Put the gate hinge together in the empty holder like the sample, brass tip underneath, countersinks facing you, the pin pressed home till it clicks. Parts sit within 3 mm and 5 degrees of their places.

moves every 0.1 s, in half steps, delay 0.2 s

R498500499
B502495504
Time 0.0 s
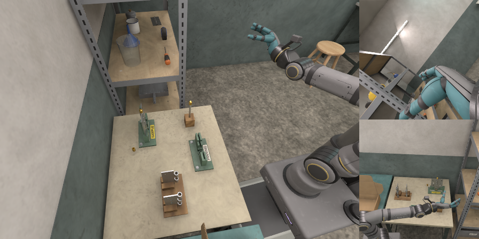C552 R567580416410483540540505591081t513490603i518589604m503590605e635582304

B507484513
B514469526
B521457536
B524451541
B524452541
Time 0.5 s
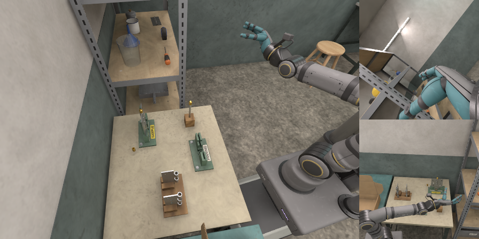C552 R558580418408482536536505593081t513490603i518589604m503590605e631582309

B520459535
B514471525
B506486512
hold
hold
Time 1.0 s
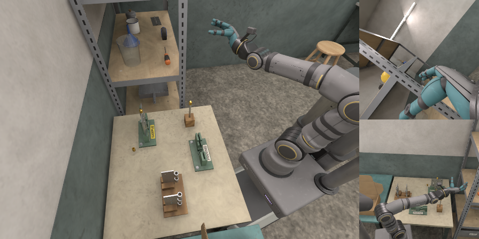C552 R530581426405483525525505597081t513490603i518589604m503590605e616582326

hold
hold
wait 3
Ri499500500m500494500
Ri497500500m500472495
Ri496500500m501453477
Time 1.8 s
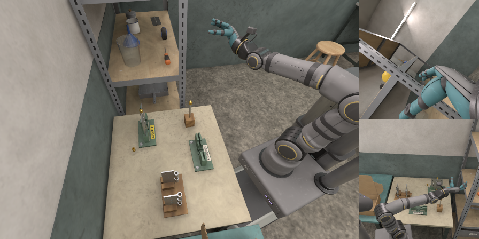C552 R531580425405482525525505597081t513490603i518589604m503590605e616582326

Ri496500500m502457464
Rm503476467
hold
Rm500498493
Rm500499495
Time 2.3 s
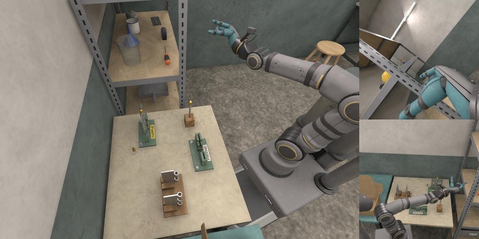C552 R532580425405482525525505597061t513490603i513588604m505538572e616582326

R494502498t500502501i500497501m500500496
R484510491504496493500t500508501i500492501
R468522482508492488500t500512501i500488501
R447536473512486479500t500512501i500490500
R431546464514484473500
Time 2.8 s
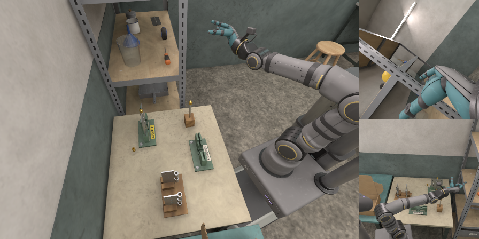C552 R531581425405483525524504597056t513491604i513584606m505537563e616582326

R419554456518480468500t500505499i500494499
R410560450521478464500t500503498i500490499
R407564447521476462500t500507499i500489500
R406564442521476462500t500510500i500495500
R409566441521476462500t500511500i500496500
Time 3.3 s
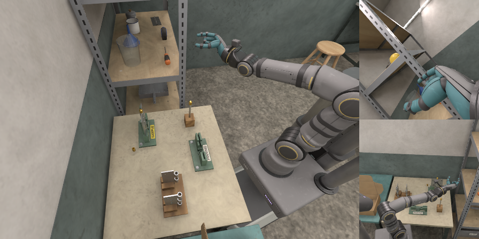C552 R517591417401501512512490599035t513505605i513569605m505537562e613582330

R410566437521474462500t500505500i500493499m500500499
R410566435521474462500t500499500i500498500m499500500
R411566433521474464500t500502500m500500501
R413566432521472464500t500510498i501492498m500500499
R417566433521472464500t500502500i500501500m501500500
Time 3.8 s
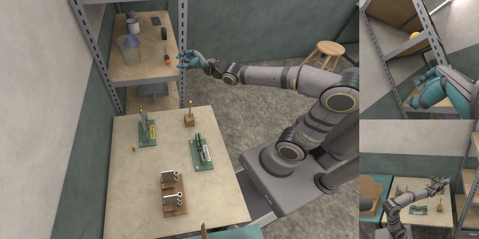C552 R496608402405530495486473595021t513514605i513560605m505537562e604581337

R420566431521472464500t499500500
R422566432521474464500t500497501i499505501m500500501
R424568431521474464500t500499500
R427568434522472465500
R431568435522472465500
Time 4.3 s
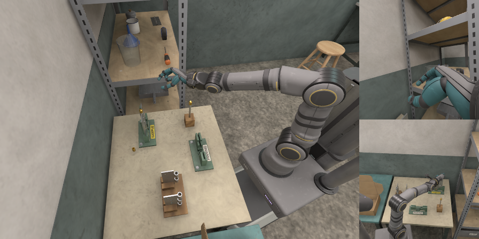C552 R480621389417553484462467586018t513518604i513561605m506536562e596582341

R435566438522474465500
R438566441521474464500
R439568443521474464500
R441568450522476465500
R443570453522476465500
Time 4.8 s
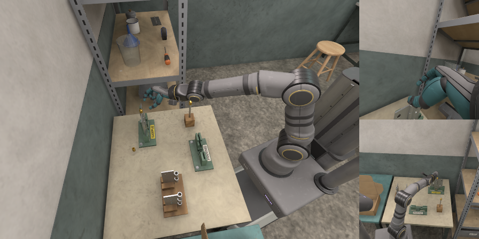C552 R466637375438576480438467571019t513518604i513561605m505536563e584586345

R446572456523476463500
R449574459523476463500
R451576461525476463500
R452578465524478465500
R452584470524478465500
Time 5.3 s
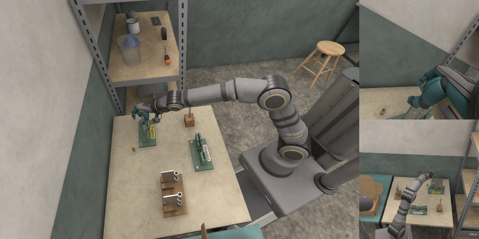C552 R455652365465592485418477553019t513518604i513561605m505537563e569595349

R455588475524480465500
R460592478524480467500
R466592482520484472500
R474586489516488480500
R483576493510492486500
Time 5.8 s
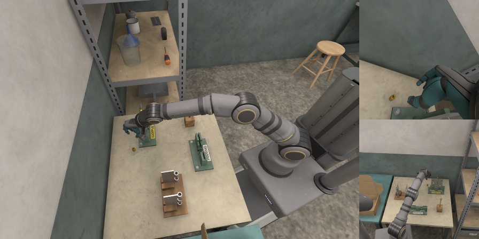C552 R446671359492600499407493536019t513518604i513561605m505537563e552613348

R492558498
R498542499502498499500
R500524500
hold
hold
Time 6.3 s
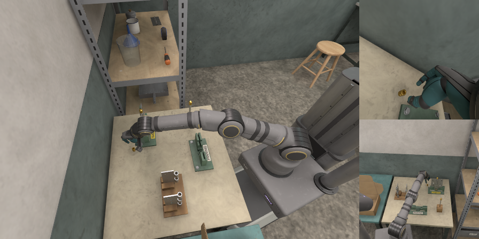C552 R443687358503600507405501530019t513518604i513561605m505537563e545629345

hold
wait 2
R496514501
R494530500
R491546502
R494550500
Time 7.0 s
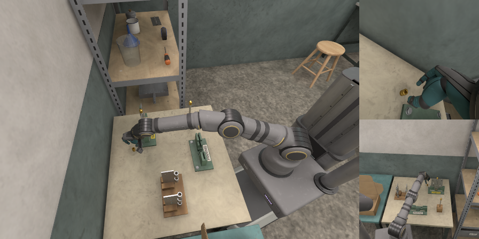C552 R442689358502600507405500530019t513518604i513561605m505537563e544631345

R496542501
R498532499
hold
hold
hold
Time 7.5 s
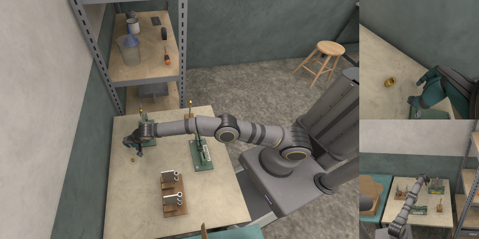C552 R441697358502600507405500530019t513518604i513561605m505536563e543636345

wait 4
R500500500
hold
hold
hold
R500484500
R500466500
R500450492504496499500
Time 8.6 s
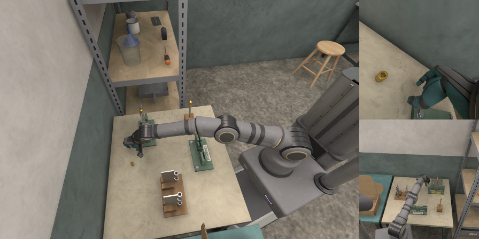C552 R441698358502600507405500530019t513518604i513561605m505537563e543637344

R502446480509490498500
R501454461515480498500
R503464447520474497500
R504474435524468496500
R507478431526468497500
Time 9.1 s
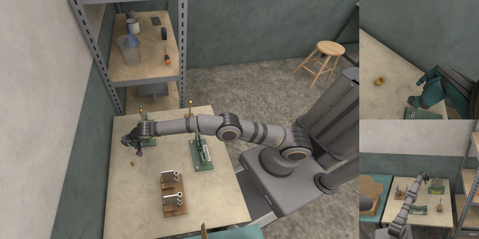C552 R441689354502599513403499523019t513518604i513561605m505537563e544630342

R506482435524470496500
R508488444521474498500
R506500458515478498500
R505510468513484499500
R503518482507490498500
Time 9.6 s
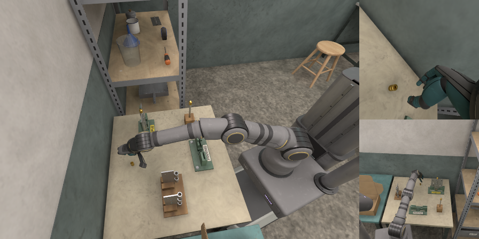C552 R442685343500596529400499503019t513518604i513561605m505537563e545625336

R502522492
R501518498
hold
hold
hold
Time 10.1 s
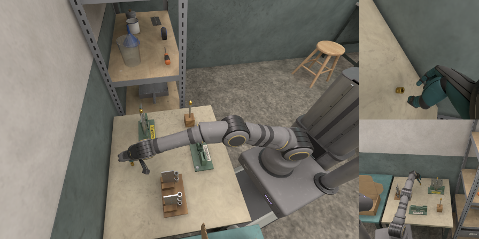C552 R443688339499594534400501495019t513518604i513561605m505537563e545625334

hold
R499514502
R499532502501500502500
R500546500
R500550500
R500540500
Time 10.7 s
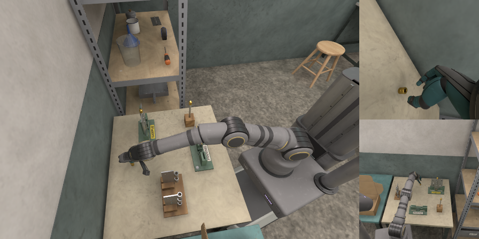C552 R443692339498594534400500495019t513518604i513561605m505537563e545626334

R499530502
R500516500
hold
hold
hold
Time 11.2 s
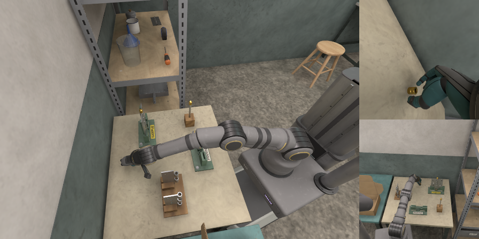C552 R442699339498594534400499495019t513518604i513561605m505537563e544630333

hold
Rt500505500i500495500
hold
Rt500505500i500495500
Rt500504500i500495500
Rt500504500i500495500
Ri500495500
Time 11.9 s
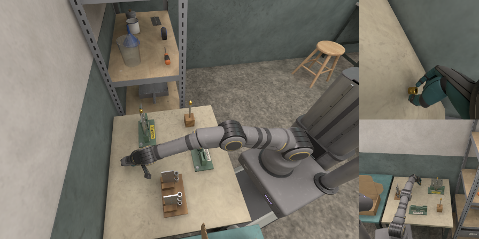C552 R443699339498594534400499495012t513522604i513557605m505536563e544630333

Rt500504500i501495500
Rt500504500
Rt500504499i501495498m500500499
Rt500508497i501490496m500500497
Rt501513496i502487495
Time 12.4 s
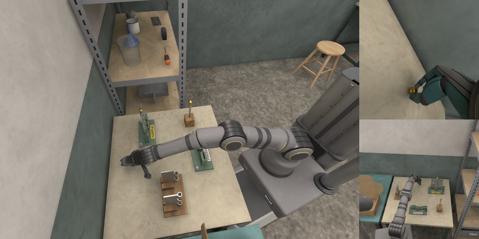C552 R443699339498594534400499495006t513526605i513552606m505537563e544630333

Rt502513496m500500497
Rt502514496m500500497
hold
Rm500500497
hold
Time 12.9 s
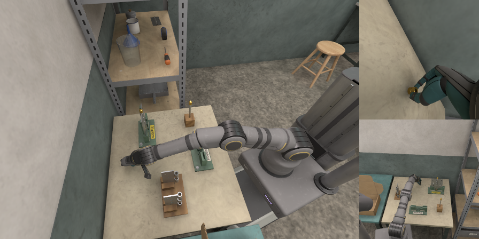C552 R443699339498594534400499495004t513527604i514550605m505537558e544630333

hold
R500480500m500500498
R502460501
R510432501
R521414500m500501498
R537396500499500498500
R554386499
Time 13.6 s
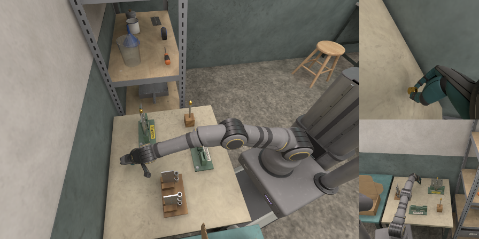C552 R443694339498594534400499495004t513527604i514550605m506537555e545626333

R566382500499500496500
R575382498
R577384499
R579384500
R577390499t503513496
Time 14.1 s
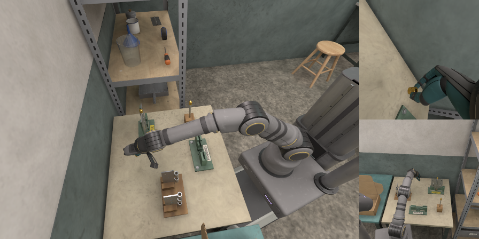C552 R456668338499594534400500495005t513527604i514550605m506538553e560601335

R575400498
R567416498500502500500
R556430499
R544446500
R534458499500500500500
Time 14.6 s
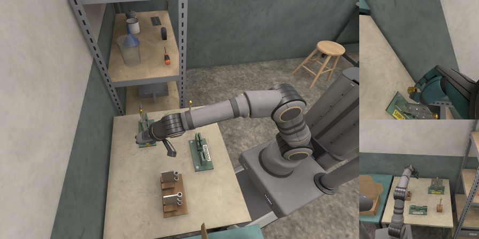C552 R470648338499594534400500495005t514527604i514550605m506538553e574590335

R521476500
hold
hold
hold
hold
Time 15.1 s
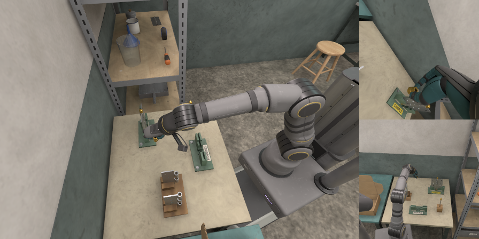C552 R477640338498594534400500495005t514527604i514550605m506538553e582586335

hold
B497501495
B490504482
B480508464
B471511447
B466514438
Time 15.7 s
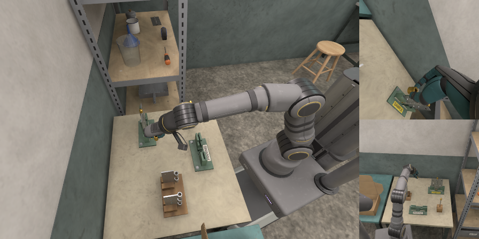C552 R478640341499594534400500497005t514527604i514550605m506538553e583586336

B465514436
B469513443
B476509457
B487505476
hold
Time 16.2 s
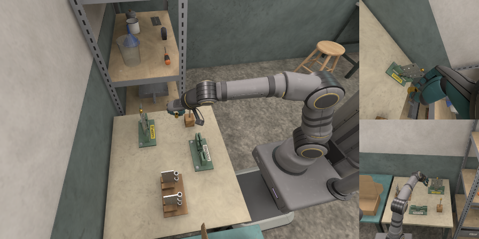C552 R499640368505594534401500517005t514527604i514550605m506538553e600586343

hold
hold
hold
R500498500
hold
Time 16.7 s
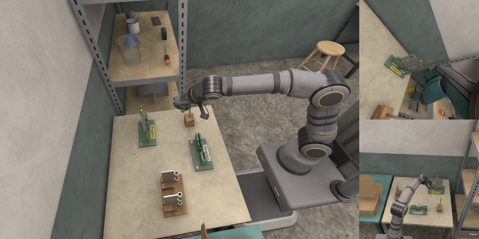C552 R503640374507594533402500521005t514527604i514550605m506538553e603586344

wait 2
R508518494499494502500
R515538485496486505500
R522566475495478509500
R523582469492474512500
R522602460492470514500
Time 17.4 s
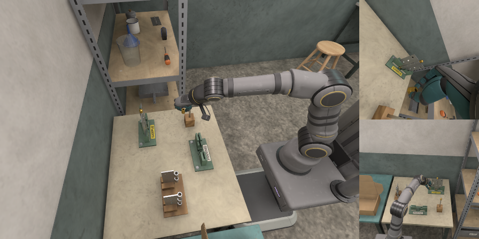C552 R504643373505594533402499518005t514527604i514550605m506538553e605586344

R521612456491468516500
R525618449492468514500
R530614446495470511500
R547602443499476502500
R565586446506482493500
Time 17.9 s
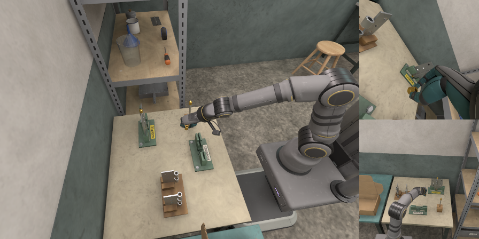C552 R508664364489595528401489497005t514527604i514550605m506538553e608585344

R577562455513490485500
R578546468516496482500
R559542481513500483500
R538546492
R515546498504502495500
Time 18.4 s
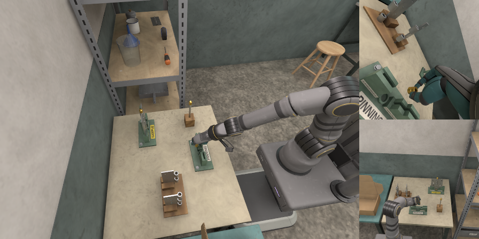C552 R521681354489595530401494484005t514527604i514550605m506538553e608584334

R504540501
R501526498501500498500e478508496
hold
R499504502
hold
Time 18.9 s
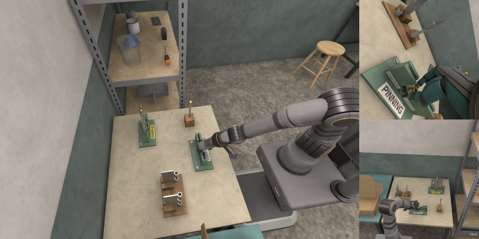C552 R526690353494594534401499485005t514527604i514550605m506538553e604587327

hold
hold
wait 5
Rt501514495i501489497
R498498501
hold
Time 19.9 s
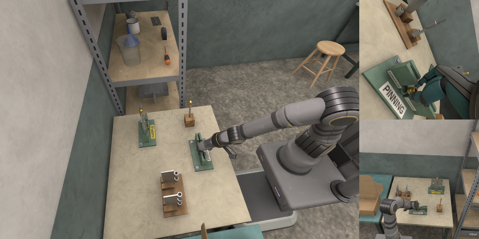C552 R526691353494594534401500484005t514527604i514550605m506538553e603587328

hold
Rt501512496i502486495
hold
hold
R500502500
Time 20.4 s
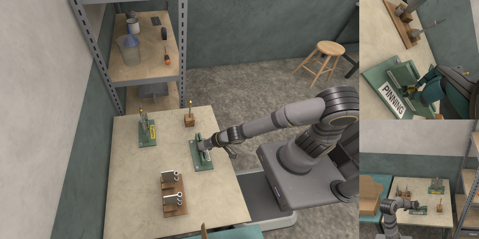C552 R526691353494594534401500484004t514528604i513551606m506538553e603587328

R498508499
R499512498
R497514497
R497514497
R496514499
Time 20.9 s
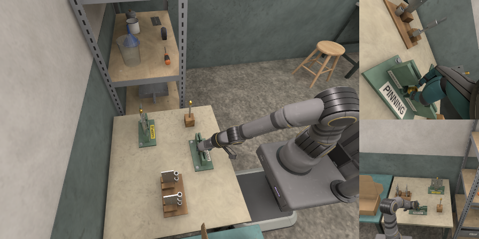C552 R526692353494594534401500485004t514528604i513551606m506538553e602587327

R498512499
R498510499
R498510499
R498510499
R499510502
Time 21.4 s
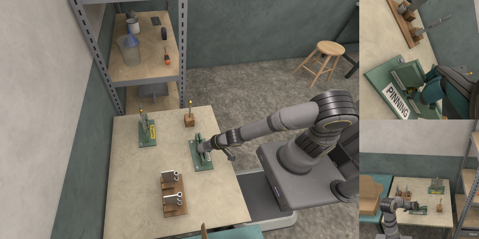C552 R526694352494594534401500484004t514528604i513551606m506538553e600588326

R499510502
hold
R500504500
hold
Rt500512496
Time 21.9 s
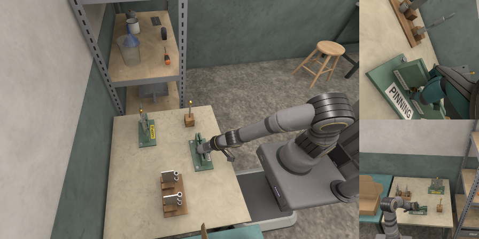C552 R526697352494594534401500484004t514528604i513551606m506538553e598589326

hold
hold
Rt500508498i501491497
R499502502t500502500i500498500
Rt501500500i500501500
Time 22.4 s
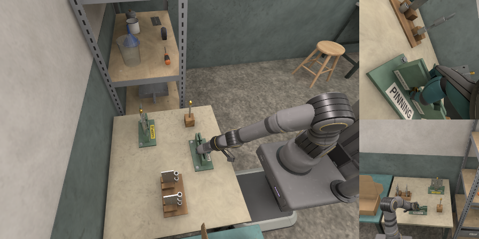C552 R526697352494594534401500484004t513528604i513551606m506538553e598589326

Rt501499500i500502500
R498500499t501498500i500502500
R498496499t500498500i500502500
R498482499t500494500i500506500m500500502
R499466502m500500503
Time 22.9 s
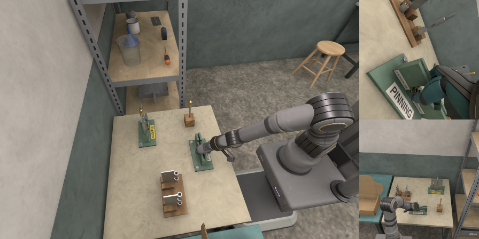C552 R526697352494594534401500484007t514526604i513553606m506538553e598590326

R499448502t499497500i500503500m500500504
R500438500m500500505
R500438500m500500505
R500450500i500500499m500500503
R499470502m500500502
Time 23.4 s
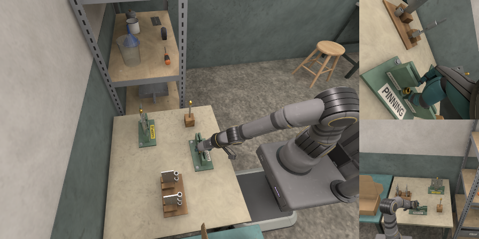C552 R526689352494594534401500484015t513521604i513558606m506538557e604586328

hold
Rm500500501
hold
Rm500499501
hold
Rt500497501i500504502m499499504
Rt500487502i500513502m499504519
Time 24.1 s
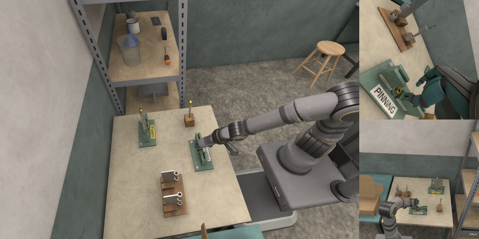C552 R526683352494594534401500484015t513521604i513558605m506537562e609584330

Rt500477501i502522501m498522537
Rt500475498i505525498m498541538
Rt500481497i506518497m499543523
Ri505509497m502531507
Rm502518500
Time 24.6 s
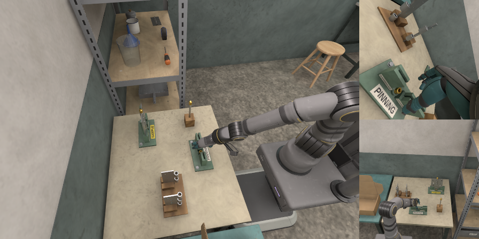C552 R526683352494594534401500484065t513497605i516584606m503564603e609584330

hold
hold
hold
R494492498495504505500t500507501i501498500m501496500
R488484499489508509500t500513501i501493500m501491500
R482476497481512515500t500515501i500491500m500488500
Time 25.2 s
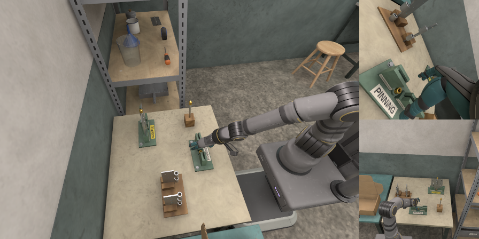C552 R526683352494594534401500484081t513490603i519586605m505589605e609584330

R478470496476516520500t500512500i500493499m500488500
R474466495471518523500t500511500i500492499m500488500
R472464490468520526500t500513500i500490500m500488500
R470464487465522528500t500513500i500489500m500488500
R472466482465522528500i500488500m500488500
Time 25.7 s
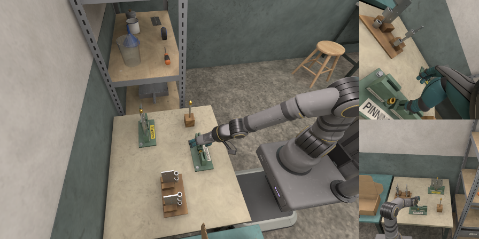C552 R522678351486597522401487494054t513508605i520574606m505573605e611583333

R474468476467522528500t500503500i500495500m500495500
R477470471468524526500t500502500i500494500m500496500
R479474463468526526500t500503499i500497499m500498499
R481476457470528527500t500501500i500497500m500498500
R483478451470528525500t500504499i500497499m500498499
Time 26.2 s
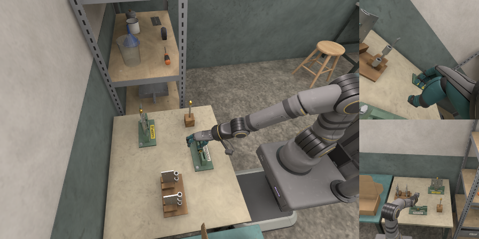C552 R516671346468595502406469516029t513519605i520561606m505560605e613583335

R485480444470530525500t500499500i500501500m500501500
R486480438471532523500t500499500i500501500m500500501
R488482434471534521500m500500501
R491480431472536519500
R492480427472536517500i500499500
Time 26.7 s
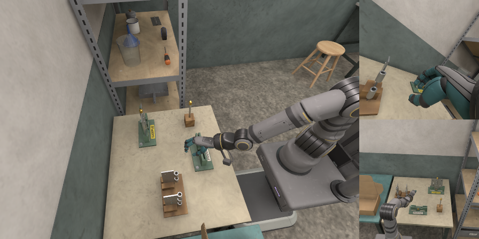C552 R511666335450586490420459543024t513521604i520558605m505558605e613583332

R494480426473538515500
R492480425474538511500
R494478427473538509500
R493478429473538509500
R492476431471540506500
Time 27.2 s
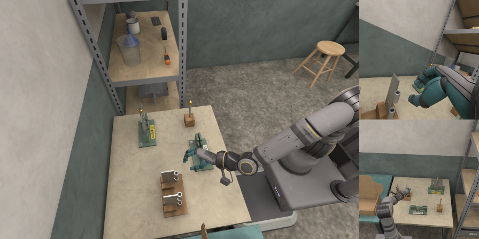C552 R509661319437577489441462571025t513521604i520558605m505558606e611584325

R491476431472540504500
R488476434470540502500
R486478438470538502500
R484482448472534503500
R482488455475530501500
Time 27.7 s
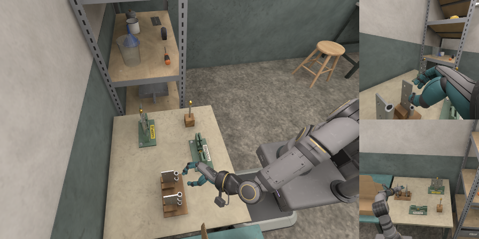C552 R507655303430571493469478593025t513521604i520558605m505558606e607589315

R476500466479526500500
R472512473484520499500
R473520484
R479522494
R488516499
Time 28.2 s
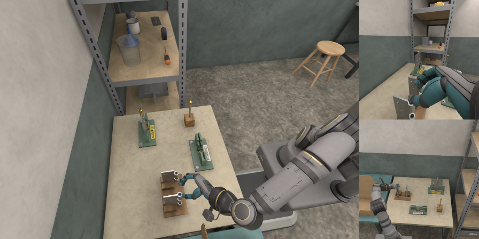C552 R503654295429570496488493599025t513521604i520558605m505558606e602593309

R493508502
hold
hold
hold
R491514502
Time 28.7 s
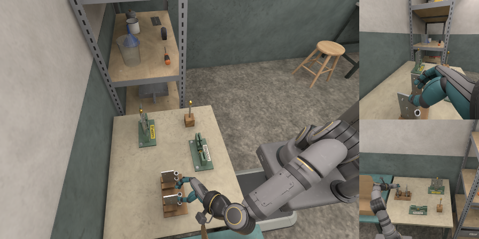C552 R500657294429570496489495599025t513521604i520558605m505558606e599596307

R484530499498500501500
R473544499
R471546498
R475538499
R483528501
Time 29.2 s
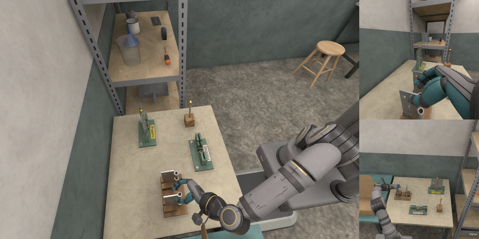C552 R497662293428569496490495599025t513521604i520558605m505558606e597598306

R489514501
hold
hold
hold
hold
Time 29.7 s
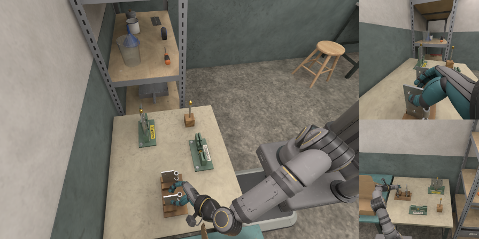C552 R494667293428569495490496599025t513521604i520558605m505558606e593602304

Rt500505500i500496500m500494500
hold
Ri500495500m500494500
Rt500504500i500495500m500494499
Rt500504500i500495500m500494499
Rt500504500i500495500m500495500
Rt500504500i500495500m500495500
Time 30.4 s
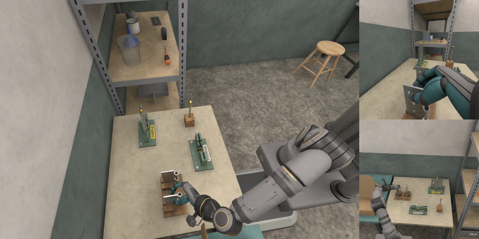C552 R494667293428569495489496599012t513526604i520551605m505549605e593602304

Rt500504500i500495500m500495500
R499500502t500504500i500495500
Rt500504499i499497499m500498499
Rt501515494i498494497m499493496
Rt503525488i497490495m498488493
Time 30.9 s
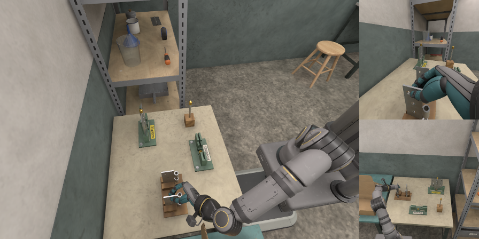C552 R494667293428569495489496599002t513530605i520545606m506544606e593602304

Rt503527486i497488494m498487492
Ri497487494m497485492
Rt503526487
Ri500486494m497485491
Rt504527486
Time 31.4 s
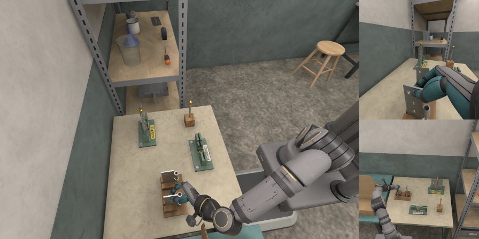C552 R494667293428569495489496599000t513533604i515543604m506543605e593602304

hold
R499490502
R499474502t503527486i498488494
R501450502
R503424505500498500500
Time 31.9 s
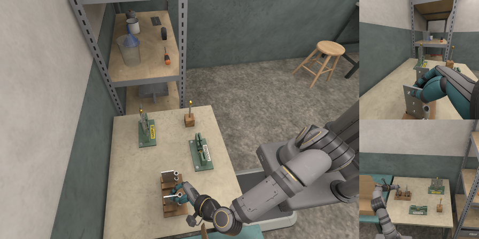C552 R494667293428569496489495599000t513533604i518543605m505543605e593602304

R508418515500490500500i502486493
R520426533498476499500
R530450548498462499500
R537470558499456498500i499488494
R539484561501454498500
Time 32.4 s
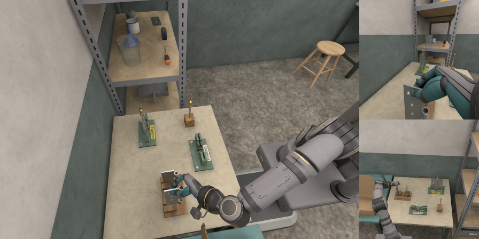C552 R496653296429569489481496598000t513532604i518543605m505543605e598595310

R539490561501454496500
R538490563501454496500
R538492565503454497500
R538490565503452497500
R535490566505452497500t502526487i500487494
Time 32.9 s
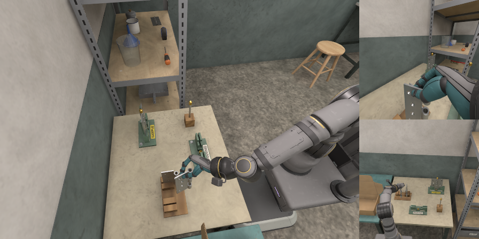C552 R504649308438571467449496586000t513533604i517544605m505543605e612584326

R533488561505456497500
R526488553504464499500
R522488546502468499500i498490495e531500538
R518486540502472501500e525504551
R516484540502474501500e518510582
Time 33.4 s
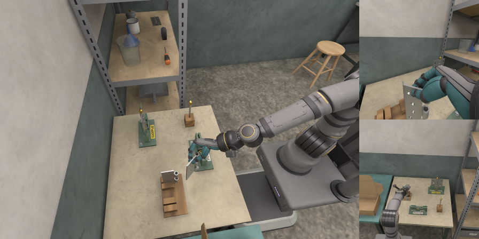C552 R512647320452573451424494565000t512532604i520543605m505543605e623581339

R514488537500474500500e513522614
R515494535501474498500e506536639
R516496540501470496500e504566668
R520492547501464498500e505608695
R522490554499456498500e501650700
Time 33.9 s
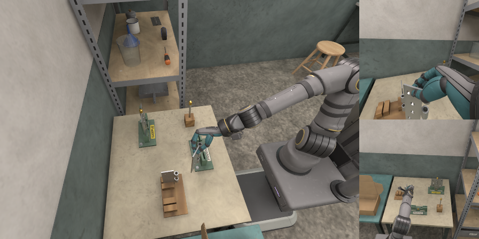C552 R516644327462573443413493549000t512533604i520543605m505543605e628584356

R524490555496452499500e497672672
R524490555496452499500e491668626
R523492552496454499500e489646584
R522496548494456498500e484622556
R519500543494458500500e478600535
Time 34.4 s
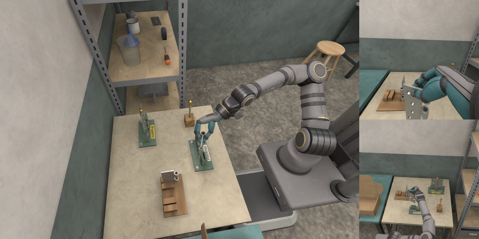C552 R521643338483572433402495520000t512533604i520543605m505543605e628612393

R517510536494464500500e481576522
R513520529496470501500e488548511
R509526519496480499500e496524505
R504528509e499512502
R501522504e502504501
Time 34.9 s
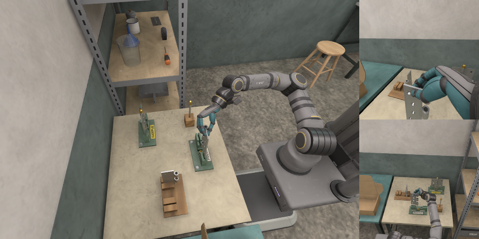C552 R526645346502570428400495493000t512533604i520543605m505543605e625633402

Rt502527486i498491496m499485490e502504501
hold
hold
hold
hold
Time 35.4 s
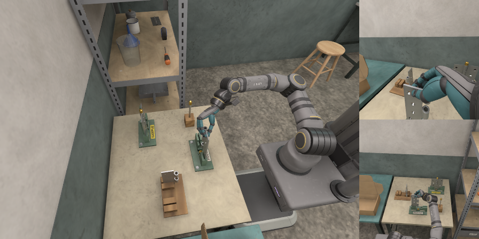C552 R526649347504569428401496490000t512533604i521543605m505543605e625635402

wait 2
R498500499502498501500
R494502498506496502500
R494506498508496502500
R495508496
R499512498
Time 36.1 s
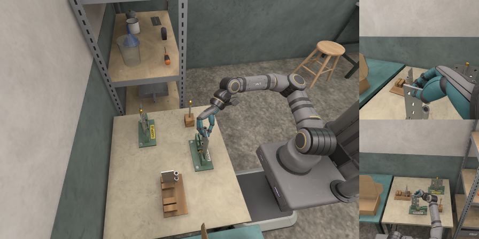C552 R526649347505570429401495488000t512533604i521543605m505543605e625635402

R498512499
R500512500
R500512500
R500512500
R498512499
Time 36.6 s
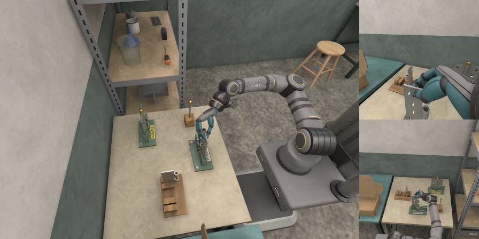C552 R526652347505571430401495488000t512533604i521543605m505543605e624636402

R498512499t504527486
R501514498
R502514499
R502512499e506496500
R501510498499500502500e506492500
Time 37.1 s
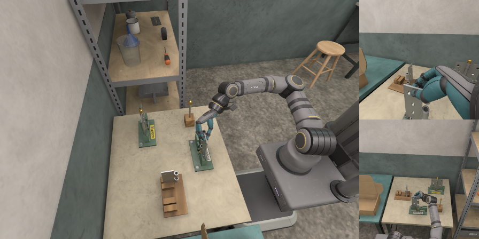C552 R526655346505572430401495488000t512533604i521543605m505543605e624637402

R501510498e509484498
R502512499e509488498
R502512499
R502512501
R500512500
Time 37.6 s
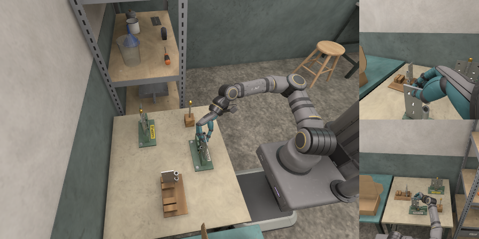C552 R526658346504571430401494488000t512533604i521543605m505543605e625635402

R500512500
R498512499
R498508499
hold
R500500500
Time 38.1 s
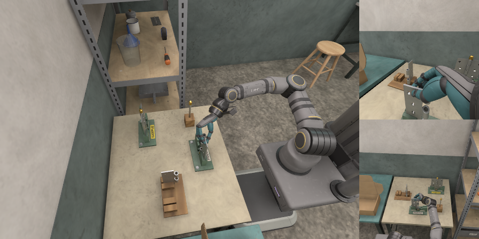C552 R526661346504571430401494488000t512533604i521543605m505543605e626636402

R500500500
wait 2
R500502500t502514494i498495498m500492495
Rt499500500i500499500m500499500
Rt500499500i500501500m500501500
R499500498t500499500i500502500m500501500
Rt500499500i500502500m500502500
Rt500498500i500503500m500503500
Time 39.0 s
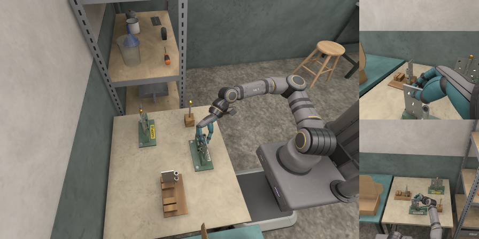C552 R526661346504571430401494488002t512530604i521545605m505545606e626637402

R498500499499500502500t500491500i500509500m500511500
Rt500490500i500511500m500512500
Rt500493500i499509500
hold
hold
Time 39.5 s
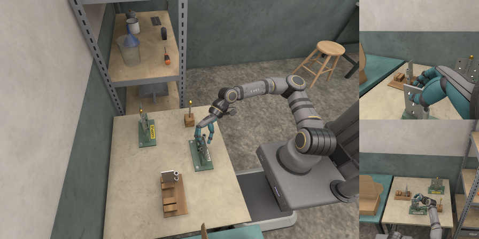C552 R526661346504571430401493488020t512522604i521555605m505555606e626637402

hold
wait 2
R498484506
R499466512
R498448514508504502500
R498442506515508504500
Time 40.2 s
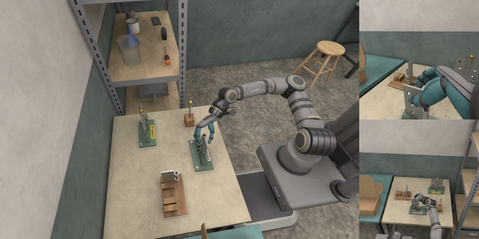C552 R526661346504571430401493488025t512520604i520557605m505558606e626637402

R501444490526512510500
R501452473534516514500e523402469
R502458463539518515500
R502464457541518516500
R500470456541518516500
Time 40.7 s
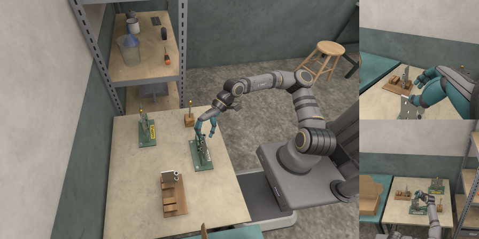C552 R526650347496580440401490493025t512520604i520557605m505558606e628626400

R500474454541518516500
R499478454541518516500
R499480452541518516500
R499484452541516516500
R497490451543516516500
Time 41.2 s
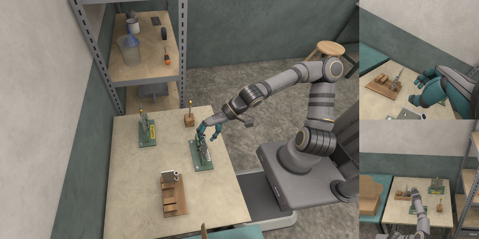C552 R526644338480593468402479502025t512520604i520557605m505558606e633601384

R495494451543514516500
R495500451543512518500
R493502450543510518500
R493506452542508520500
R490512454542504520500
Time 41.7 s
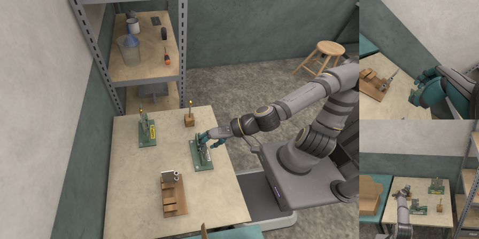C552 R525641329467594502406466504025t512520604i520557605m505558606e635585359

R490518456542498522500
R486526461540490522500
R485532467537484523500
R482536476531474521500
R482538482526466520500
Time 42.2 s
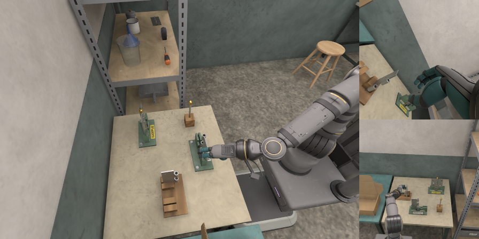C552 R523644320453583530412453493025t512520604i520558605m505558606e629582345

R481536493521460514500
R482534497520458512500
R480528503517456507500
R482524505515454506500
R481520509513452504500
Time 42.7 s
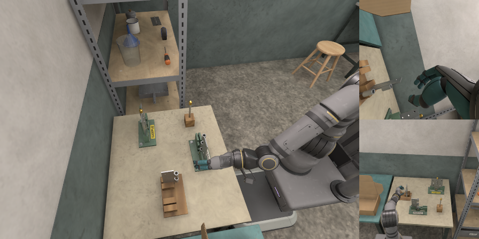C552 R518651317435569532424446463025t512520604i520558605m505558606e623581338

R483516510514452502500
R481510509515452500500
R481508509517454499500
R481504509517454499500
R481502509517454499500
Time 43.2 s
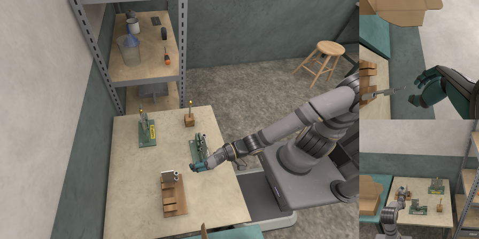C552 R514655317425564515444449435025t512520604i520558605m505558606e619582336

R481498509518454497500
R481496507520454497500
R479492507522456496500
R479490507522456496500
R478488504524458496500
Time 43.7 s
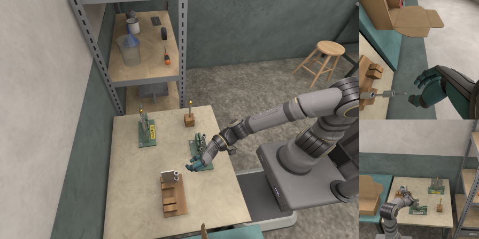C552 R510655319423564498469460414025t512520604i520558605m505558606e611584332

R477488502523458498500
R475488501525460499500
R473488499527462499500e453524476
R470492496525464499500e455526477
R469498491525468501500
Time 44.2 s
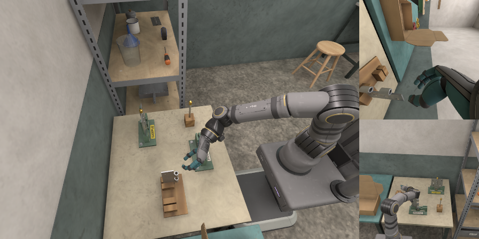C552 R506653319427567486498477403025t512520604i520558605m505558606e602587329

R467512491518476501500
R465522490514482502500
R471528494508490500500
R476526495
R488516499
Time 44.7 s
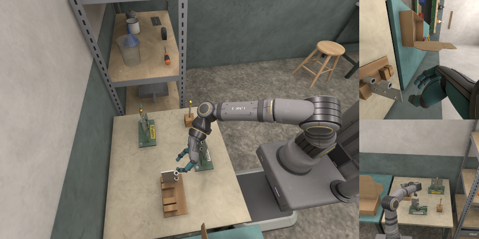C552 R499654317431570482519493402025t512520604i520558605m505558606e592593325

hold
hold
R500500500
hold
hold
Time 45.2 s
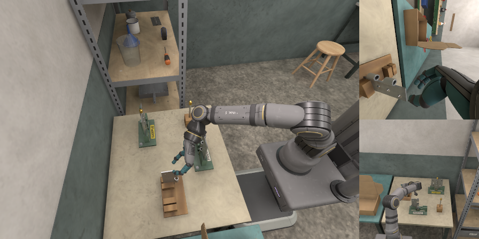C552 R496657317431570482521495402025t512520604i520558605m505558606e589596325

R490514497
R480528496499502502500
R471542494
R469544493
R475538493
R483528495
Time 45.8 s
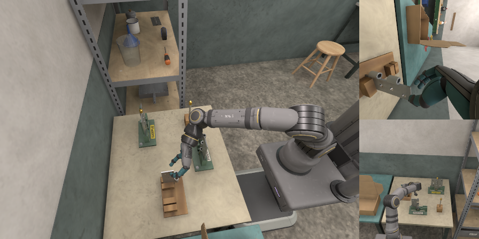C552 R493662316431570482521495402025t512520604i520558605m505558606e586598324

R490514497
R496506501
hold
hold
hold
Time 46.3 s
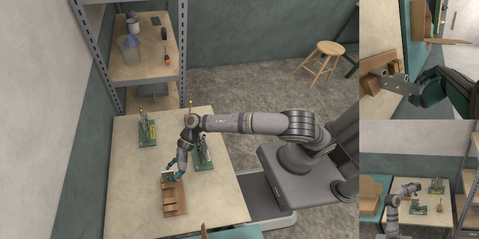C552 R490667315431570482520495402025t512520604i520558605m505558606e582602324

Rt500505500i500496500m500494499
hold
Rt500505500i500496500m500495500
Rt500504500i500496500m500496500
Rt500504500i500496500m500496500
Rt500504500i500496500m500495500
Rt500504500i500496500m500495500
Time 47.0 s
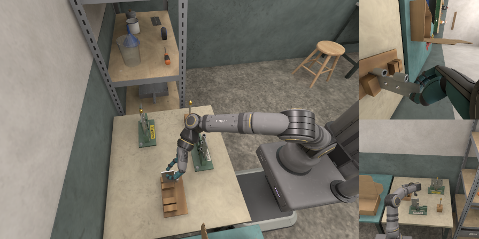C552 R490667315431570482520495402014t513526604i520553605m505552605e582602324

Rt500504500i500496500m500495500
Rt500504500i500496500m500495500
Rt500504500i500495500m500496500
Rt500499500i500495500m500500499
Rt501506498i499498499m500497498
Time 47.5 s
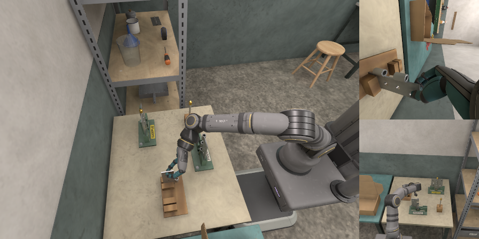C552 R490667315431570482520495402003t513531605i520547605m505545606e582602324

Rt502518493i498494497m499492496
Rt503528486i497490494m499487493
Rt504529485i497488494m499486492
hold
Rt504527486
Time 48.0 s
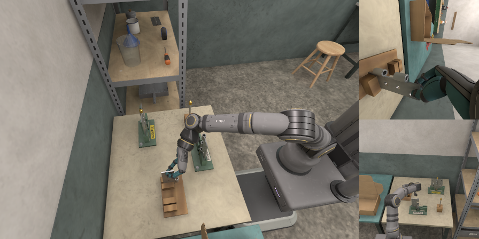C552 R490667315431570482520495402000t513533604i520544605m504544605e582602324

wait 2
R500482500
R499462502
R499434502499502502500
R496420505497504503500
R488430513493516509500
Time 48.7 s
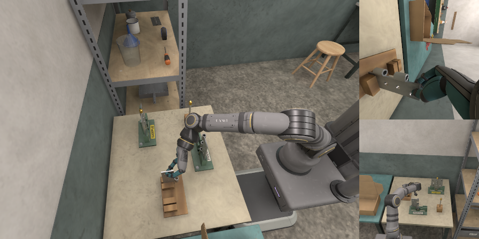C552 R490665315431570482520495402000t513534604i520544605m505544605e582601324

R478454525490526514500
R472482534491538518500
R469494535493542517500t502526486i497487494
R469502535496546515500
R471504535499546512500
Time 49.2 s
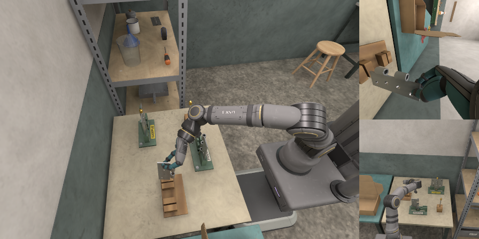C552 R486653318424564488508492401000t513534604i520545605m505544605e587597325

R473506538502546509500
R473506536502546507500e510498480
R475504537503548503500
R478504535506548502500
R481502536506548500500
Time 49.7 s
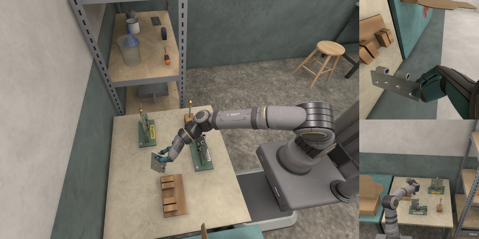C552 R480654327419557514476490404000t513534604i518545605m505544605e590595323

R486500535509548498500
R488498536507548496500
R490496535508546494500t501525487i498486493
R495494538508546494500
R500494537509546492500
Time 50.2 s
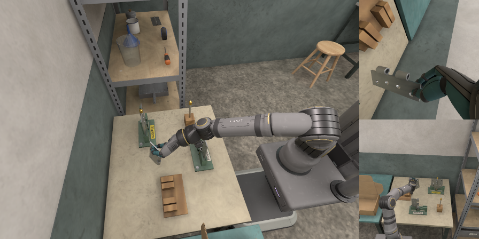C552 R476655336430556544444494418000t513534604i518545605m505544605e591595319

R506492539509546492500i501485493
R511486541507546490500
R521482543505546489500
R533476545503546488500t499527486i494492496
R552474550501546488500i495494497
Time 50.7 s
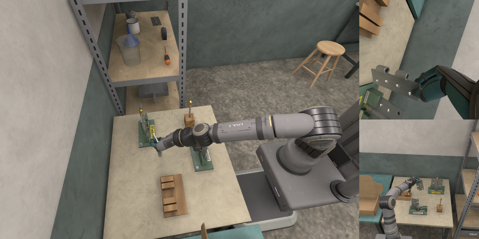C552 R477654345453557567419503441000t514533604i523543604m505544605e591595321

R569470551499544489500
R590466555496540493500i496489495
R607464555490534497500
R619466550487524502500
R622472545484516506500
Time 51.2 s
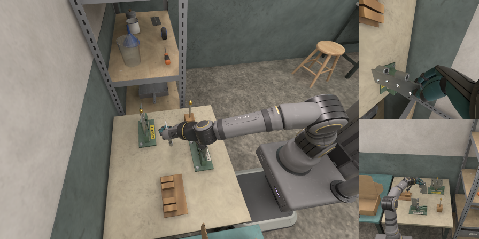C552 R489649355482559579405510470000t513534604i520545605m505544605e596590326

R619482536483508510500t501526487i498487494
R608492529484504514500
R590506521485500515500
R567520513488498513500i495490495
R540528507
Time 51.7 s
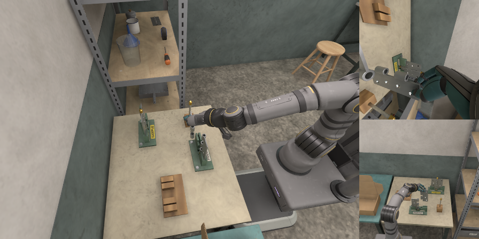C552 R514644364487567573402502481000t513533604i522544605m505544605e619582337

R518530501495498503500
R506520502
Ri497488494
R500502500
hold
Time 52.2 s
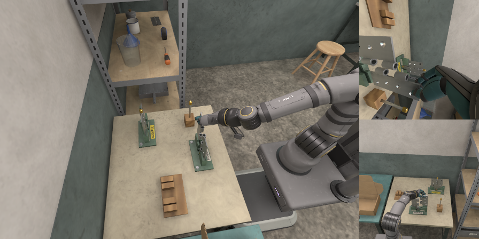C552 R523648366482570569402495480000t513534604i520545605m505544605e628581343

hold
hold
hold
R500500500500498500500
R504502501500494500500
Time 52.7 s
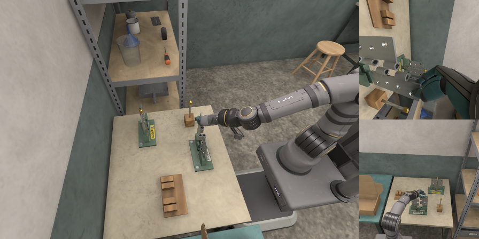C552 R524649366482570569402495480000t513534604i518545605m505544605e628581343

R506502502500490500500
R510502503498488499500
R508504502498490499500
R504508501
R500512500t500526487
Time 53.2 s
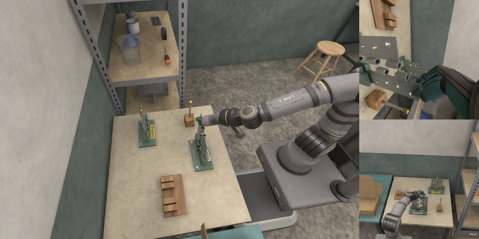C552 R524649366479570568403495475000t513534604i518545605m505544605e629581344

R499514502
R500512500
R500512500
R499512498
R499514498
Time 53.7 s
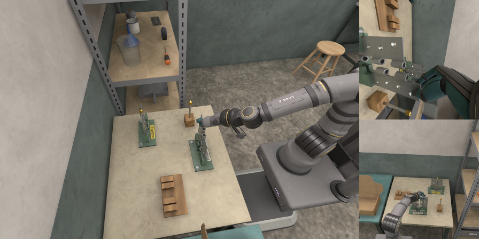C552 R525652366477570567404495473000t512534604i518545605m505544605e629581344

R499514498
R499514498501500498500
R497512497
R497512497
R495512496501500498500
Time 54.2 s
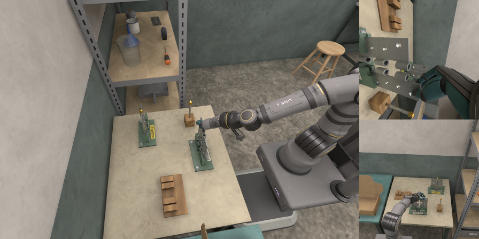C552 R525655366478570567404495473000t512534604i518545605m505544605e628581343

R496512499499500496500
R494512498
R496512499501500496500
R497512497501500498500
R499512498t499525486m499486491
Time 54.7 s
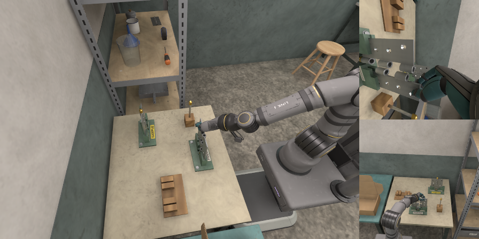C552 R524658365479571568404498473000t512534604i518545605m505544605e625581341

R498512499
R500512500
R499510502
hold
hold
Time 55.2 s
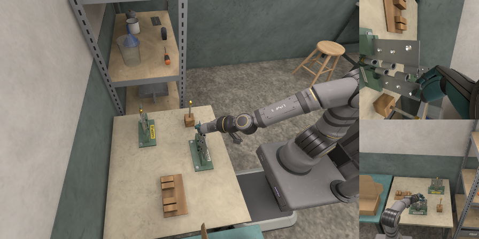C552 R524661365480571568404498473000t512534604i518545605m505544605e622581340

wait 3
R499500498
R499500496
R500498494
R500498492498500499500
R500500492
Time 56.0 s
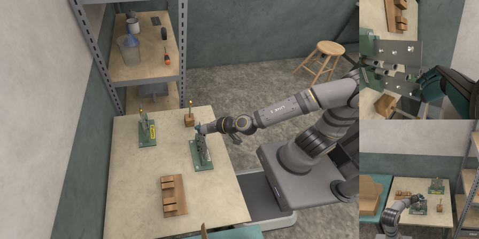C552 R524662364480571568404498473000t512533604i518545604m506543605e622581339

R498500491497502497500
R499500489
R499500489
R501500488
R501500488
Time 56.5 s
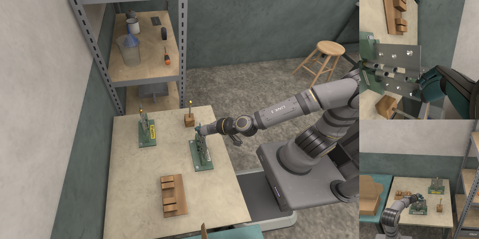C552 R524661362481572567403499474000t511533604i518545604m505543605e622581339

R501500488
R501500490
R500498492
hold
hold
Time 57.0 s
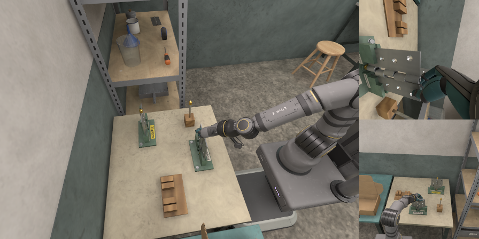C552 R524661360481572567403499474000t511533604i518545604m505543605e622581339

R500500500
R500502500
hold
hold
hold
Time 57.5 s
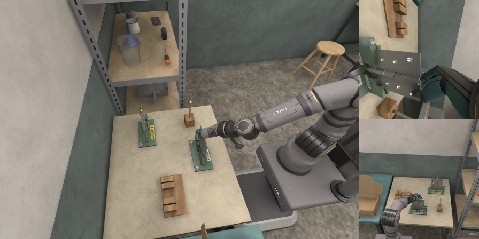C552 R524662359481572567403499474000t512533604i518545604m506543605e622581339

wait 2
R498502501t500513495i500494498m499492496
Rt501500500i500499500m500499500
Rt500499500i500501500m500501500
Rt500499500i500502500m500502500
Rt500499500i500503500m500502500
R499496502t500498500i500503500m500503500
R500484500t500491500i500509500m500511500
R500468500t501491500i501509500m500511500
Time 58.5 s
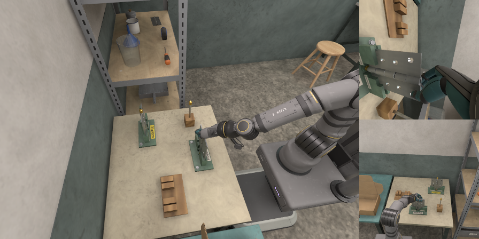C552 R524662359481572567403499474004t512530604i519547605m506546605e622581339

R500460500i501508500m500509500
R499460502
R498472501
hold
hold
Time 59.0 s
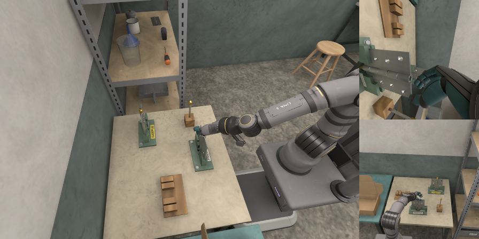C552 R525655359481572567404499474024t513522604i520557605m506558605e626581341

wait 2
Rt500496501i500505502m499497498
Rt500487502i498515502m499486489
Rt500477501i497523501m499481475
Rt501476499i496524498m500483466
Rt500480497i495517496m501493473
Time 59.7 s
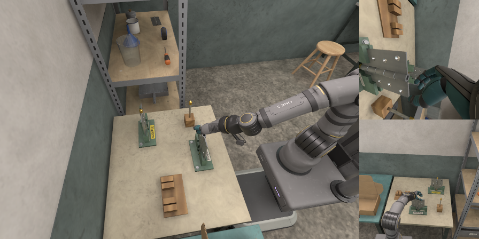C552 R524654359481572567403499474029t512517605i519564607m505553602e626581342

Ri496508497m501500484
Rm500500492
Rm500499496
hold
hold
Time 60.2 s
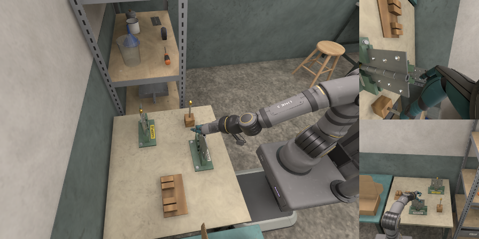C552 R524654359481572567403499474059t512490603i513585605m505537564e626581342

R493492510504506501500t500508501i499497500
R484486520508514502500t500513501i499491500
R468482541512524501500t500515501i500490500
R453484557515530500500t500513500i500493499
R439486583511532497500t500513500i500492499
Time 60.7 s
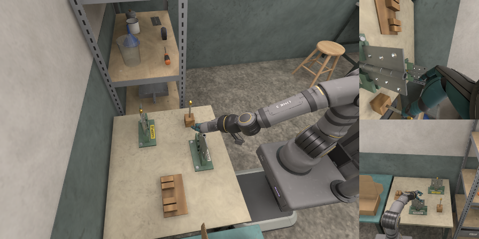C552 R523653361484570569402499478046t513499604i512578606m505537563e625581341

R435486598503530497500t500512500i500489500
R450482609496522499500t500505500i500489500
R474478607491514502500t500502500i500495500
R494484594491506504500t500502500i500497500
R505496578491502504500t500501500i500496500
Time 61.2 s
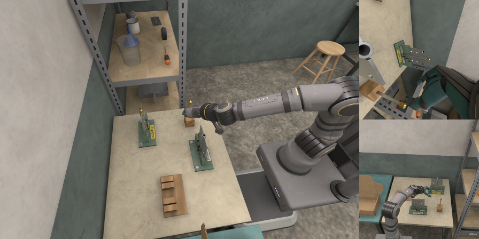C552 R512650380500568573400502499023t512514605i513564605m505536563e610584334

R506510554t501509499i501488498m500500498
R505518535t500502500i500497500m500500499
R501516517i500503500m500500501
Rm500500501
Rt500498500
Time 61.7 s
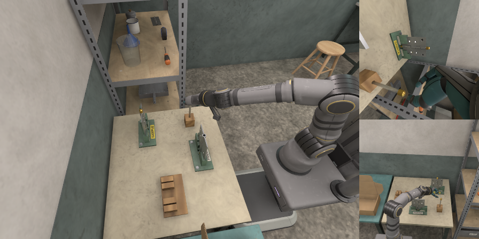C552 R513651394501571570400500501016t513519604i513558605m505536562e606585337

hold
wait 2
R497514510
R496528520
R498542530
R498544530
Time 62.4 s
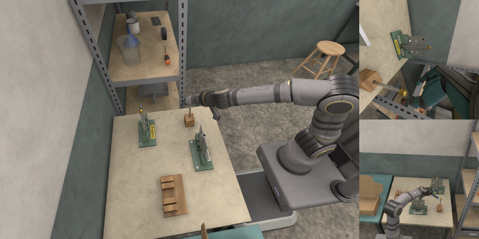C552 R513652395500571570400500501020t513517604i513562605m505536562e605585336

R499538527
R499526518
R499514512
hold
hold
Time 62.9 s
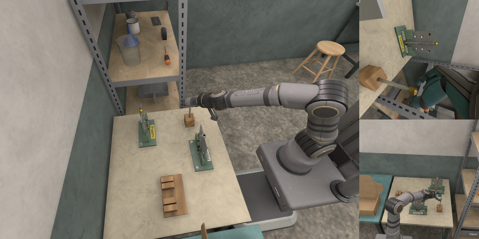C552 R513660400501571570400500501020t513517604i513562605m505536562e599588335

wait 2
Rt500506500i500496500
hold
R500500500i500496500
Rt500504500i500496500
Rt500504500i500496500
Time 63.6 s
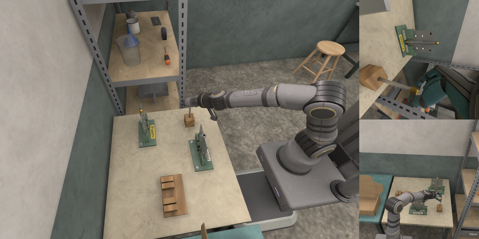C552 R513660400500571570400500501015t513520604i513559605m505536562e599588335

Rt500504500i500495500
Rt500504500i500495500
Rt500504500i500495500
Rt500504500i501495500
Rt500504499i500496499
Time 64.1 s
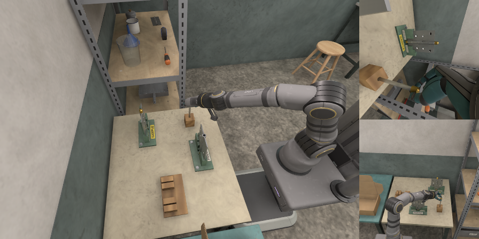C552 R513660400500571570400500501006t513526604i513553605m505536562e599588335

Rt501509497i502491497m500500498
Rt501513495i502487495m500500497
hold
Rt501514495i502487495m500500497
hold
Rm500500497
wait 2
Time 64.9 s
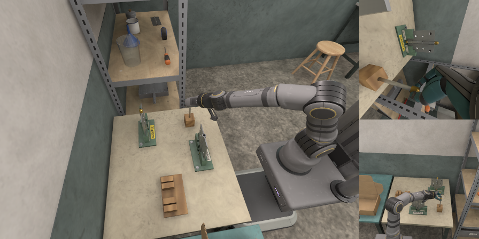C552 R513660400500571570400500501003t513528604i514551605m505537558e599588335

R500484500m500500497
R500464500
R500438500
R501418498
R501400490m500501499
R502388478499500502500
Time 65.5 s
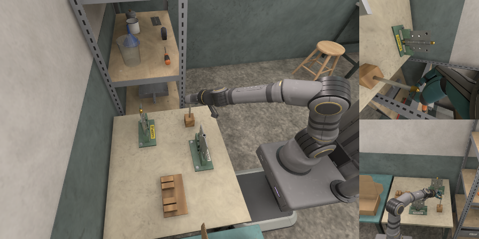C552 R513654400500571570400500501003t513528604i514551605m505537554e602587337

R505390452501500502500
R508398427501500504500
R508410407501500504500
R510416399500500506500
R514422394
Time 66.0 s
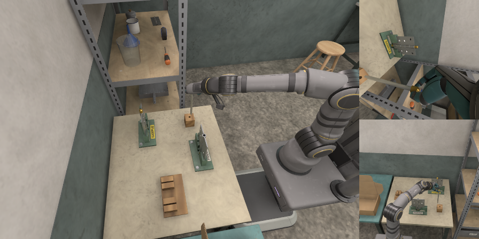C552 R514632392499571570400498501004t513528604i514551605m505538553e613583339

R518426393499500504500
R526434393
R534440395499500498500
R540454403500500494500
R540468411500502492500
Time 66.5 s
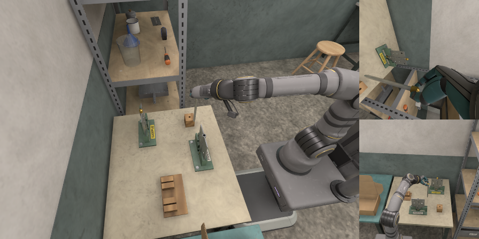C552 R517616369496571570400495500004t513528604i514551605m505538553e623581339

R534492431
R525510447502502494500
R515524469
R506526485
R501520498t502514496
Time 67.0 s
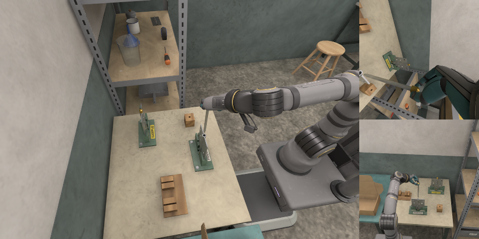C552 R525612352499571571400499501004t513528604i514551605m505538553e628581339

hold
hold
hold
hold
hold
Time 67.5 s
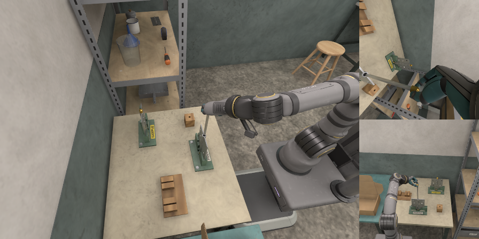C552 R526615351500571571400499501004t514528604i514551605m505538553e628581339

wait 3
R499502502
R499504502
R499510502
R499516502
R499514502
hold
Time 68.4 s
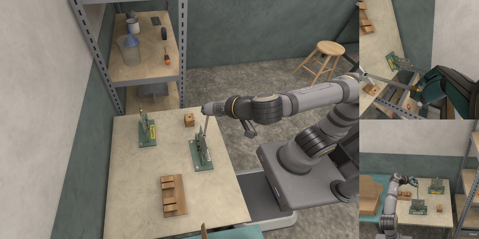C552 R526616352500571571400499501004t514528604i514551605m505538553e628581339

hold
hold
hold
hold
hold
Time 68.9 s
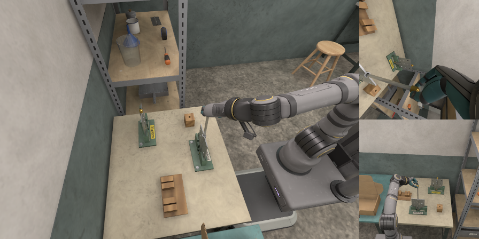C552 R526617352500571571400499501004t514528604i514551605m505538553e628581339

R499514502
R499530502
R499548502498500501500
R500558500
R500564500
R500568500
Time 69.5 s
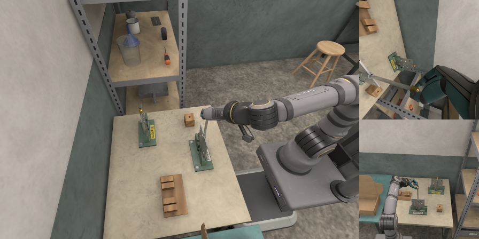C552 R526623352500571570400499501004t514528604i514551605m505538553e628581339

R498568499
R499568502
R500568500
R500568500
R498564499
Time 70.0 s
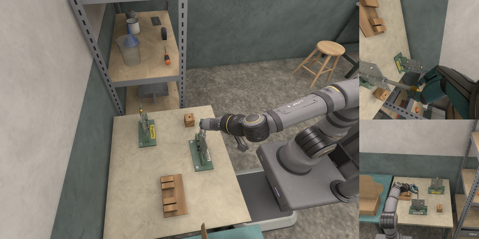C552 R526637352500571570400499501004t514528604i514551605m505538553e626581338

R498560501
R498550501
R499538502
R500522500
hold
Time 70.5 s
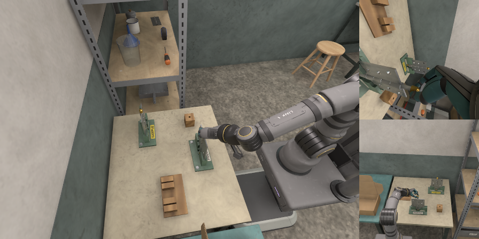C552 R526651352500571570400499501004t514528604i514551605m505538553e622581336

hold
hold
R499500502t502517494i502484494
R499504502t503525489i504476489
R499508502t504528486i505473486
R498512501t504528486
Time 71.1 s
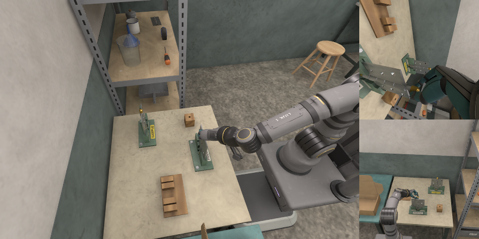C552 R526653352500571570400499501004t514528604i513551605m505538553e620582336

R498512499
R500512500
R500514500
R499516502
R498518501
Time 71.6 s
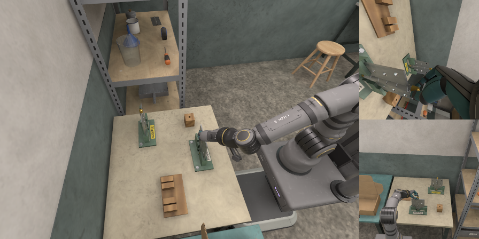C552 R526655352499571570400499501002t514529604i513551605m505538553e619582336

R499520502
R499520502
R499512502
R499504502
hold
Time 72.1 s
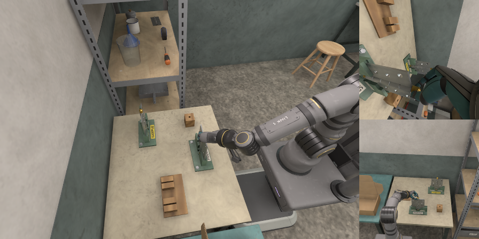C552 R526657352499571570400498501002t512530604i513551605m505538553e618582335

hold
R499504502
hold
hold
R498500501500500500500
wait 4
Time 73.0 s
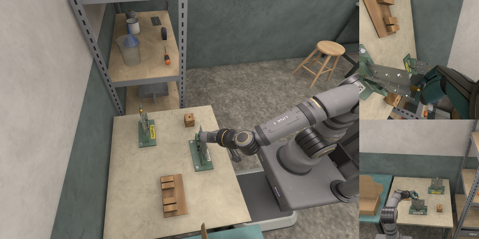C552 R526656352499571570400498500002t513529604i513551605m505538553e619582335

hold
R498500499
hold
Rt504525489
R499502502t502513495i503486495
R499504502t500500499i500501500
R501504502t500499500
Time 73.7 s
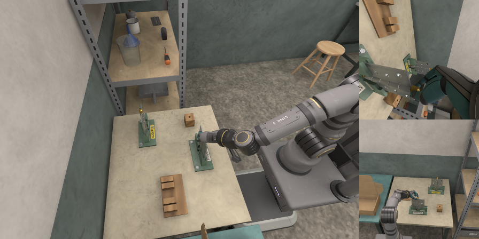C552 R526656352499571570400498501003t513529604i513551605m505538553e618582335

R499504502t500499500i499501500
Rt501498500i500501500
Rt501497500i500503500
Rt500490500i500509499m500499504
Rt500486501i500514500m500500504
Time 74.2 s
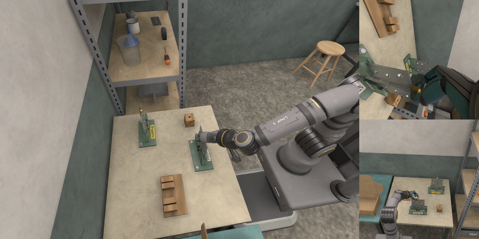C552 R526657352499571570400498501007t513526604i513554606m505538553e618582335

Rt500483500i500516500m500500505
Rt500488500m500500505
Ri500505500m500500504
Rm500500503
hold
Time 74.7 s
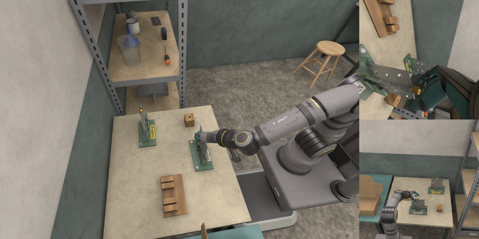C552 R526657352499571570400498501033t513508604i513571605m505537560e618582335

hold
Rm500500501
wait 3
R501492498
R500484494
R500468485
R502454478
R506436471
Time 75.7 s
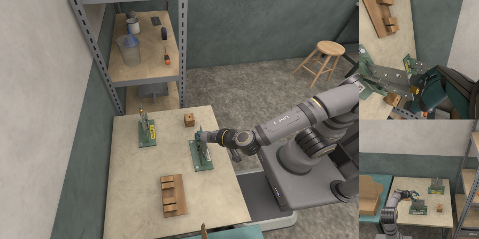C552 R526655351499571570400498501036t513507604i513572605m505537562e619582335

R514424466
R521418464
R524420465
R526428468
R522436473
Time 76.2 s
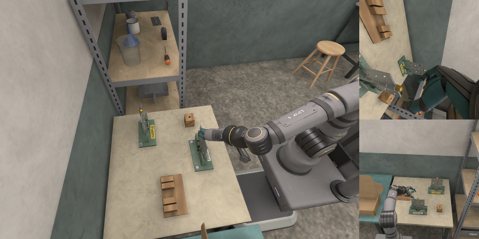C552 R529641345499571570400498500036t513507604i513572605m505537562e625581337

R518450480
R513460485
R507474490
hold
hold
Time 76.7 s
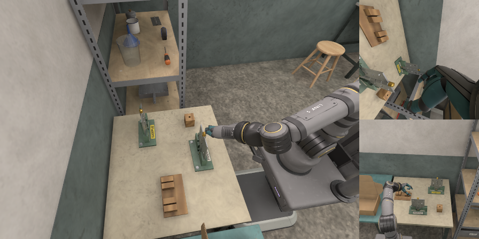C552 R533628339499571570400498500036t513507604i513572605m505537562e631581339

hold
hold
hold
hold
hold
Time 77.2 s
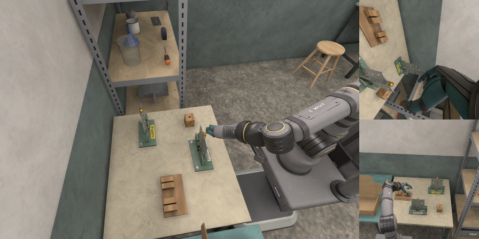C552 R533628339499571570400498501036t513507604i513572605m505537562e631581339

hold
hold
hold
hold
hold
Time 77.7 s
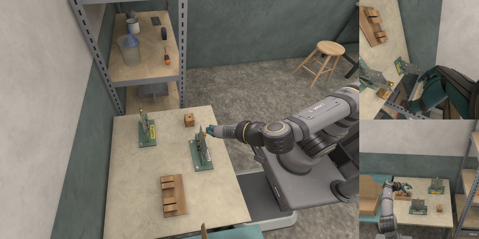C552 R533628339499571570400498501036t513507604i513572605m505537562e631581339

done
